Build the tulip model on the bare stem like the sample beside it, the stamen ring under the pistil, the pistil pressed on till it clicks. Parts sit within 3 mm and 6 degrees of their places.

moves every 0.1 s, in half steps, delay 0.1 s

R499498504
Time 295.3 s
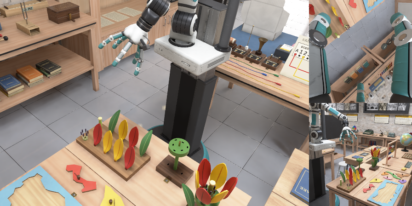C539 R477636488446583486425461554158t500410647i585472647m553573647r447573647l415472647e548545583

Ri502499499l498499499
Ri510497495l490497495
Ri519494490l481494490
Ri518494489l482494489
Ri517495487l483495487
hold
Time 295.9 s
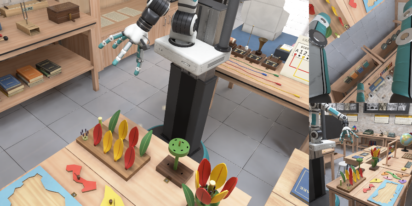C539 R477636488446583486425461554158t500410647i605466636m553573647r447573647l395466636e548545583

Ri509497492l491497492
hold
Ri504499496l496499496
Ri502499498l498499498 B500502500
B499508500
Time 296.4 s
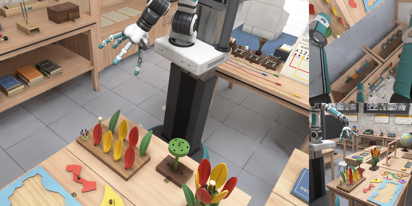C539 R477636488446583486425461554158t500410647i612464630m553573647r447573647l388464630e548545583

B498517500
B497526500
B497534500
B496541500
B495547500
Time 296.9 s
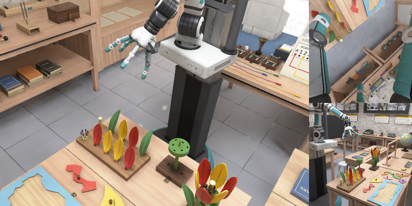C539 R490636476446583486425461554158t500410647i613463629m553573647r447573647l387463629e559545573

B495551499
B495554499
B494557500
B494558500
B494558500
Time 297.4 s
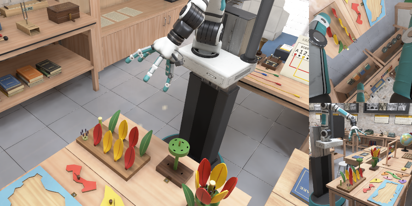C539 R510636459446583486425461554158t500410647i613463629m553573647r447573647l387463629e582545554

B494556500
B495553500
B495549500
B496544500
B496538499
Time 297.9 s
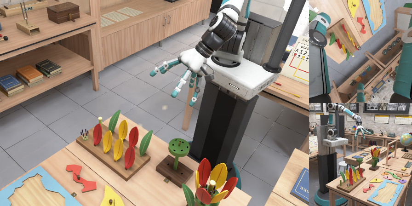C539 R531636440446583486425461554158t500410647i613463629m553573647r447573647l387463629e603545535

B497530499
B498522500
B499514501
hold
hold
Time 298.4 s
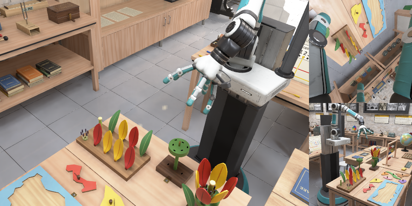C539 R539636433446583486425461554158t500410647i613463629m553573647r447573647l387463629e611545528

hold
hold
hold
R489510514495506494500t500502500m499499500r501499500
R473524535491514485500t500505500m497496500r503496500
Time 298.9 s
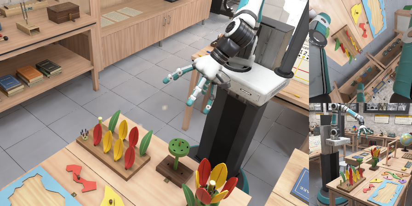C539 R538637434447584486426463556158t500411647i613463629m553572647r447572647l387463629e611545529

R454544556484522478500t500508500m495493500r505493500
R445562568481528472500t500510500m494492500r506492500
R438574576480534470500t500510500m494492500r506492500
R436582579480538470500t500508500m494492500r506492500
R435584581480540474500t500506500m494492500r506492500
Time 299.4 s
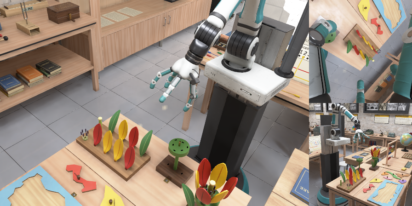C539 R524655451465592483438491578133t500425647i613463629m544560647r456560647l387463629e607545525

R436584582482540478500t500505500m494491500r506491500
R439584582482542484500t500506500m494491500r506491500
R439584582483544489500t500507500m494491500r506491500
R439584585485544491500t500508500m493491500r507491500
R441582586486544492500t500508500m493491500r507491500
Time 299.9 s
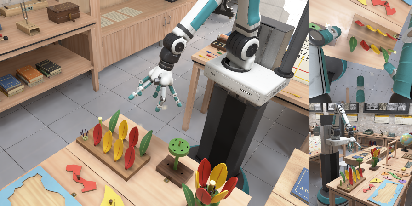C539 R508678473472594479474514595105t500435647i613463629m534547647r466547647l387463629e590548519

R443580587486544492500t500508500m493491500r507491500
R441578589486544492500t500508500m493491500r507491500
R440578590486544489500t500508500m493491500r507491500
R440578587483544487500t500509500m493490500r507490500
R442576582478540486500t500510500m493490500r507490500
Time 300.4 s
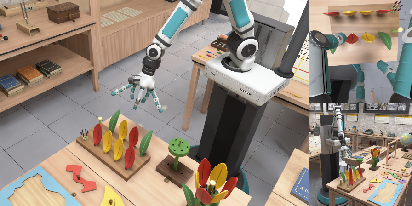C539 R491700496474594477516528595073t500448647i613463629m524533647r476533647l387463629e566558522

R446574577474538485500t500510500m493490500r507490500
R447570568467534487500t500511499m493491499r507491499
R450568558460530489500t500511499m496495499r504495499
R458556541461524492500t500511500m497495500r503495500
R470544525465516496500t500511500m498496500r502496500
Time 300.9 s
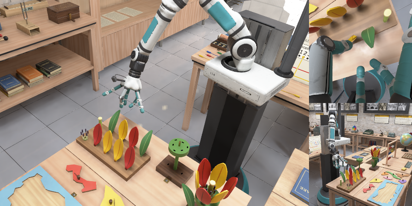C539 R477718512476586456546550573043t500466646i613463629m516522647r484522647l387463629e544576536

R481528511474510498500t500510500m498497500r502497500
R490516503483506499500t500508496i499501501m494492496r506492496l501501501
R497506500490502500500t500501500m499500500r501500500
Rt500501501
Rt500507497i498500501m496495497r503495497l502500501
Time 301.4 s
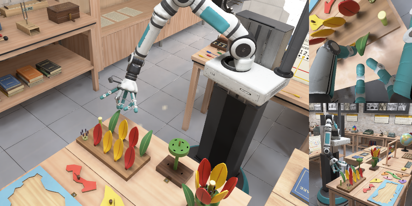C539 R474723513475579444550560562030t500475646i612464630m513518646r487518646l388464630e539584541

Rt500499501i501499499m501501501r499501501l499499499
Rt500499501m502502501r498502501
hold
hold
R504496501
hold
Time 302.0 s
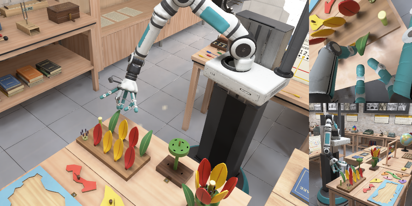C539 R474723513475579445550560562032t500476646i613463629m514519646r486519646l387463629e539584541

hold
hold
R493512489500502500500t500502500m499498500r502498500
R482526478t500504500m497496500r503496500
R478532473t500504500
R480528477t500504500m497496500r503496500
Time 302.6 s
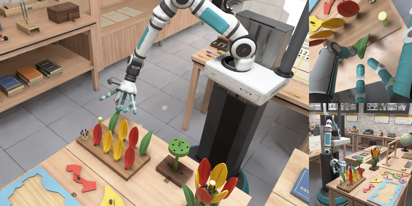C539 R471727510475579445551560562025t500480646i613463629m512516647r488516647l387463629e536588539

R488520483500500500500t500504500m497496500r503496500
R493512489t500504500m497496500r503496500
Rt500504501m497496500r503495500
R501500498t500504501m497495500r503495500
Rt500505500m497495500r503495500
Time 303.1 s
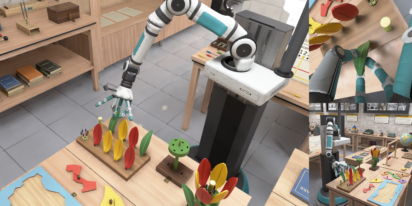C539 R469731507475579445551559562013t500485647i613463629m508512647r492511647l387463629e533592537

Rt500506499m496495499r504495499
Rt500506499m495495500r505494501
R503492500t500505500m495494502
R503474500t500505497i499501501m495495496r505495496l501501501
R502458497503498502500t500512491i496501503m492490489r509490489l504501503
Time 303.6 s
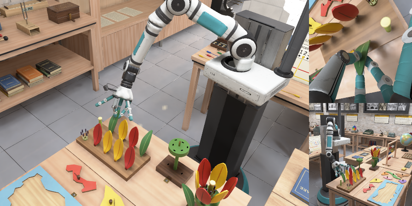C539 R469729507475579445551560562003t500490648i613463629m506507650r494507650l387463629e534590537

R505452491512494507500t500519486i494502506m488486485r512486485l506502506
R510454475523484513500i494502505l506502505
R516448449538470522500t500517489i494502505m488485488r512485488l506502505
R530446429549458528500i494502505l506502505
R547450417552448528500i494502504l506502504
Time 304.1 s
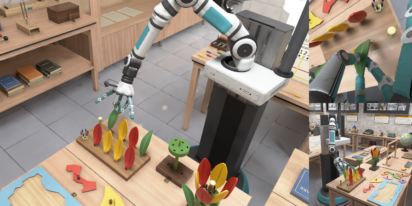C539 R471718500472587458532549581001t500493645i605466636m506507647r494507647l395466636e545575526

R563460412547440521500i494502504l506502504
R580478410536434513500i494502504l506502504
R594494408523430503500i493502504l507502504
R595504409511428489500
R590508413504428478500
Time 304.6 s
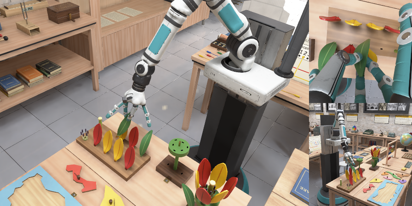C539 R491712476479594473473520594001t500493645i595469642m506507647r494507647l405469642e556567510

R586516428497430468500i496502502l504501502
R583520448492436458500
R575524475491446453500
R566526496492456451500i498501501r512485487l502501501
R554524506493466457500
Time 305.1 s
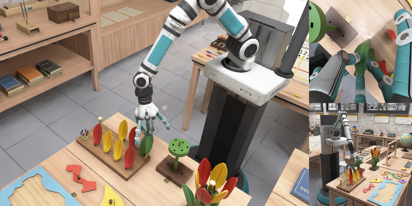C539 R514717461527592472435539565001t500493645i591471644m506507647r494507647l409470645e549577503

R539520508493476464500
R526514505495486474500
R515510504498490483500
R507504501499496492500
hold
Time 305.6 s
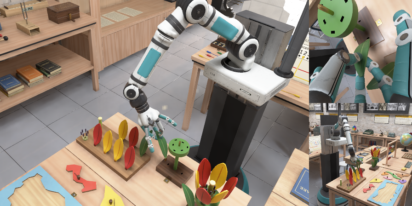C539 R522721462554581476437558551001t500493645i590471645m506507647r494507647l410471645e542587501

R502498501498500499500
hold
hold
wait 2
R499498502
hold
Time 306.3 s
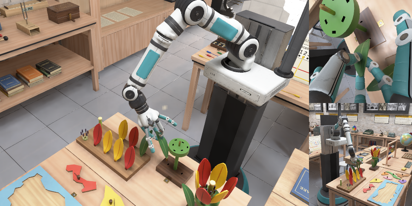C539 R523721462555580475437559551001t500493645i590471645m506507647r494507647l410471645e542587501

hold
hold
R515510497504500505500t500517488i499500500m488486488r512485488
R526518492507500508500
R523518493
R511514496
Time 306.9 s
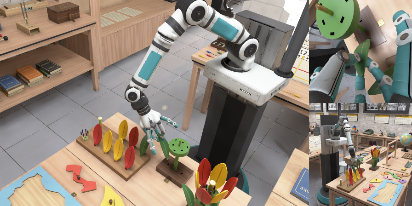C539 R526724461552583478435555553001t500493645i589471645m506507647r494507647l410471645e543587498

R503512500
R502512501
R502516501
R503516500
R502510501
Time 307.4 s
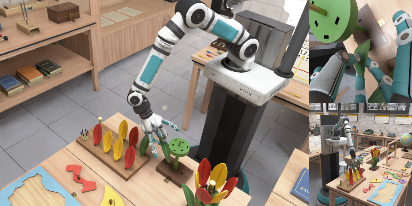C539 R526729460552582477436555553001t500493645i589471645m506507647r494507647l410471645e542590497

hold
hold
hold
R502502501t500509495m494493495r507492495
R501506498t500499500m500499500r500499500
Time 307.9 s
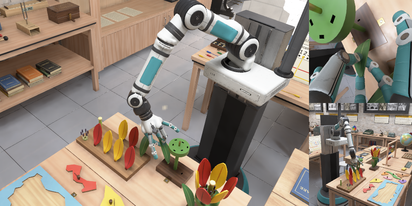C539 R526729461552582477435555553001t500493645i589471645m506507647r494507648l410471645e541590497

R501504498500498500500m500501500r500500499
R502502501m500500499r500500499
Rt500500499m500501499r500501499
Rt500499499
Rt500495500i502499499m503504500r498504500l499500499
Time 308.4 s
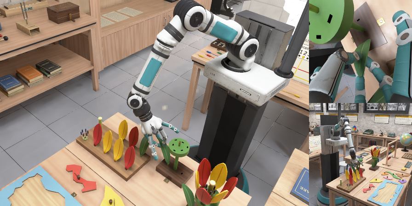C539 R526730460552582478435555552006t500490645i589471645m507509647r493509647l410471645e541591497

Rt500490500i511496494m504506499r496507499l488496493
Rt500488501i513496492m506508499r494509499l487496492
R496492505t500498501i516495490m500501500r499502500l487496492
R487480513t500499501i514496490m501502500r499502500l488496491
R478470518502502501500t500497500i510497492m502503500r498503500l490497492
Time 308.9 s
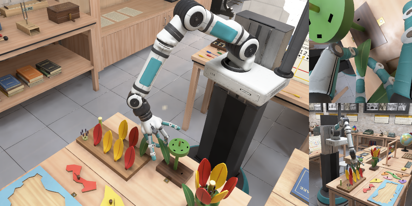C539 R525729461552583478435555552021t500481646i607466634m511514647r489515647l395466635e541590498

R478468518502504504500t500494500i506498495m503505500r497504500l493498494
R484470518505512509500t500496500
R489474517512524517500
R491474515516538525500
R493474515515550529500
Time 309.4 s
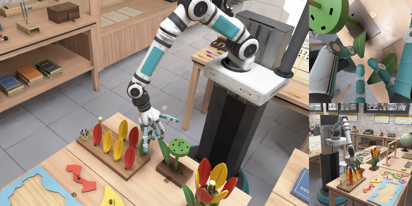C539 R520722466538590477440543568031t500476646i613464629m514519647r486519647l388464630e547579502

R497476518514558531500
R500480523509564527500
R501484528504568521500
R505492536499570507500
R505498539494572495500
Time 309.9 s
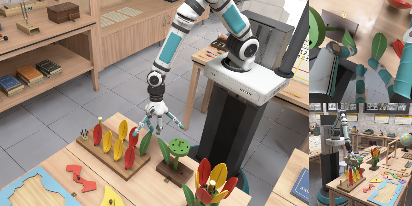C539 R519717472503596472484528595031t500476646i613464629m514519647r486519647l388464630e558566508

R502504537488570486500
R497510530486566482500
R493516522483558479500
R491518515482548481500
R490516510483538482500
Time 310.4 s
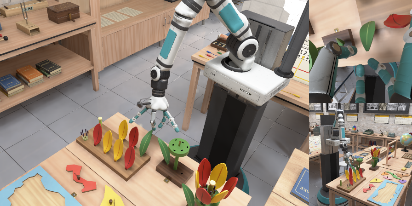C539 R517721478499591459542537583031t500476646i613464629m514519647r486519647l388464630e553568514

R489512507488528486500
R492506504492518491500
R496502502495510494500
R500502503497506498500
hold
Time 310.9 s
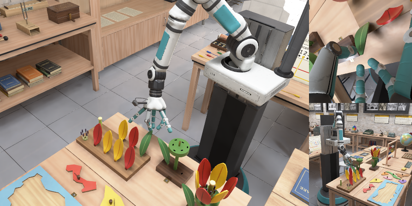C539 R515723479500588453558539571031t500476646i613464629m514519647r486519647l388464630e549572516

R502498501
hold
R498502496t500502500m498497500r502497500
R490514487501498498500t500504500m497496500r503496500
R483524479t500504500m497496500r503496500
R480530477t500504501m497495500r503495500
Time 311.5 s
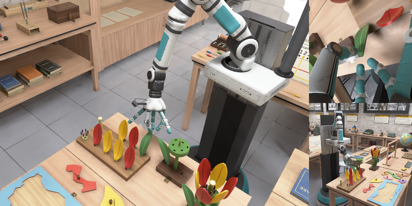C539 R514725477500588453558538572025t500479646i613464629m512517647r488516647l388464630e547575514

R482528478t500504501m497495500r503495500
R488518486t500505500m497495500r504495500
R495510494t500506499m496495499r504495499
Rt500506499m496495499r504495499
R500500500498500499500t500505500m496495500r504495500
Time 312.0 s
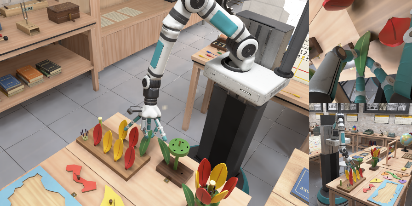C539 R510731473500588453558538572008t500487646i613464629m507509647r493509647l388464630e544579512

Rt500504500r504496500
Rt500505500m495495502r505494501
R502490501t500505497i499500501m494494498r506493497
R502472501t500511492i496501504m491490490r509489490l505501504
R502460501500498503500t500518487i494502505m488485484r513485484l506502505
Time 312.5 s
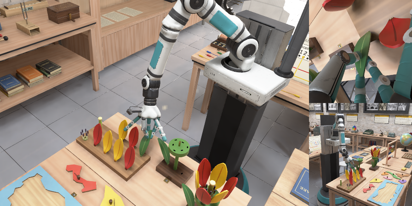C539 R510729473501588453558538572002t500490647i612464630m506506650r494506650l388464630e545578512

R503458500504490508500i493502506m488486485l506502505
R502460497509478517500t500516489i494502505r511486487l506502505
R503454490515460529500t500515490i494502505l506502505
R503444482519446538500i494502505l506502504
R507438478522436540500l506502504
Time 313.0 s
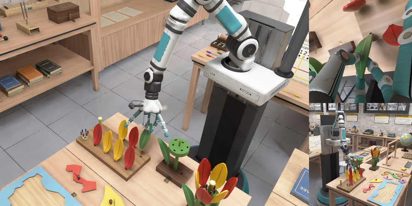C539 R510718471496591460534539585000t500493645i603467638m506507647r494507647l397467638e556567511

R511438473524430541500l506502504
R516442469523426538500l507502504
R520446468523426536500l507502504
R525450464521426534500
R533456460520424530500l504501502
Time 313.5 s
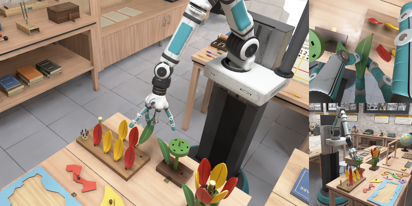C539 R513703464484595473461519590000t500493645i600468640m506507647r494507647l407470643e573557508

R539460457519422528500
R540466455519422528500
R544472456518422526500
R547476456517422523500
R548482454517422523500
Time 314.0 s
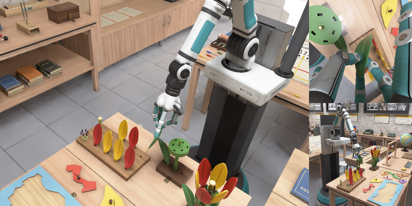C539 R524694451477594475410489541000t500493645i600468640m506507647r494507647l410470645e585552506

R548490454518422522500
R549496457517422521500
R547502458518422519500
R547508463521422519500
R547514466521422519500
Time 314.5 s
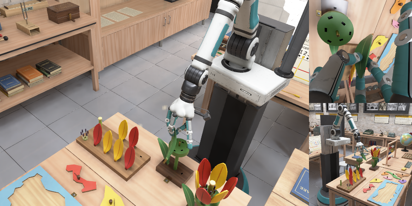C539 R537692439477594475410469468000t500493645i600468640m506507647r494507647l410470645e590552502

R546520467521422519500
R543524470521422519500
R542528475524422518500
R543532477527422518500
R542536482528424519500
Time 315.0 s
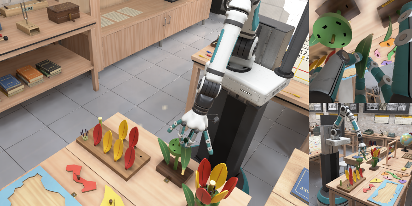C539 R549699430477595479463471412000t500493645i600468640m506507647r494507647l410470645e591556492

R539540485530424520500
R539542489533426523500
R536544495536428525500
R536544500541430529500
R534544506544436529500
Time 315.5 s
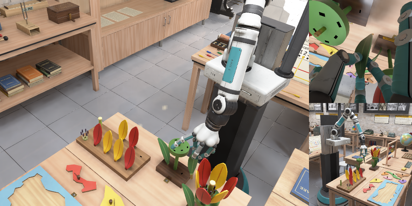C539 R560712427465593492539507408000t500493645i600468640m506507647r494507647l410470645e595563478

R528542509544444529500
R520536510540452526500
R514528511536462523500t500515489m489486488r511486489l501501500
R507518511528474516500
R504510508520484510500
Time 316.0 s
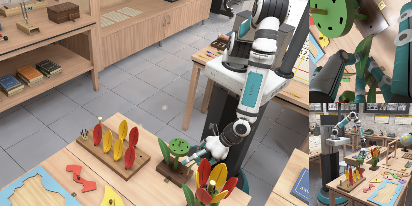C539 R564721429447585505565544438001t500493644i600468640m506507647r494507647l411471645e603574465

R501504506512490507500
R499502504
hold
hold
hold
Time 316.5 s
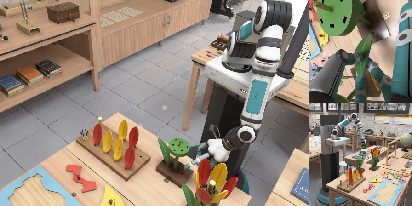C539 R564722430443582508566551446001t500493644i600468640m506507647r494507647l411471645e604576463

hold
hold
R499498504
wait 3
R489504507496498495500
R479510511493498489500
R481512511493500492500
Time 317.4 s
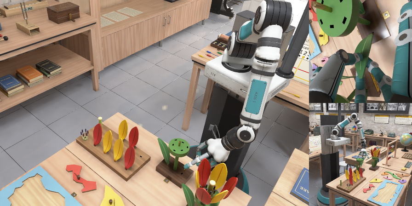C539 R562723431446584506569548445001t500493644i600468640m506507647r494507647l411471645e601575464

R489512507
R498512503
R500512503
R500514503
R499516504
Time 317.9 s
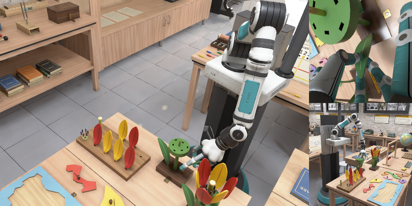C539 R561727431447585505569546444001t500493644i600468640m506507647r494507647l411471645e600578462

hold
hold
hold
hold
R499504504t500508496m494493495r506493495
R498510503498500499500t500499500m500499500r500499500
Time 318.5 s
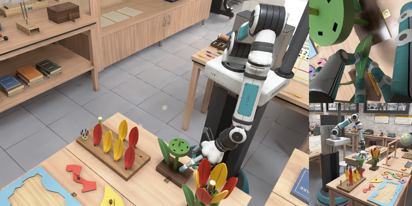C539 R560729431447585505569546444001t500493644i600468640m506507647r494507647l411471645e599579461

R499510502m500501500r500501500
Rm500500499r500500499
R500500503t500500499m500501499r500501499
Rt500499499i501500499m500501499r499501499l498499499
Rt500494500m502504499r497504499l497499499
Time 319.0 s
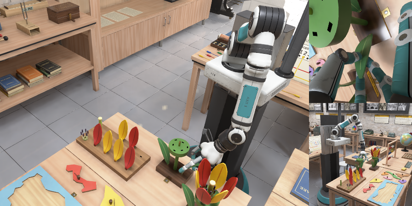C539 R560730431448585504569545444006t500491644i600468640m508509647r493509647l411471645e599580460

Rt500488502i507498494m505507500r495507500l487496493
Rt500488502i510497492m505508500r495508500l484495490
R503494500t500497501i510497492m501502500r499502500l485495490
R513480493t500498501i507497494m501503500r499503500l489496492
R522468484t500495501m503504500r497504500l493497494
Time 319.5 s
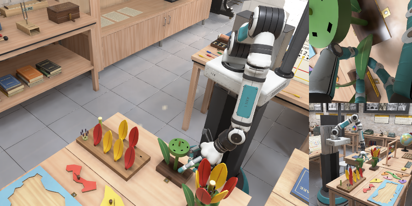C539 R561729430448585504569545444023t500480646i610464631m511515647r489515647l392465633e600579461

R522466484497504498500t500491500i502499498m505507500r495507500
R515468487489510494500t500489500m506509500r494509500l498499498
R506464489475522486500t500492500i501500499m506508500r494508500
R498456493465536480500l499500499
R486446495457550474500
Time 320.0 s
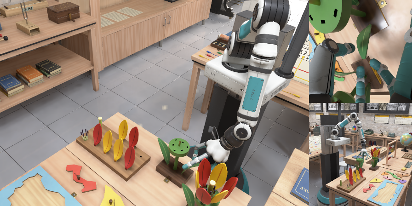C539 R565721426454589499564533431047t500468647i612463629m518525646r482525646l388463630e600570469

R474444498454560472500
R462448501456566471500
R448454505460568474500
R434462510466570476500
R425470515469572478500
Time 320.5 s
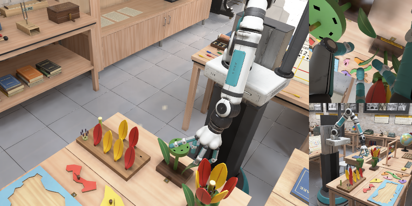C539 R556708426472594484516488402050t500467647i613463629m520527647r480527646l388463629e591560484

R413478518472574481500
R403484524475574483500
R397490529477574487500
R391492532479576488500
R388496537480576490500
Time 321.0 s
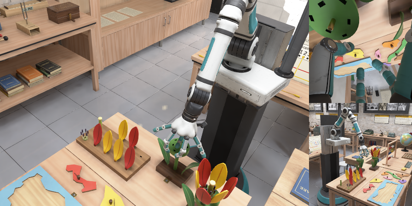C539 R531704431474594479448468421050t500467647i613463629m520527647r480527646l388463629e580561490

R384498539479576491500
R383500541479576491500
R383500543481574492500
R382500548479574494500
R382500551478576493500
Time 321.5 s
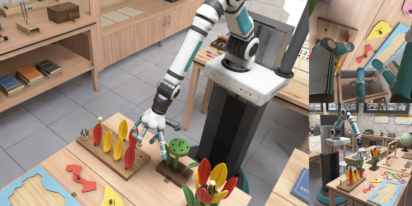C539 R499704441468593482408465481050t500467647i613463629m520527647r480527646l388463629e566566494

R384500552476574492500
R386502553475574493500
R389504555475574493500
R393504556476574492500
R396506559475574490500
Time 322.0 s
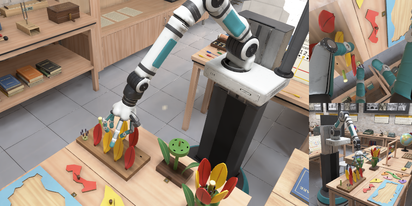C539 R465705456464592485422479559050t500467647i613463629m520527647r480527646l388463629e552576499

R401512560475574490500
R406518559475574490500
R415522558475574490500
R423530560475574490500
R435540558476574489500
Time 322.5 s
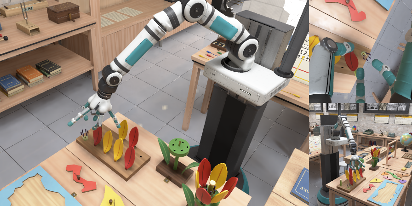C539 R442710470465593488471502596050t500467647i613463629m520527647r480527646l388463629e538590505

R449552556475574486500
R461562553477572484500
R476566547481566485500
R488562539483558487500
R496552528486548489500
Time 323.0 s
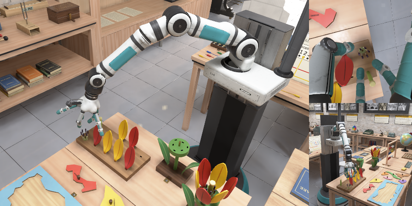C539 R431726484471595490536521591050t500467647i613463629m520527647r480527646l388463629e529608511

R500538520492536491500
R501522511495524494500
R501512506496514495500
R502502501498506499500
hold
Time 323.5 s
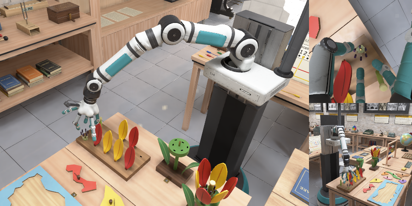C539 R430734488476596490560523577050t500467647i613463629m520527647r480527646l388463629e527614512

R503498500
hold
R502502501t500503500m499498500r501498500
R503518500t500505500m497496500r503496500
R502532497t500505500
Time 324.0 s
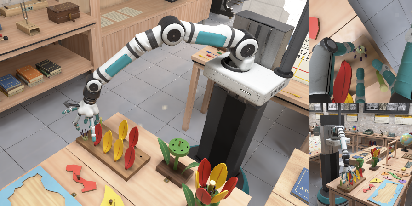C539 R430735488475596491560523577048t500468647i613463629m519526647r481526646l388463629e527616512

R502540497t500505500m497496500r503496500
R501536498t500505500m497496500r503496500
R503526500t500505500m497496500r503496500
R503512500t500505500m497496500r503496500
R503504500t500505500m497496500r501500500
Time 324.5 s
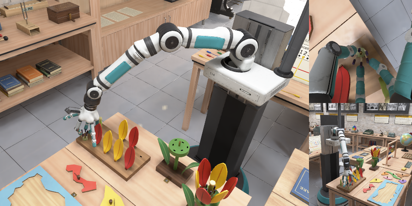C539 R430744488475596491560523577033t500476647i613463629m515520647r485520647l388463629e526622511

Rt500502499m498498499r501498499
Rt500504497i497501503m497496497r503496498l503501503
Rt500507496i494502505m495494496r505494497l506502505
R502494501t500508496i494502505m495494496l506502505
R502476501i494502505r505494497l506502505
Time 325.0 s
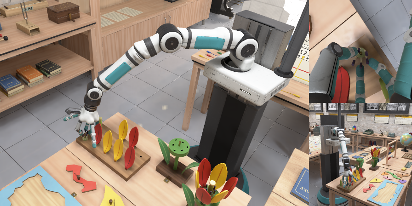C539 R430745488475596491560523577029t500479646i608465633m514519646r486519646l392465634e526622511

R501454498500496503500i494502505l506502505
R501432496504486511500t500506497i494502504l506502505
R509416489508474516500i494502504l506502504
R526402477511466519500i494502504l506502504
R547396466512464517500i493502504l505502503
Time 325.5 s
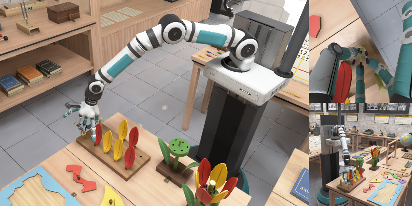C539 R432726485467594491544524587029t500479646i599468640m514519646r486518646l401468640e530604510

R574406454509466512500i493502504l505502503
R596424448506470505500i493502504l504502502
R607440446504474501500i494502503l504501502
R613448446504476498500l504501502
R617454447502478497500
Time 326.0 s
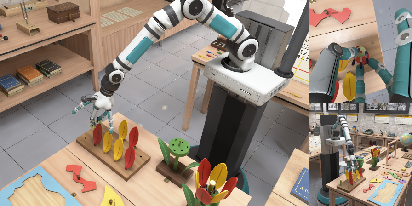C539 R454708473464592487519521596029t500479646i590471645m514519646r486518646l407470643e547577506

R620458449504480495500l503501501
R620460453505482496500
R621460457504482498500
R625464463505480496500
R627470467506478495500
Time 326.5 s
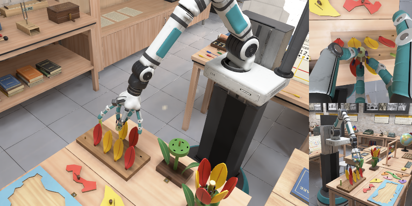C539 R486697460468593484501517599029t500479646i589471645m514519646r486518646l411471645e567561504

R629478468503478492500
R630484472501478488500
R630490472498476486500
R628496472498476483500
R615500475497476485500
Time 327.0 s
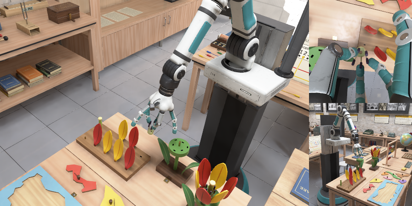C539 R521693451478596480481516597029t500479646i589471645m514519646r486518646l411471645e584553506

R600504479495478484500
R579504483494480485500
R555504487494484488500
R529504495496488492500
R511504499498494493500
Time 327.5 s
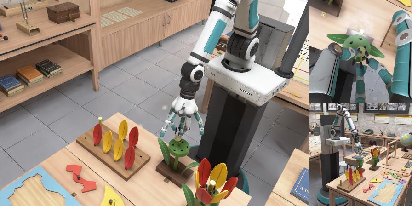C539 R543694446493596474466522591029t500479646i589471645m514519646r486518646l410471645e589551506

hold
hold
R500498503
hold
hold
R501502506501502498500
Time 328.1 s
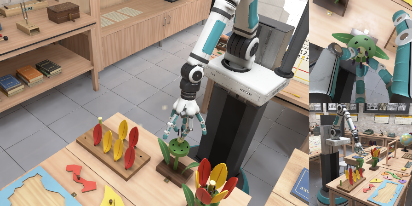C539 R544694446496596474465523591029t500479646i589471645m514519646r486518646l410471645e588551506

R499504507502504497500
R499506507501502496500
R498506506500502497500
R499508504
R500510503
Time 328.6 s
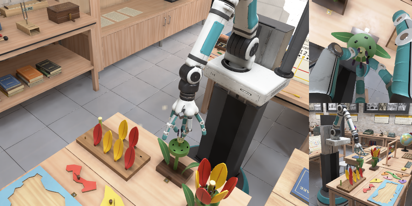C539 R543697447498597475468523592029t500479646i589471645m514519646r486518646l410471645e586552505

R500516503
R500522503
R500524503
R500518503
R500508503
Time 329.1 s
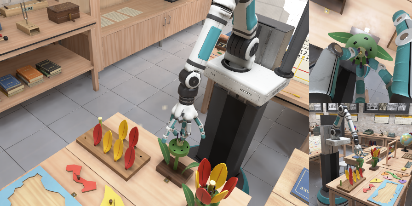C539 R543702447498597475467523592029t500479646i589471645m514519646r486518646l410471645e583555501

hold
hold
R500502503i501500500m496495497r504495497
R500506503501500498500t500501498i508497496m498498498r502499498l492497496
R500506503t500494500i516495491m502504500r498504500l487496492
Rt500490501i516495490m504506501r496506501l484495489
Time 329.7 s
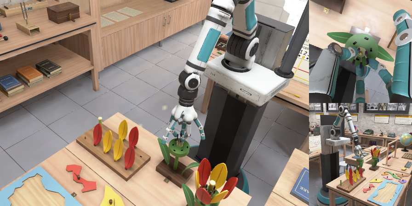C539 R543703447498597475468523592031t500477645i597468641m514519646r485519646l404469641e582555500

R500500503t500491502i512496491m504507501r496506501l487496491
Rt500493501m503504500l491497493
Rt500496501i504499497m501502500r499502500l495498496
Rt500498500i504499496l495498496
Rt500501500l497499498
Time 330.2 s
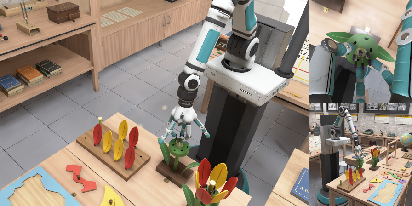C539 R543704447498597475468523592047t500467647i607465634m518525646r482525647l390464631e581556500

R500490503t500504499i505498495m499498500r502498500l498500499
R500472503t500506500m498496500r503496500
R499460504t500505500m498496500r503496500
R495462506503500502500t500504500i501500499m497496500r502497500
R481470511505498506500t500503499i499500501m498498499r502497499
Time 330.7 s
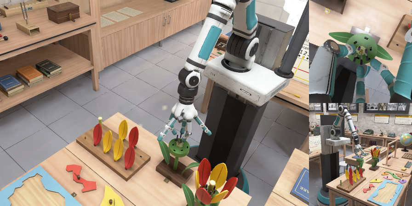C539 R543697447497597476468522592037t500474647i613463629m516521646r485521647l388464630e585553504

R454478523509496515500t500501500i501500500m499500500r500499500l499499499
R424484540512496520500t500501500m499500500r500499500
R398492553517494523500t500504499i498501502m498497499r502497499l501500500
R384500562517492523500t500499500i499500500m501500500r501500500l500500499
R379512565513492523500t500499500i502499498m500500501r500501500l499500499
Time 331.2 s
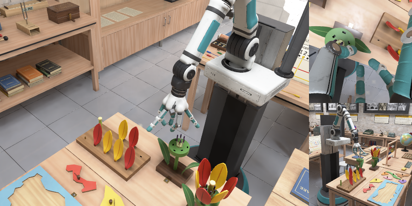C539 R525694456484598486461507592031t500477646i611464631m514520646r486519646l389464630e582553506

R380526569508490519500
R385538570505488516500
R388544573503488512500i501500499
R390548574504488511500
R391550575505488509500
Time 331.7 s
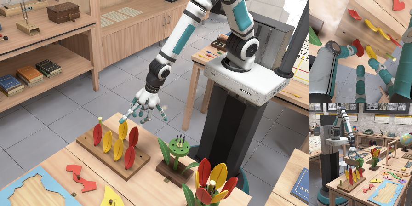C539 R493703474471595489452496588034t500475646i613463629m515520647r486520646l387463629e563562508

R393550576508488509500
R394550578511488506500
R397554577510488503500
R403558576508488499500
R414556572507490498500
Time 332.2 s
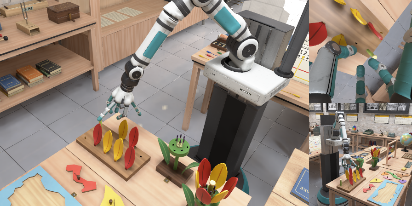C539 R465717494469595493443487581034t500475646i613463629m514520647r485520646l387463629e543579514

R427552562505492496500
R442544549504492495500
R457534535502494497500
R474524523501496498500
R487514513501498498500
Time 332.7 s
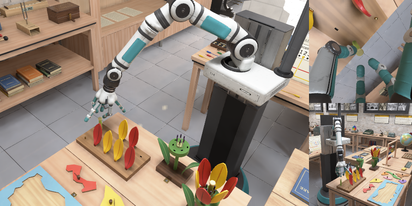C539 R448729507473596495437487576034t500475646i613463629m514520647r485520646l387463629e533594520

hold
hold
R503498500
hold
hold
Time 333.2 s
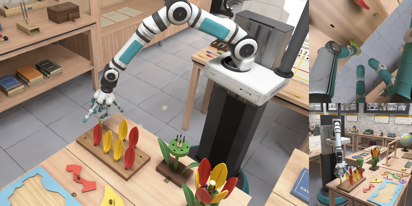C539 R447731508474596495436487576034t500475646i613463629m514520647r485520646l387463629e532595520

hold
R504498498
hold
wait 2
R503514500t500502500m498497499r501498500
R503530500t500504500m497495499r502496500
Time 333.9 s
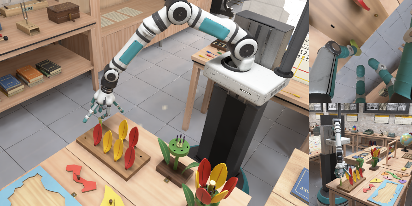C539 R447732508474596495436487576033t500475646i613463629m514520647r486520646l387463629e532596520

R502540501m497495500r502496500
R500536500t500504500m497496500r503496500
R502528501t500504500m497496500r503496500
R503516500t500504500m497496500r503496500
R502506501t500504500m497496500r503496500
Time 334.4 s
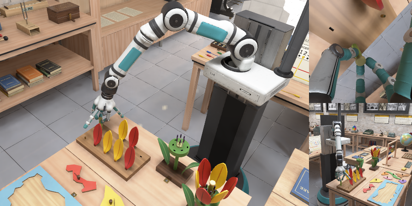C539 R447741508474596495436487576018t500482646i613463629m509513647r490514647l387463629e529602520

Rt500504500m497496500r503496500
Rt500504500m497496500r503496500
R503498500m497495500r503496500
R503496500t500506497i499500501m496495497r504495497l501500501
R503482500t500517489i496501504m490486489r510487490l505501505
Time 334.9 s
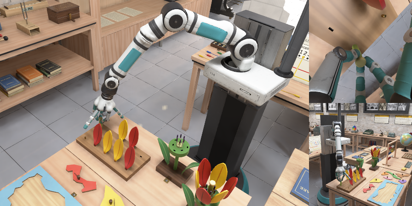C539 R447741508474596495436487576011t500485647i613463629m507509648r492510648l387463629e529603520

R504464498t500527480i494502505m485480481r515480482l506502505
R511454493500498503500t500528478i494502506m484479480r516478480l506502505
R522452484499496504500i494502505m485480481l506502505
R539438469498496506500t500525481i494502505m487482483r514480482l506502505
R553424458498496506500t500520487i494502505m490486488r511484487l506502505
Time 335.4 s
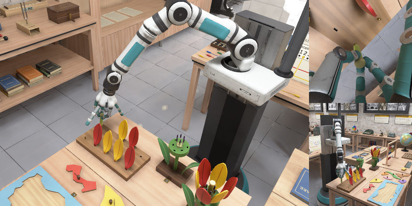C539 R451729504471596494435485574007t500487645i604466637m506508646r493510646l396466637e534591518

R566414447499494507500t500519488i494502504l506502504
R574412444499494507500t500520486i497501502m489485487r511483486
R581414441498492506500
R585420442499490504500t500523483i498501501m487483485r512481484l504501502
R591428441499490502500t500526481m486481484r514479483l505501503
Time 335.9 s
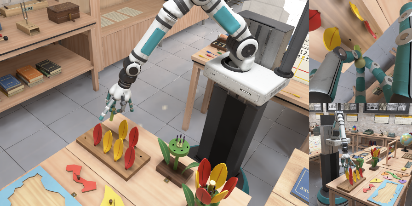C539 R471707489466593491431482570008t500487645i598468641m506508645r493510646l403468641e553568513

R597436444500488497500t500527479i497501502m486480482r515478481l505502503
R601442444499484494500i497501502
R604446444499482492500
R603450443497482488500
R604452441497482485500
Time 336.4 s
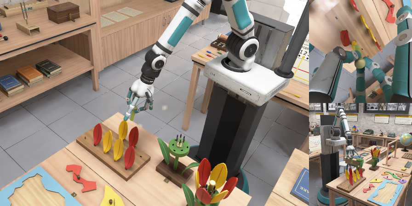C539 R498692474472595485421486560007t500487645i595469643m506508645r493510646l407470644e575555512

R603456438497484488500
R605462437499486492500
R607474436501490493500
R607484436501494496500
R599494440503496500500
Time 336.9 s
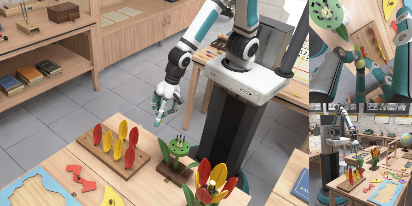C539 R526683457480596483415491551007t500487645i594469643m506508645r493510646l407470644e592549513

R586500448504496501500t500526480m486480483r514477481l501500500
R567504459503498502500
R552506469503500502500
R533506483502500501500t500524482m487482485r513478483l503501501
R517504491t500519487m490486489r510482487
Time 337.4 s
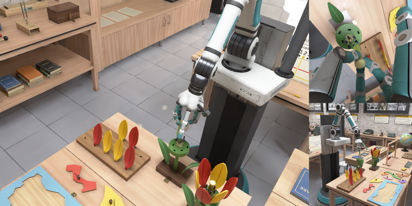C539 R543684446477596486414487550007t500487645i594469643m506508645r493510646l409471644e597548510

R507502498500500500500t500519488m490487490
hold
hold
hold
hold
R499500504
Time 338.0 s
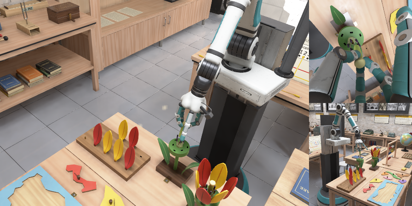C539 R544685446477596486414487550008t500487646i594469643m506508646r492510646l411471645e597548510

R498500506
hold
R499498504
R499498504
hold
R498498503501500498500
R496502502503500490500
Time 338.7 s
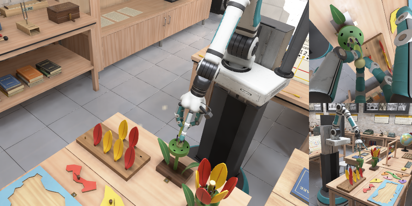C539 R544685446478597487414487550008t500487646i594469643m506508646r492510646l411471645e597548510

R494504501506498482500
R493508499505498481500
R494512501503500487500
R496520502501500493500
R500528503
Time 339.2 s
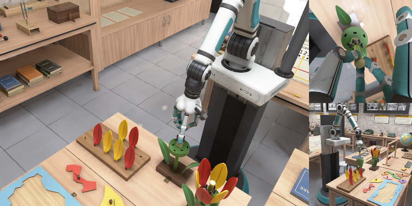C539 R543689446491599490413497549008t500487646i594469643m506508646r492510646l411471645e591551505

R500526503
R500522503
R500516503t499520486m491487490r509482487
R502516504
R499514504
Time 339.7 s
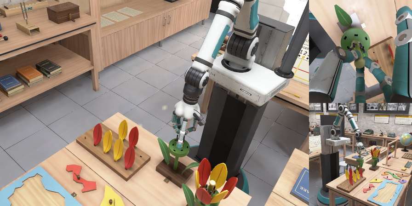C539 R543695446490599490413496549008t500487645i594469643m506508646r492510646l411471645e588553501

R499514504
R500508503
hold
R500498503
hold
R500500503
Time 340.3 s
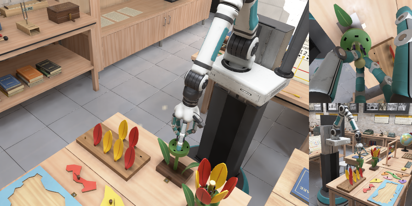C539 R543697446490599490413496549008t500487645i594469643m506508646r492510646l411471645e587554500

R500506503
R500514503
R500518503
R501524506t499521486m491486490r510481486
R501528506t499524483m489484488r512479484
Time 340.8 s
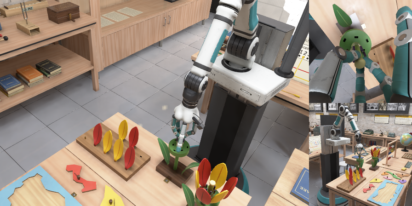C539 R543699446490599489413496549007t500487645i594469643m506508645r492510645l411471645e586554499

R501532506t500526481m486481483r515480483
R501532506t500527480m485480482r516479482
hold
R501520506
R501508506
R499500504
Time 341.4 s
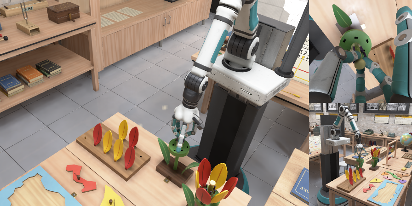C539 R543699446490599489413496549007t500487645i594469643m505508645r493510645l411471645e586554499

R499492504
R499492504
hold
hold
R499496504t500515491m492489492r509489492
R499498504t500500499m500499500r500499500
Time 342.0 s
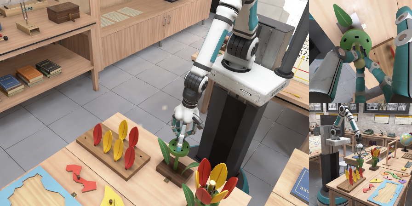C539 R543699446490599490413497549008t500487645i594469643m506508645r492510645l411471645e586554499

Rt500499500m500501500r500501500
Rm500501499
Rt500501499r499501499
Rt500500499m500501499
Rt500496499i501500499m503504500r497504500l498499499
R500490503t500498499i502499499m502503500r498503500l497499499
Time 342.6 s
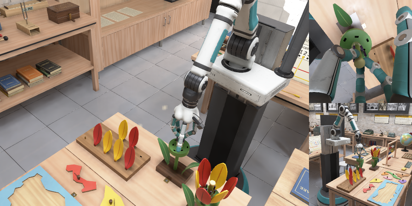C539 R543699446490599490413496549014t500483645i594469643m507510645r491512645l411471645e586554499

R500470503t500494500i508497495m505507501r496505501l490497495
R499458504500504500500t500495501i511497493m505507501r497505501l487496492
R494458505497510500500t500495501r497504501l487496492
R478462506494524501500t500498501i504499496l488496491
R455464509489542501500i504498497m502502501l490497492
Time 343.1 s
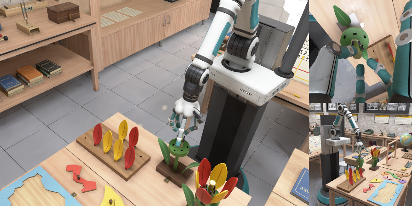C539 R541690446489599489417497556030t500476646i604467637m513518646r486518646l395466636e590551505

R432464513483558499500i504498496r500501500l493498494
R414468519481568498500i505498496r500501500
R402482522482574497500i510497491l498499498
R395504525485576493500i509497492
R390530528489574491500
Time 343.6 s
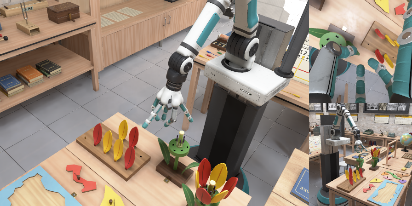C539 R518684450483597483467511594032t500476646i610464632m514519647r486519647l388464630e584552507

R390554531492572491500i503499497
R397574532494570488500i501500499
R406586531497568485500
R418590530499564484500
R431586530502556484500
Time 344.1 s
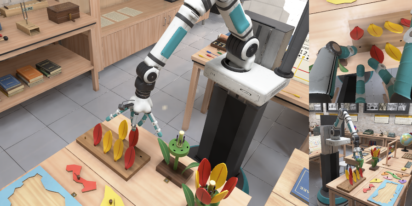C539 R491704458487599489531515594032t500476646i613463629m514519647r486519647l388463629e560568500

R445574526504546485500
R457562520504538488500
R469546514503528490500
R480530510502518494500
R489516504502510497500
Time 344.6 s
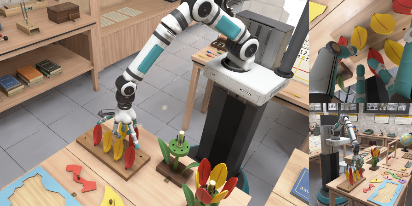C539 R479720463496600495562506578032t500476646i613463629m514519647r486519647l388463629e546583498

hold
hold
hold
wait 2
R503498500
hold
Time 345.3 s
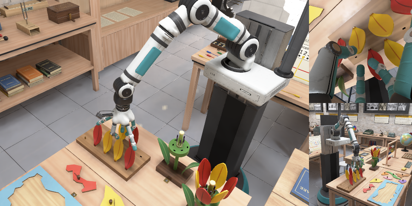C539 R479720463497600496562505578032t500476646i613463629m514519647r486519647l388463629e545584497

hold
hold
R498516499500502500500t500502500m498497500r502498500
R496534495t500504500m497496500r503496500
R496544495500502500500t500504500m497496500
R495540496t500504500m497495500r503496500
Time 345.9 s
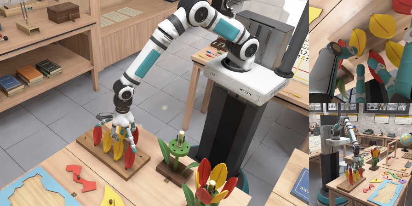C539 R479725462497600496563505578026t500479646i613463629m512517647r488517647l388463629e543589496

R497530498t500504500m497495500r503496500
R500518500t500504501m496495500r503496500
R500506500t500504500m496495499r503495499
R502500501t500505500m496495499r503495500
Rt500506500m496495500r503496500
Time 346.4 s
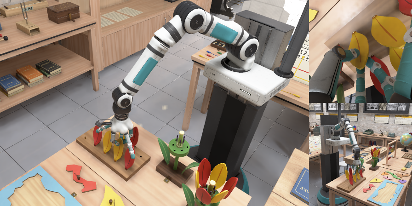C539 R478731461496600496563505577010t500486647i613463629m507509647r492510647l388463629e541593495

Rt500505500m497496500r503496500
Rt500505500m495494502r504495500
Rt500504500r505494502
Rt500504498m495495495r506494499
R502492501t500514490i496501503m489486486r510488488l504501503
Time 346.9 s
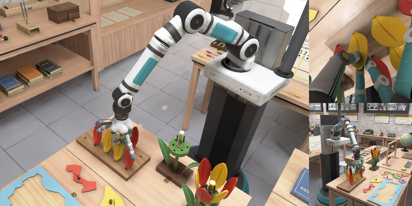C539 R478731461496600496563505577003t500491648i613463629m506507651r493508651l388463629e541592495

R500476500t500524481i494502505m484479478r515481478l506502505
R500460500499496502500t500527478i494502505m481477476r517479476l506502505
R502452501498488506500t500525480i494502505m482477477l506502505
R504450501497476510500t500523482i494502505m483476478l506502505
R505440496497458520500i494502504r517478479l506502504
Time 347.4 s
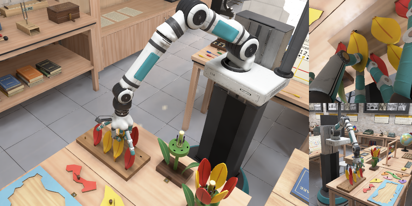C539 R478723461494600495558508581000t500494645i605466635m505506648r494507647l395466635e545585497

R511428493498444526500i494502504l506502504
R519420492501434528500i494502504l506502504
R530420490505428529500i493502504r517479480l507502504
R543424487509426525500i493502504l507502504
R558430484514426518500i493502504l507502504
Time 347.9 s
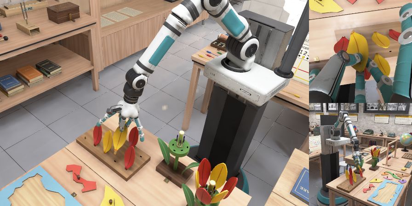C539 R483704458475596486502515599000t500494645i596469642m505506648r494507647l405469642e560567501

R572436482519426512500
R583442481519426508500
R587448482520426503500
R587456482522426497500
R583464484524428488500
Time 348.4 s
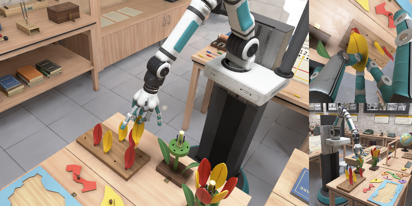C539 R503688453477596486437496578000t500494645i590471645m505506648r494507647l410470645e578555505

R577472486523432483500
R564478486520438480500
R553484490518446481500
R539492495512458484500
R528496496508468486500
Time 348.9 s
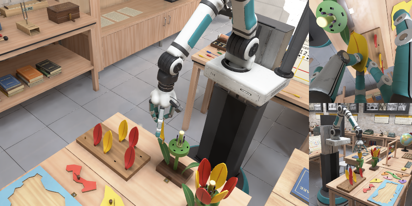C539 R521682449496600496405497530000t500494645i590471645m505506648r494507647l410470645e582554504

R516500499506478489500
R506502499502488494500
hold
R500498503i499500500m482476477l501501500
R501498506500500500500
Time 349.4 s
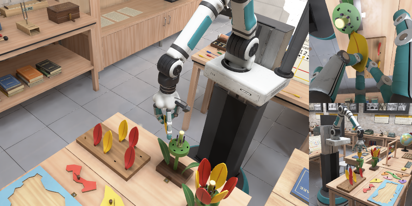C539 R524683448502600499401502516000t500494645i590471645m505506648r494507647l410471645e581555502

R500498503
R504500501
R514506501499500502500
R520510500499502504500
R514512501
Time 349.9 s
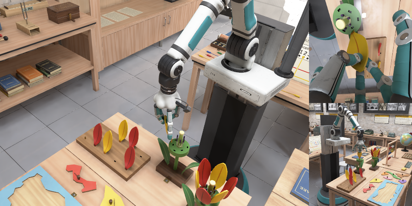C539 R526684448501600499401502516000t500494645i589471645m505506648r494507647l411471645e582554502

R506512502499500502500t499523482r517480481
R500512503
R500512503
R500516503
R503514502
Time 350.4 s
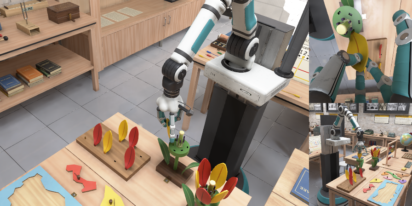C539 R528687448500600499401500517000t500494645i589471645m505506648r494507647l411471645e581555501

hold
R500500503
hold
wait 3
R499498504
hold
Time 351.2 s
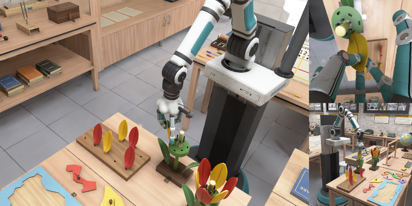C539 R528689448500600499401500517000t500494645i589471645m505506648r494507647l411471645e581556500

hold
hold
R502504501502500501500t499515490m488484487r511488490
R503508502t500503498m498497498r502498498
R502508501502500501500t500499500m500500499r499500500
R502504501m500500499
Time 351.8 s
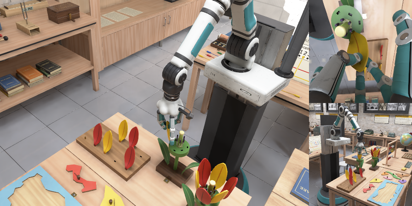C539 R528691448499600500401499517003t500492645i589471645m506508649r493509648l411471645e580556499

Rt500500499m500500499r500500499
Rt500500499m500500499
Rt500496499m502502499r499502499
Rt500490501i511497494m505506499r497505499l489496494
Rt500486501i513496492m506508499r495508499l484495491
R500490503t500487502i513496492m506509500r494509500l484495490
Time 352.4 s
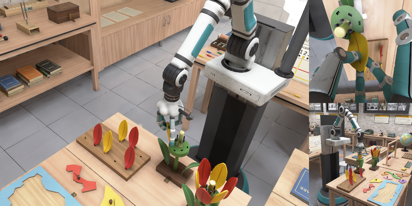C539 R528691448499600500401499517018t500482645i597468641m510513647r490513647l402468641e580556499

R498472503t500493501i512496492l487496490
R492456504499502502500t500498501i509497494r498504500l491497493
R491454505496508505500i508498494l494498495
R486458505492520507500t500501500i504499496l497499497
R477462507484538511500
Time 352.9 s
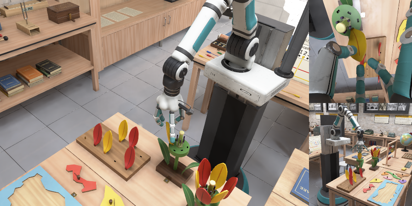C539 R526682448497600498402497521032t500476647i611464631m514519647r486519646l388464630e584553504

R463468512477554513500i503499497l498499498
R448478518475566513500l498499498
R429496526476572512500i504499496
R410522534479574507500i503499497l496499496
R398542540482574504500l496499496
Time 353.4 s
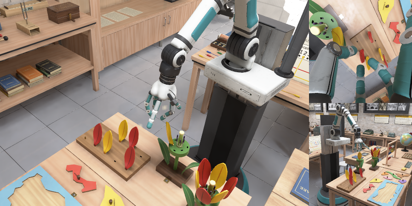C539 R512678452481597485429498570032t500476647i611464631m514519647r486520646l391464633e583552509

R394556545486572499500
R398566547486572495500
R402574545487574490500l498499498
R410578544488576486500
R420580542492576481500l496499496
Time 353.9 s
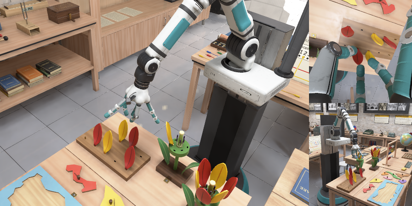C539 R485695463477596487490511599032t500476647i611464631m514519647r486520646l390464632e561565505

R429580539494572478500
R440576535497564478500
R453568532499556479500
R466554524501546483500
R475540516501534488500
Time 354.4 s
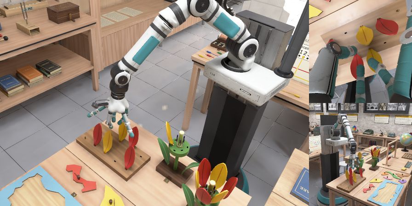C539 R468715472492599494550510586032t500476647i611464631m514519647r486520646l390464632e542585504

R485524509501520493500
R492514507501512496500
R498504503
hold
hold
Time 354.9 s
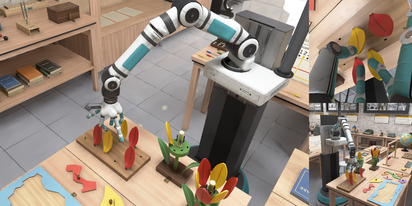C539 R465720474497600496563506578032t500476647i611464631m514519647r486520646l390464632e539590504

hold
hold
hold
R503498500
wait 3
R500516497t500503500i501499498m498497499r501498500l498499497
R498534496t500505500m496495499r503496500
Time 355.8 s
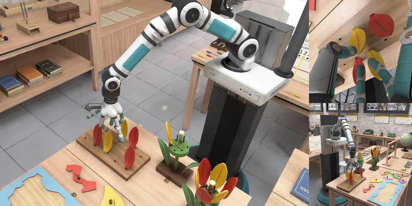C539 R465720474496600496563506578032t500476647i611464631m514519647r486520646l390464632e539591503

R498544496t500505500
R498540496t500505500i503499497m497496500r503496500
R500530497t500505500m498496500r503496500
R498518499t500505500m497496500r503496500
R500506500t500505500m497496500r503496500
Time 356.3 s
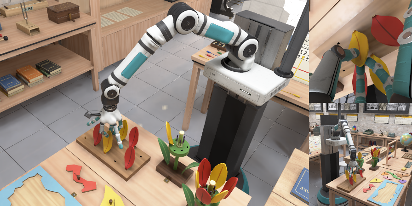C539 R464731472496600496563506578017t500484647i609464632m510513647r490514647l391465633e535598502

Rt500505500m497496500r503496500
Rt500505500m497496500r503495500
Rt500505500m497496500r503495500
Rt500505500m496495500r504495499
R502492501t500500499m499499499r505494501
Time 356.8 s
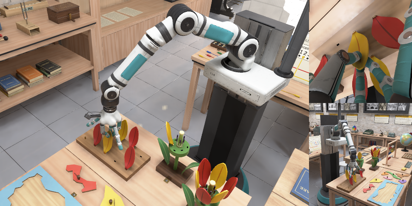C539 R464731472496600496563506578005t500491647i610464632m507508648r493509648l391465633e535598501

R502476501t500509494i502500498m494493494r507492495l497499497
R503462500500498500500t500520486i500501500m488485487r512485486l499500499
R504462498499492502500t500528478i497501503m483479480r516479477l502501502
R508468493498480506500t500528478i496501504m484479480r517479478l504501503
R515466484497464513500t500526480i495501504l505501503
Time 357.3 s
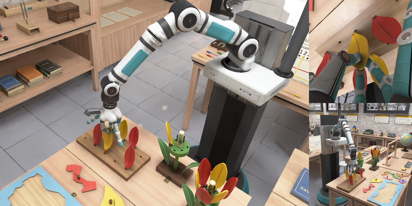C539 R464725472496600495559507580000t500494645i606466635m505507646r494507647l394466635e538592502

R525460471498448519500r516479480l504501503
R535452461499434524500i497501502l506502504
R540450455500428526500i497501502m484478481l506502504
R544448453505426526500
R546450454508424526500i497501502l504501502
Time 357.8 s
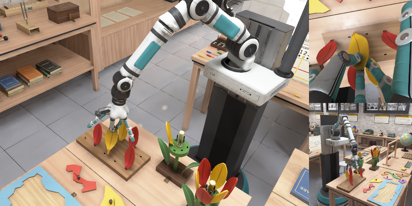C539 R472713462480597488506514599000t500494645i600467640m505507646r494507647l402468641e550577500

R548450454509424525500i497501502m484478480l504501502
R550452455513426523500
R551452456517426521500r516479481l504501502
R556454457518424519500
R559458460519424515500
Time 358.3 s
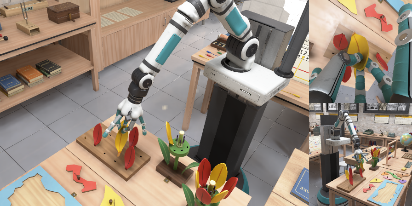C539 R486699448470593481433494574000t500494645i597468642m505507646r494507647l408470644e563566499

R562460462519426512500r516480481l503501501
R564460463520426510500
R567462466520424510500
R567466469519424512500
R568468471517424513500m484477479
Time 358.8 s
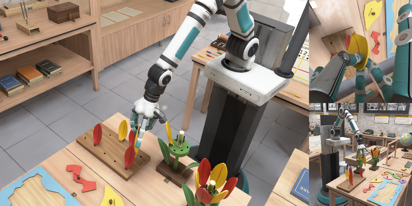C539 R502690439473594478404477519000t500494645i597468642m505507646r494507647l411471645e575559499

R569470473517424513500
R568472474516424515500
R568476477516424515500
R567480481519424512500
R568482484520424510500
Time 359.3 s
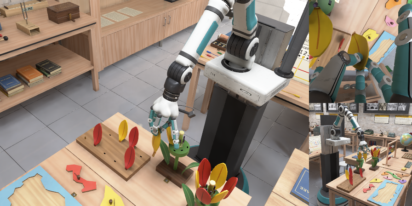C539 R520683431476594476421467449000t500494645i597468642m505507646r494507647l411471645e586554501

R568486487524426508500t499526480m483477478r516481482
R567490489526426505500
R566494490526424502500
R563496493527426498500
R558498497526430495500
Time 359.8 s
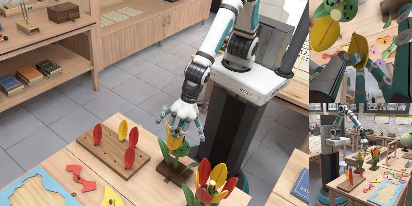C539 R539681428485598485476481405000t500494645i597468642m505507646r494507647l411471645e592552500

R550502498525436491500
R538502499520444490500
R526504502516454489500
R516504502512464491500
R508502503508476493500t499525480m483476477r515481483
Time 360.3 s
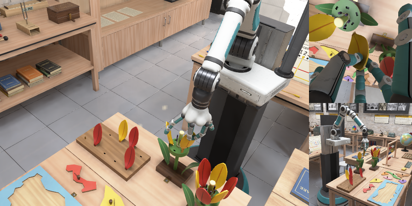C539 R550682427497600499527500404000t500494645i597468642m505507646r494507647l411471645e591554495

R503500502505486496500
hold
hold
R499498504
Rt499525480r515482483
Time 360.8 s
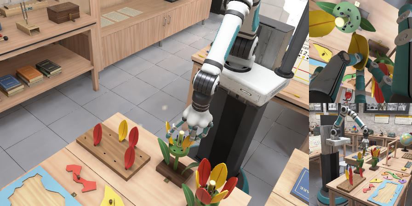C539 R551682428499600503536503407000t500494645i597468642m505507646r494507647l411471645e591555494

R499498504t499525480
R498498506t499525480m483476476
Rt499525480
Rt499525480
Rt499525480r515482484
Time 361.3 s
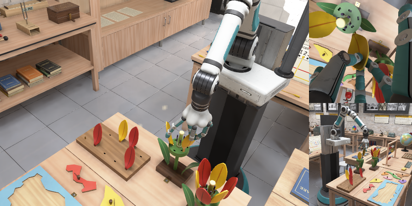C539 R550682428499600503536503407000t500494645i597468642m505507646r494507647l411471645e591555495

Rt498525480
R501500506t498525480
R497506513507500501500t498525480
R494510518511502499500t498525480
R495512514508502499500t498525480m482475476
R497512508503500500500t498525481
R501512506t498525480r515483484
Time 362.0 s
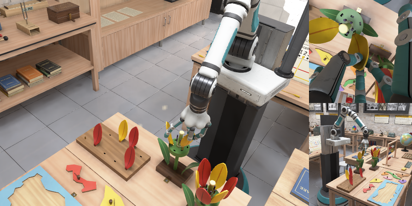C539 R549686431500600508535508407000t500494645i597468642m505507646r494507647l411471645e589557492

R502514504t498525480
R499516504t498525480m482475475
R499514504t498525480
Rt498525480
R500500503t498525481r515483485
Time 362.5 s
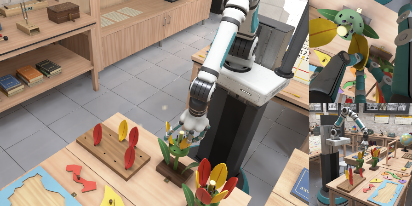C539 R549689431500600508535508407000t500494645i597468642m505507646r494507647l411471645e588558491

Rt498525481
Rt498525481
Rt498525481
Rt498525481
Rt498525480
R502498501t498525480
Rt498525480
Rt498525480m482474474
Rt497525480r515484485
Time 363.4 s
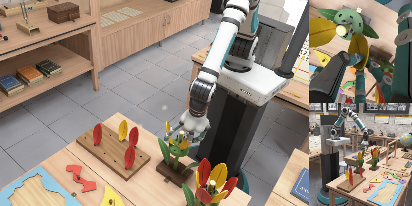C539 R550689431500600508535508407000t500494645i597468642m505507646r494507647l411471645e588558490

Rt498523483m483476477r514485487
R499500504498500499500t499511493m492488491r506493495
R498504506497500498500t500499500m500499500r499500500
R498506506m500501500
Rr500500499
R499500504t500500499m500500499r500501499
Rt500499499m501501499r500501499
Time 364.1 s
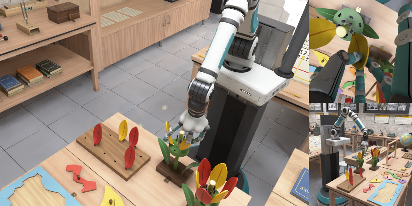C539 R549690431501600507535506407005t500491646i597468642m506509647r492509648l411471645e587558490

Rt500495499i503499498m503504499r498504499l496499498
Rt500489500i509497494m505507500r496507499l486496492
Rt500487501m506509501r495509500l484495491
R500496503i508498494m506507501r495508500l485495490
R502480501i507498494r497505500l489497491
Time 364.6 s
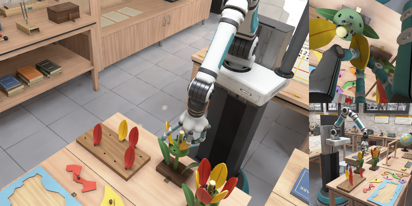C539 R549690431501600507535506407025t500479646i605466636m511516646r488516647l397466637e587558490

R502462497i506498494m502502500l493498494
R501454498496496502500l495498496
R496456505494490505500
R480456520487476510500i506498494
R463456537482460517500
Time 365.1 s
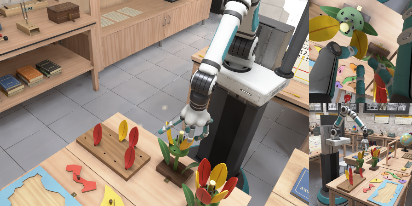C539 R549681431498600503540504409032t500477646i608465634m514519647r486520646l388463630e592553498

R443456557480446525500l499500499
R428464570484436531500i504499496
R416484579494434531500
R409508584504434531500
R408534583514438528500
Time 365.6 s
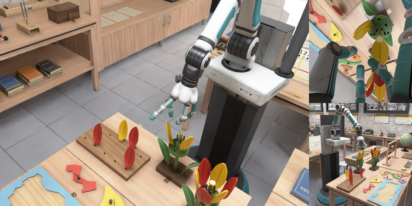C539 R530673447478596484581509442032t500477646i610465632m514519647r486520646l389464631e596547515

R411552583522442524500
R416564579526444522500
R420572580528442519500
R426578579532438514500
R430582577534436511500
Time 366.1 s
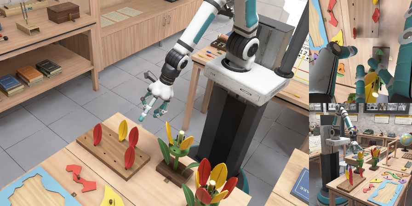C539 R507689468467594488594533497032t500476646i610465632m514519647r486520646l389464631e580553511

R431584576535438507500
R432582574536440503500
R437576568536444500500
R445568561533450500500
R455556548528460499500
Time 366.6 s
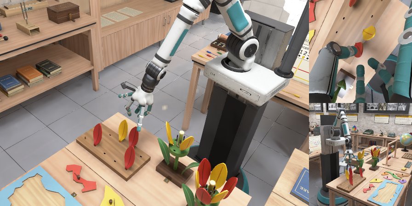C539 R489710487468595500578527557032t500476646i610465632m514519647r486520646l389464631e558566508

R465546536522468497500
R476534522517478498500
R485522513510486500500
R494510508504492501500
hold
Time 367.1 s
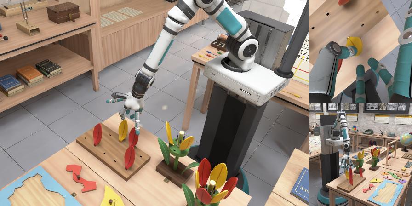C539 R482721494468595507562515577032t500476646i610465632m514519647r486520646l389464631e550573508

hold
hold
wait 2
R501498498
hold
R503498500
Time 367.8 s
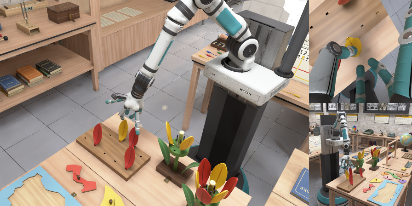C539 R482720494468595507562515577032t500476646i610465632m514519647r486520646l389464631e550573508

hold
hold
R500516500t500501500i503499497m499499500r501499500
R497534498t500504500m497496500r503496500
R495544496502498501500t500504500
R495542496t500504500m497496500r503496500
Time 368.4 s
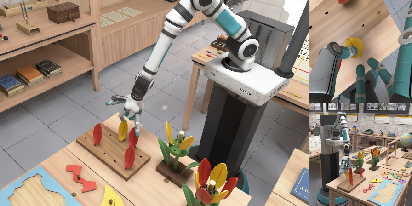C539 R482725493468595507562515577027t500479646i610465632m513517647r487518647l389464631e547578506

R500530497t500504500m497496500r503496500
R501518498t500504500m497496500r503496500
R500506500500500500500t500504500m496496500r503496500
Rt500504500m496496500r503496500
Rt500504501m496495500r503496500
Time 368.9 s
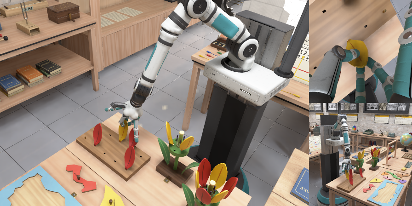C539 R481732493468594508562514577012t500486646i610465632m508511647r492512647l389464631e544582504

Rt500504500m497495499r503495499
Rt500505500m496494501r504495500
Rt500506499m495494501r504495500
Rt500501500m496496501r505494502
R502492501t500509494i502499498m492490492r507492494l499500499
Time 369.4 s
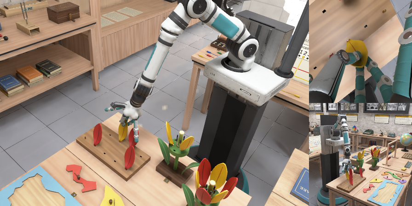C539 R481731493468594508562514577003t500490647i610465632m506507651r493508649l389464631e544581505

R502476501t500519486i499500500m486482483r513485484l502501502
R503456502t500528477i497501503m481476475r518479475l505502504
R507440501496502502500t500527479i495502504m482477477l507502505
R518426499493506502500t500524481i495501504r517479479l506502505
R536408495488510503500i496501503l506502504
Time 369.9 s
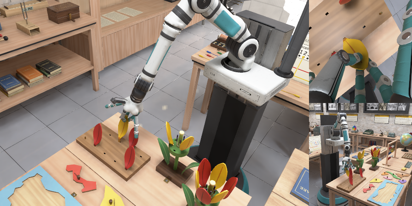C539 R482721493467594507562516577000t500493645i604466637m505506648r494506647l395466636e552572507

R556396493484512505500i495501503l506502504
R570394491482514507500i497501502l506502504
R583400488486514505500i497501502l506502504
R595410485490512503500t500523482i496502502l506502503
R604422480494508501500
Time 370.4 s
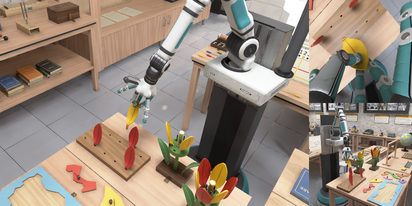C539 R499695490463593498569529566000t500493644i599468640m505506648r494506647l404469642e580552516

R612436476499504494500
R618448472503500490500i495501502m482476477r517479480l504501502
R619456468508496486500i495501503
R616464458509492485500i495502503
R614474447512490484500
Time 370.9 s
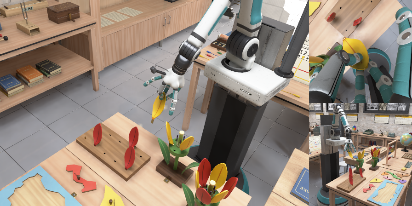C539 R529679482468595501571523566000t500493644i592470644m505506648r494506647l410471645e605545525

R605488440514488485500
R587504433516488489500
R566516435516490492500
R547522443516490495500
R530522455514492498500
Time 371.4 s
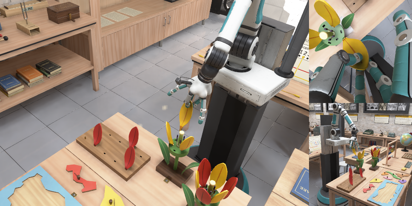C539 R553679466476596511566508575000t500493644i590471645m505506648r494506647l411471645e604546518

R516518472508494499500
R505512486506496499500
hold
hold
R500498503
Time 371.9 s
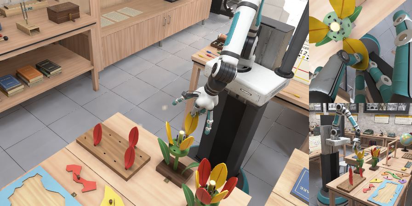C539 R556683461475595517563502578000t500493644i590471645m505506648r494506647l411471645e602547511

hold
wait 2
R499498504
Rt499523482m482475476r517480480
R498498503
hold
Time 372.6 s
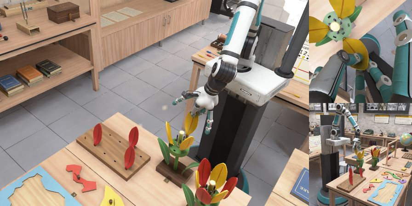C539 R556683461476595517563502578000t500493644i590471645m505506648r494506647l411471645e602547511

hold
R494506495504508501500
R487512487506514502500
R486514489506510502500
R492512497502504501500
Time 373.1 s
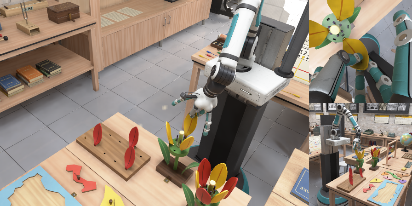C539 R554684459476595521567501574000t500493644i590471645m505506648r494506647l411471645e599549506

R499512502
R502512504
R500516503
R499516502
R499510502
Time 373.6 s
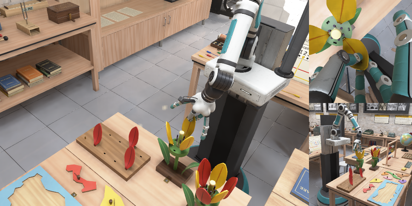C539 R554689458476595522568500573000t500493644i590471645m505506648r494506647l411471645e597550502

hold
hold
hold
R499502502501500498500t500512492m490486489r509489491
R497506500t500499500m500499500r500499500
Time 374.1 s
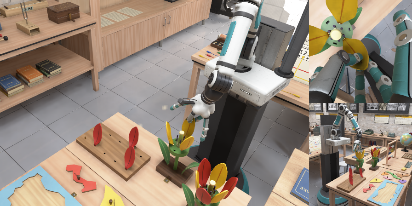C539 R554690458476595522568500573000t500493644i590471645m505506648r493507647l411471645e597551501

R499506502m500500499r500501500
Rm500500499
R499500504t500500499m500500498r500500499
Rm500500499r500500499
Rt500495500i502499499m502503499r498503499l498500499
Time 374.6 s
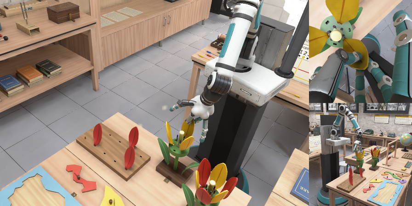C539 R553691458476595523568500573005t500490645i590471645m507508648r492509648l411471645e596551500

Rt500489501i512496493m505507499r496507499l488496493
Rt500485501i516494490m507510499r495509499l484495490
R502490504i516495489m506509500r495509500l485495490
R504472505t500495501i511496492m504506500l488496491
R504456508t500500501i508497493r498503500l492497493
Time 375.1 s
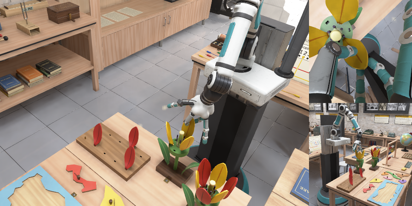C539 R554687458476595522568500573031t500475646i609465633m514519647r486519647l392465633e597550502

R500454510494502501500t500501501l494498495
R489458511484504501500i503499497
R462458516468508503500i503499497
R435462518456512504500
R412476515458512505500
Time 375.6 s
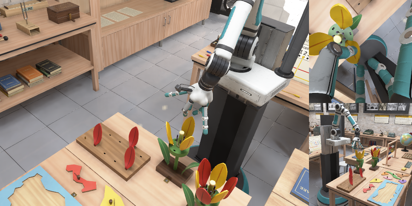C539 R546677461476597503572516568032t500476647i611464631m514519647r486520646l387463629e603546519

R395500508467510507500
R382526502479510507500
R376550497492506507500
R379568493501502506500
R393582488506496505500
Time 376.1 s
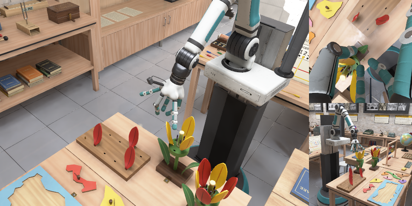C539 R516685460471595489575530559032t500476647i611464631m514519647r486520646l387463629e587550510

R411594481516490502500
R428602475523486500500
R445600470527484498500
R459592471527484498500
R471576475525486497500
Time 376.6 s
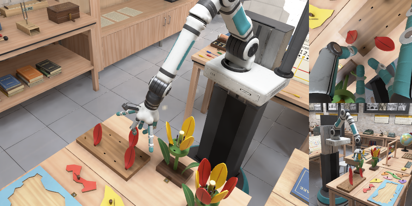C539 R497711454472596505567516572032t500476647i611464631m514519647r486520646l387463629e563570491

R479558481520490498500
R486538489514492498500
R491522495508496499500
R496508499503498500500
hold
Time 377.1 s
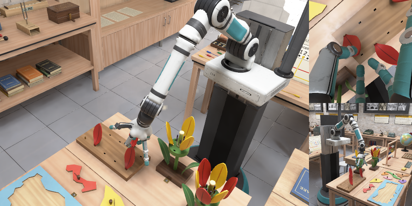C539 R493721451474595515563505577032t500476647i611464631m514519647r486520646l387463629e557581484

hold
R501514498t500501500m499499500
R498532496499498502500t500505500m497496500r502497500
R498544496t500505500r503496500
R498540496t500505500m497496500
R498530499t500505500m497495500r503496500
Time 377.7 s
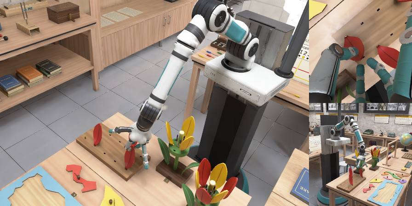C539 R493728450473595514562506578024t500481647i611464631m512516647r488517647l387463629e555586481

R500518500t500505500m497495500r503496500
R499508502t500506500m496495500r503496500
Rt500506500m496495500r503496500
R500498503t500506500m496495500r503496500
Rt500506500m496495499r503496500
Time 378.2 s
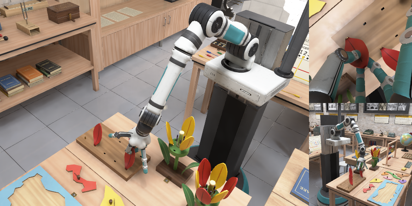C539 R492732450473595514562506578009t500489647i611464631m507510647r491512647l387463629e554589480

Rt500506499m495493501r503495499
Rt500500499m499498498r504495499
R500488503r505494501
R500472503t500514492i500500499m491488492r507492494l501500501
R503454500497502500500t500525484i498501502m485481486r512485485l504501504
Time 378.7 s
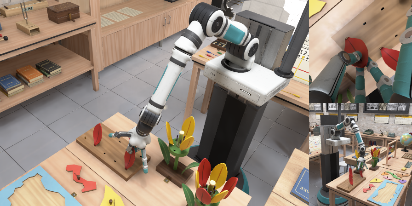C539 R492729450473595514562506578002t500491647i611464631m506507648r494507649l387463629e555587481

R506440495492506501500t500532476i495502504m480475479r516479477l506502505
R513426483483510502500t500529477i494502505m481474477l507502506
R524410468474516500500t500528478i494502505r516479480l506502505
R537400455468520498500i494502505m482473477l506502505
R548396448466520499500i496501503l506502505
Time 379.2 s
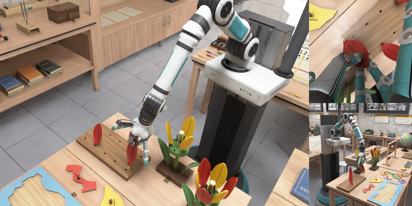C539 R496711444473596502569518570000t500494646i603466638m505507649r494507647l395466636e565571488

R560402445467516497500
R571412444468514495500
R581422444469512494500
R590428446473512492500m481473476r516480481
R600436453476514489500
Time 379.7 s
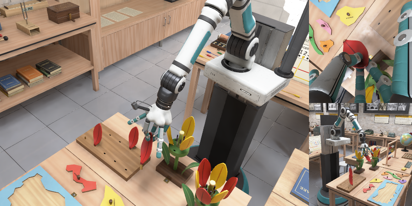C539 R515687428474594478579534552000t500494646i600467640m505507649r494507647l400467640e582556497

R609446461479514484500
R617456477488516480500
R622466493495522474500t499528479i499500500m481472475
R623478514506526466500
R620490535518532463500
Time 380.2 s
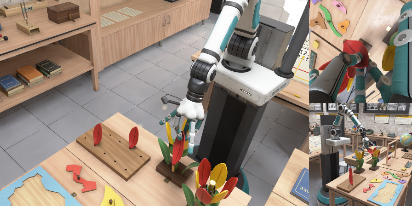C539 R546675420486594470591524533000t500494647i599468640m505507649r494507647l400467640e597549506

R605502551528536464500t499528479i496502502m480472474r516481482
R583510559537538468500t499528479i494502503
R552518560544536479500t499528479i494502503
R522522557549534490500t499528478i494502503
R498524549546530500500t499528478i495502502m480471473
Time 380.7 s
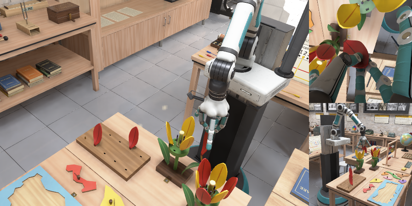C539 R569678436506600506600494499000t500494647i592470643m504507649r494507647l400467640e598550503

R483522538539524508500t499527479
R480518525531516509500t499527479r515481483
R485514513521510506500t499527479
R492508507512506504500t499527479
Rt498527479m480471472r515482483
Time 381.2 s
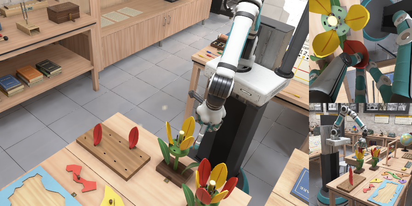C539 R565682442503596529599502484000t500494647i589471645m504507649r493507647l400467640e595555493

R499498504t498527479
R499498504t498527479
Rt498527479m479470472
R495502504503502502500t498527479r515482484
R484506505512506504500t498527479m479470471
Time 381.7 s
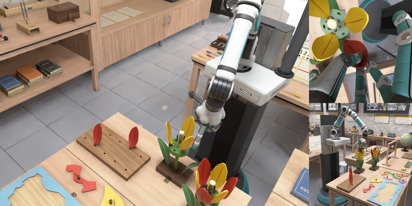C539 R564683442502595531599503483000t500494647i589471645m504507649r493507647l400467640e594555492

R482508504515506504500t498527479
R488510503t498527479
R496510505503500502500t498527479r515483484
R499512507t498527479m479470470
R499514504t498527479
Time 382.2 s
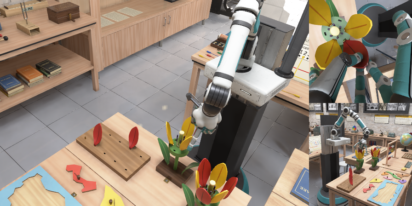C539 R562685443501593538598507481000t500494647i589471645m504507649r493507647l400467640e592558487

R499516502498500499500t498527479m479469470
R499512502t498527479r515483485
Rt497527479m479469469
R499500504t497527479
Rt497527479
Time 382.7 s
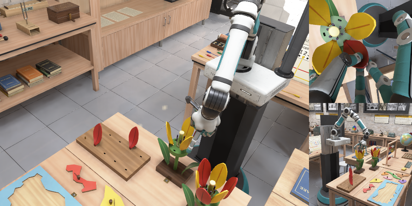C539 R561689443501593537598506481000t500494647i589471645m504507649r493507647l400467640e591559486

R500498503t497527479
R500500503t499515491m488483487r508491493
R499504502500502500500t500501500m500499500r500499500
R499506502t500499500m500501499r500501500
R499504502m500500498r500500499
R500502503t500500499m500500498r500500499
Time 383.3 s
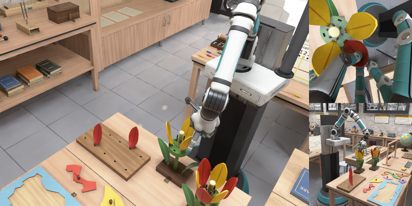C539 R561690443502593537598506480005t500492648i589471645m506509649r492509648l400467640e591560485

Rt500499499i502499499m500500499r500501499l499500499
Rt500495499i504499498m502503499r498503499l498499498
Rt500491499i514495493m504505499r497506500l492498494
Rt500489500i514495492m505507499r495508500l490497492
Rt500490500i513496491m506508499r494509500l491497493
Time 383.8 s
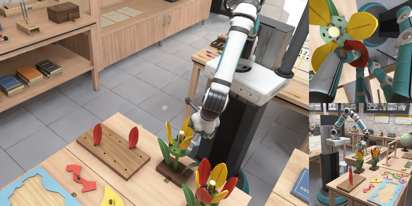C539 R561690443502593537598506480018t500483646i600467639m509513647r489514647l394466635e590560485

R502482504t500493500i510497492m505506500l494498495
R505462504i509497493r498503500l496499496
R505456504497500500500i506498495m502502500
R502460504493498499500r501500500
R484462508480492502500l498499498
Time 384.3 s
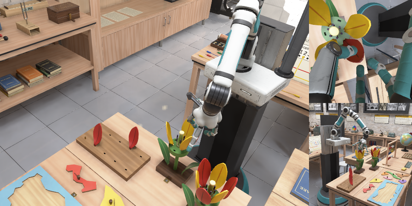C539 R562682443501594535598506481032t500476646i612464630m514519647r485520647l391465633e593556490

R463464515464486507500l498499498
R437468532453480512500
R412474548450472519500l496499496
R398494560460470522500
R393516569476470524500
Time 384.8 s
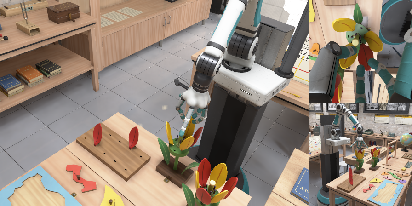C539 R543676451486599497599514498032t500476646i612464630m514519647r486520647l391465633e598547513

R396538572490470523500
R399550571501468521500
R405564568511464519500
R408576563516460515500
R416586556525454510500
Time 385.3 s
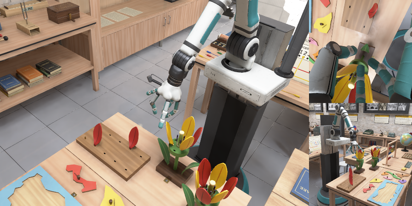C539 R516691468472596491591529529032t500476646i612464630m514519647r486520647l391465633e585551511

R424594552532452505500
R435594548534454501500
R446588544534458499500
R457572535531464496500
R466558527525472497500
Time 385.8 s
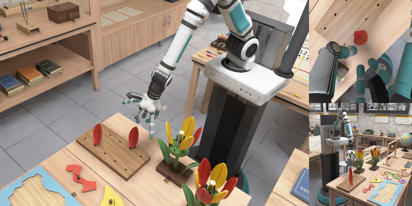C539 R500714480473596507571514569032t500476646i612464630m514519647r486520647l391465633e562566502

R475542519520480498500
R484528511514486498500
R492514504
hold
hold
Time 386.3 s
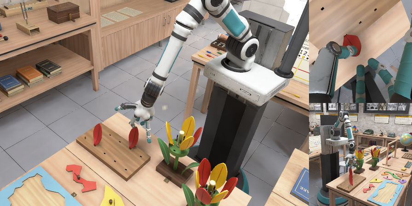C539 R496721483474595514563506578032t500476646i612464630m514519647r486520647l391465633e556572499

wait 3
R502498501
hold
hold
R500516500500498500500t500501500m499499500r500499500
R500534497t500504500m497497500r503496500
R498544496t500505500m497496500
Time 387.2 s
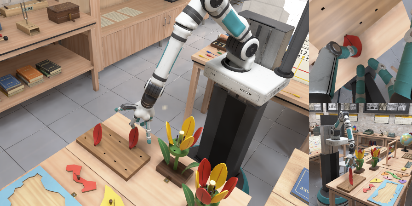C539 R496724482474595514562506578030t500477646i612464630m513518647r487519647l391465633e554575497

R497540498t500505500m497496500r503496500
R497530498t500505500m497496500r503495500
R498518499t500505500m497496500r503496500
R502508501t500505500m497496500r503495500
Rt500505500m497495500r503495500
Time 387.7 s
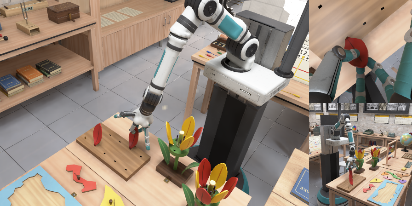C539 R495732481474595514562506578013t500486647i612464630m509512647r491512647l391465633e550580495

Rt500505500m497495500r504495500
Rt500505500m497495499r504495499
Rt500505500m496495499r505494501
R502492501t500502500m495494502r505494502
R502474501t500508495i499500501m494493495r507491496l497499497
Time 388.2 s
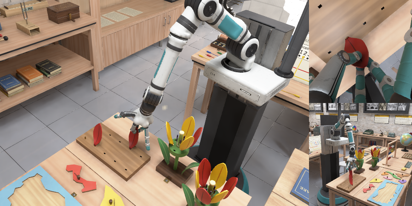C539 R495731481474595514562506578004t500490648i612464630m507508650r494507650l391465633e550580495

R502460501499504502500t500519486i495502505m488485485r512485484l500499500
R503458500493510502500t500528477i494502505m483479476r517479475l503501502
R505460494486522505500i494502505r516479477l505502504
R508452483475542506500t500525481i494502505r516477479l506502505
R514442475465558509500i494502505m484478480l506502505
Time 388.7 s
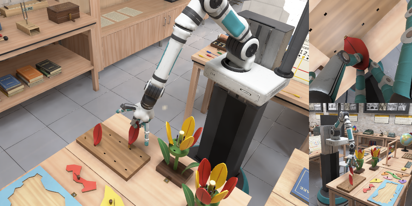C539 R496720479473596509575515565000t500494644i606466636m506507647r495507647l395466636e557571499

R519432469461566508500i494502505l506502504
R523430464458572505500i496501503l503501502
R523428460456574501500
R526428460458576498500l503501502
R527430458462576493500
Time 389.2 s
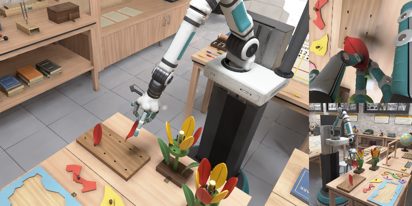C539 R502702469469595492595531495000t500494645i600467640m506507647r494507647l401468640e571559505

R530432455465576490500
R532434452465576486500
R535436449468576483500
R536442444469576478500
R537448440471576475500
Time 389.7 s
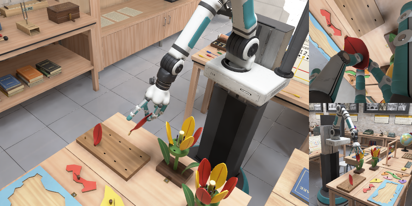C539 R511683453474595483563504422000t500494645i600467640m506507647r494507647l403469642e584552508

R536456437471574472500
R535464436473574469500
R535472439478574463500
R534484443483574457500
R534498450490572454500
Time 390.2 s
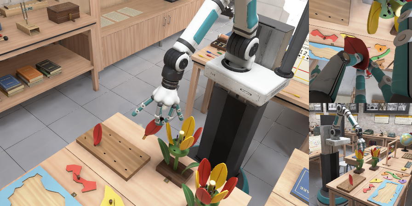C539 R521676436492597477494477403000t500494645i600467640m506507647r494507647l404469642e586552506

R531508460497568452500
R528516471504560452500
R523520483509552456500
R519520492511542463500
R511516499511530473500
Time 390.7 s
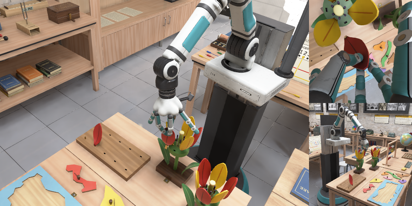C539 R528681429517597481445493417000t500494645i600467640m506507647r494507647l404469642e577559497

R508512503509520482500
R505506504504512488500m484477479r517478480
R502502504
hold
hold
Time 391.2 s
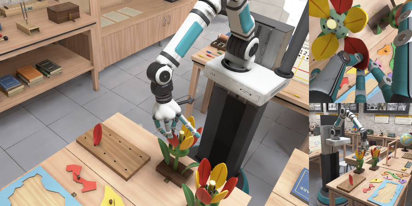C539 R530683429525595483437502422000t500494645i600467640m506507647r495507647l404469642e574561495

hold
hold
hold
R499498504
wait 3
R509504512499506504500
R515510519498512506500
R514510518499508504500
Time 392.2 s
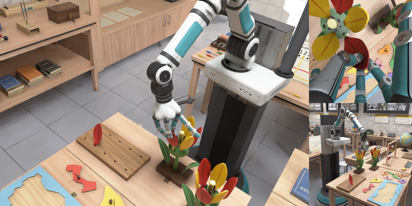C539 R530683431522596482435501424000t500494645i600467640m506507647r495507647l404469642e575559497

R507510511
R502512504
R500514503
R500516503
R502516504
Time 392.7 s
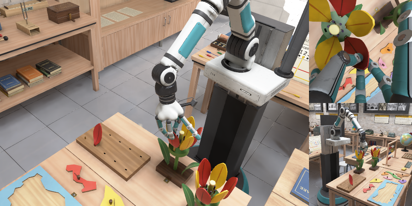C539 R532687432521596481433500426000t500494645i600467640m506507647r495507647l404469642e575560496

R502510504
Rt500525481m483477479r516478481
hold
hold
R501502506499502502500t500513491m491487490r509488491
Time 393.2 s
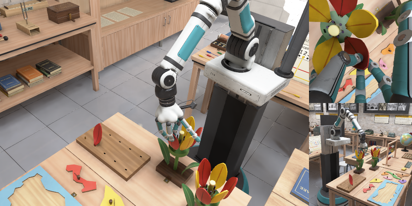C539 R532689432521596481433500426000t500495645i600467640m506508647r494508648l404469642e574561496

R501504506t500499500m500499500r500499500
R500504503m500500499r500500499
R500502503498500499500t500500499m500500499r500500499
Rt500500499m500500499r500500499
Rt500499499r500500499
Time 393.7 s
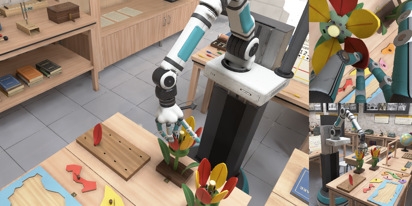C539 R532690432521596480432499426005t500492645i600467640m507510648r493509648l404469642e574561496

Rt500495499i501500499m502503499r498503499l499500499
Rt500489500i506498495m504505499r496506499l492497494
Rt500486502i505498496m506508500r494508500l488496491
R499490502t500489502i512496490m506508500r494508500l489496492
R497472500l491497493
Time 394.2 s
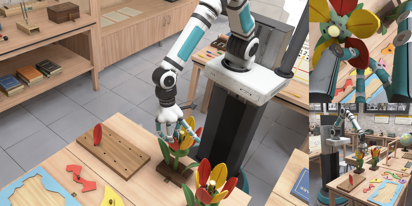C539 R532689432521596480432499426028t500477646i605466636m513517646r487517647l392465633e574561496

R496458499499502502500m502503500r498503500l494498495
R494460501500506503500i504499496
R489468507502516507500i504499497
R477474517503534512500i505499495
R464480527501552516500
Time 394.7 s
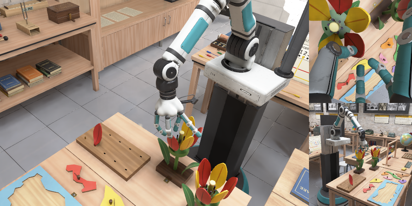C539 R528681433513597479423496436032t500476646i608465633m514519647r486519647l388464630e579556501

R451486540498566519500i504499496
R438490548495574519500
R431498550492576517500
R426510549490578513500
R422522548488580506500
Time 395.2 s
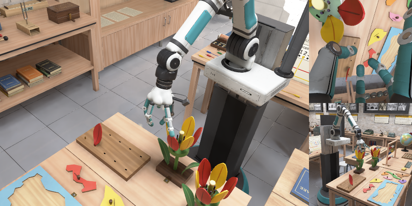C539 R511680444483596476402482498032t500476646i609465633m514519647r486519647l388463630e582553507

R418532548487580500500
R415544548486580495500
R415552548485580493500
R414552549485580491500
R414550552483580489500
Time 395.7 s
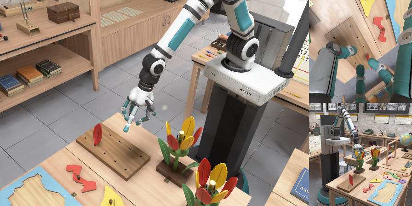C539 R488692457472594482426491567032t500476646i609465633m514519647r486519647l388463630e568561505

R419550556483580489500
R423550557485580491500
R426548556486580489500
R430548557487580487500
R435548558490580487500
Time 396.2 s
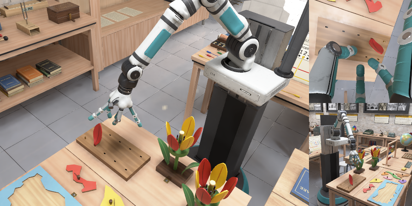C539 R467706472472595490492508599032t500476646i609465633m514519647r486519647l388463630e551573505

R440548555494578485500
R448546548497572485500
R457542540500562487500
R468534531500550490500
R477524523501538493500
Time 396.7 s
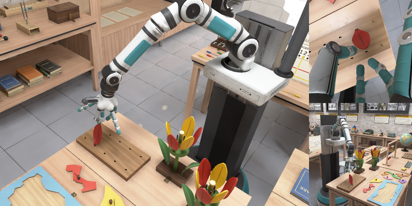C539 R453718484482598502552508585032t500476646i609465633m514519647r486519647l388463630e538589507

R487516513501526496500
R494510505501516498500
hold
hold
hold
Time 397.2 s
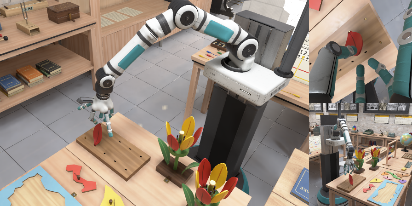C539 R451721485485599505563506577032t500476646i609465633m514519647r486519647l388463630e536594506

hold
hold
R503498500
R504498498
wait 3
R498516499t500502500i504498496m498498500r502497500
R498532496503500500500t500504500m497496500r503496500
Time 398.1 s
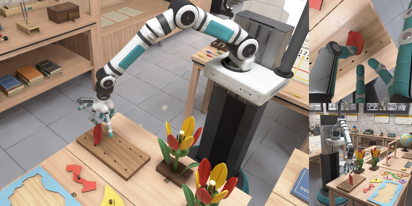C539 R451721485485599504563506578032t500476646i609465633m514519647r486519647l388463630e536594506

R498542496t500504500r503496500
R496540495t500505500m497496500r504495500
R500530497t500504500m497496500r504495500
R498516499t500505500m497496500r504495499
R502506501t500505500m497496500r504495499
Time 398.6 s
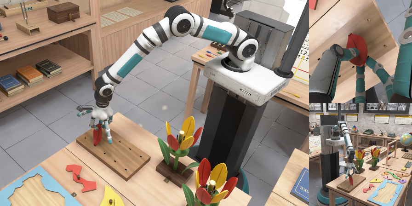C539 R450731484485599506563505578017t500483646i610464632m510514647r491513647l388463630e533602504

R502502501t500505500m497495500r503495500
Rt500505500m497495500r503496500
Rt500505500m496495499r503496499
Rt500505500m495495500r505494502
R502490501t500500499m494494501r503496502
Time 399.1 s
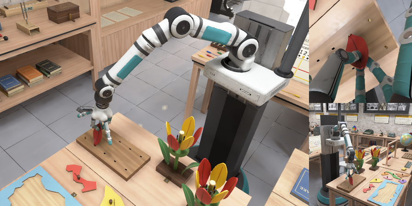C539 R450732484485599506563505578004t500490647i610464632m507508648r494507648l388463630e533602504

R502472501t500508494i502500498m493492494r506493492l501500500
R504458501499500502500t500519486i499500501m488485484r513484482l503501503
R510458500498496503500t500528478i496501503m483480476r518479474l506502505
R520458498496490505500t500525481i495502504m484480479r517479477l506502505
R539452495497484508500t500522483i494502505m485478480l506502505
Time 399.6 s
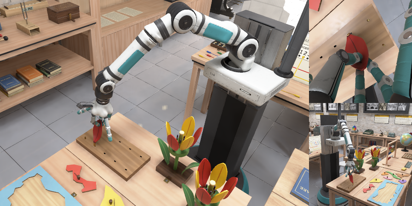C539 R451724484483598504561507579000t500494644i607465635m505507647r494507647l392465633e536594505

R559442493494480511500i494502505l506502505
R577432489495474514500t500522484i494502504l506502504
R593428488496470512500i497501502r517478479l506502504
R607428486499466512500i499501501l505502504
R615432488504466508500i497501502l506502504
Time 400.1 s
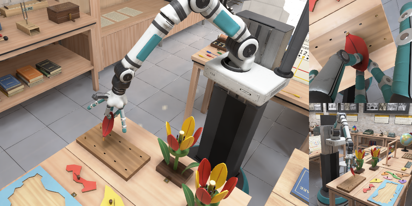C539 R470707481473596495540516590000t500494644i599468640m505507647r494507647l401468640e554569508

R623438492508466503500i498501501l504501502
R627444492512464501500i499500500l500500499
R629448491516464502500i499500500l501500500
R628448488519464502500i497501502l504501502
R626450484518462499500i495502503l505502503
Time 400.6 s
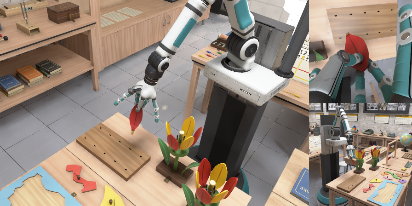C539 R503692478469595495508508599000t500494644i597469641m505507647r494507647l405469642e582552513

R620456476515462494500
R607466466511462486500
R589476463505464481500
R565486465500470480500
R542494472498478483500
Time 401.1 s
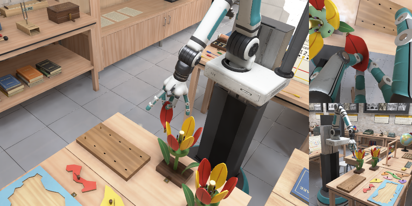C539 R533682469480598494471500596000t500494644i592470644m505507647r494507647l409471645e598547518

R521500483498486486500
R507502491499492492500
R501500498
hold
hold
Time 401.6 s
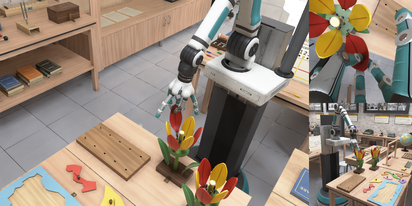C539 R536682466487599493465502594000t500494644i592470644m505507647r494507647l409471645e597547518

Ri499500500m484478479r518478479l501500500
hold
hold
R498500503t500521484i498501501m484477479l501500500
hold
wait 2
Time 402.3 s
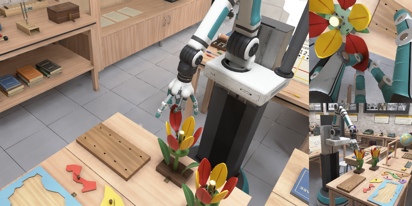C539 R536683466487599492465502594000t500494644i590471645m505507647r494507647l411471645e597547517

R506504492504500505500
R509510482508500509500
R507514485507500508500
R502512494
R502512501
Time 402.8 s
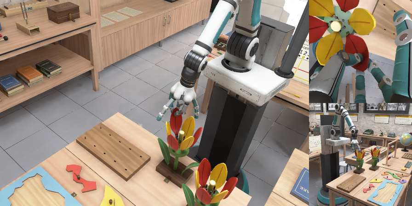C539 R537685463482598497465497594000t500494644i590471645m505507647r494507647l411471645e596548514

R500512503
R499514502
R500516500
R502510501
R500502503
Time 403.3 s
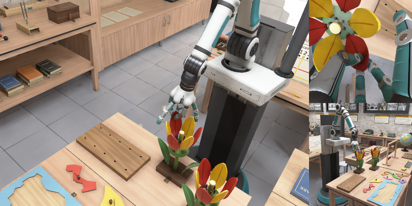C539 R537689463482598497465497594000t500494644i590471645m505507647r494507647l411471645e593549511

hold
hold
R500504503t500516489m487482485r514483485
R500508500t500506497m495493496r505494496
R500506500t500499500m500501500r500501500
R500502503
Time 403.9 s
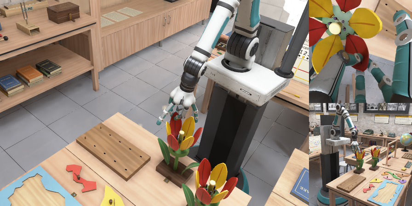C539 R537690462482598496465497594002t500494645i590471645m505508647r493508648l411471645e592549510

Rt500499499m500500499r500500499
R500500503m500500499r500500499
Rt500498499m501501499r499501499
R500498503502500501500t500492501i508497496m504505499r497505499l492497496
R500498503t500486502i513495492m506507500r495508499l487496492
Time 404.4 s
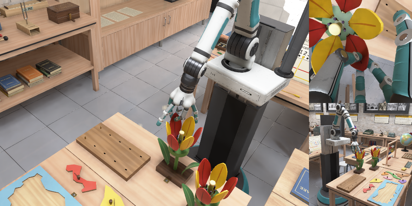C539 R537691463482598497465497594007t500491644i590471645m507510647r492510648l411471645e592549510

R500498503500500500500t500486502i513496492m507509500r494509499l487496492
Rt500492502i512496491r496507500l488496492
Ri511496491r498504500l491497494
R500496503i508497493r499502500l493498495
R501480506t500496500i505498495m503504500r497504500l493498495
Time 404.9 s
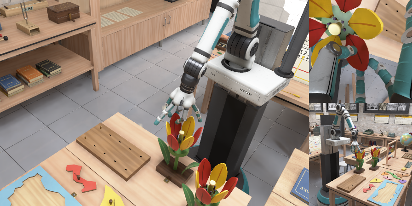C539 R537691463482598497465496594032t500476647i609465633m514519646r486519647l393465634e592549510

R498458509t500493500m505506500r495506500
R500436513496500499500t500492500i502500499m505506500r495507500
R503422512492500501500
R507416513485500503500l498499498
R510418510482498504500
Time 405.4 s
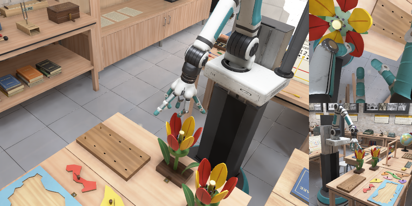C539 R537676464481598493465500594049t500467647i613463629m519526646r481526646l389464631e605545524

R511428509485498503500m500501500
R509442505488500503500l500500499
R506460502490500503500
R503474502493500502500
hold
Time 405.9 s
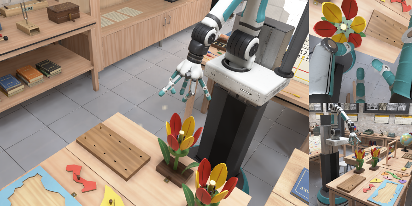C539 R540661465478596480464511593050t500467647i613464629m519527646r480527647l388463629e617545535

R499496502500500500500l500500501
hold
Rl500500501
R499498502
hold
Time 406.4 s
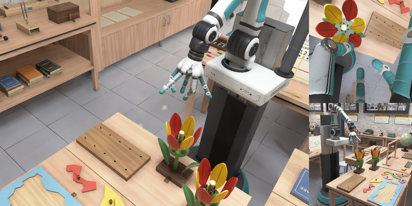C539 R540660465478595480464511593050t500467647i613464629m519527646r480527647l388463630e617545535

Rl499500499
hold
hold
Rl498499498
hold
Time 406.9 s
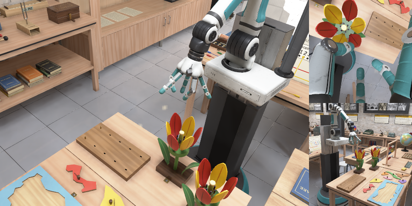C539 R540660465478595480464511593050t500467647i613464629m519527646r480527647l389464631e617545535

hold
Rl499500499
hold
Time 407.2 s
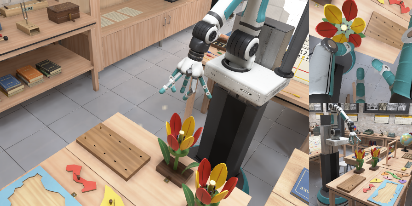C539 R540660465478595480464511593050t500467647i613464629m519527646r480527647l387463629e617545535

hold
hold
Rl498499498
done
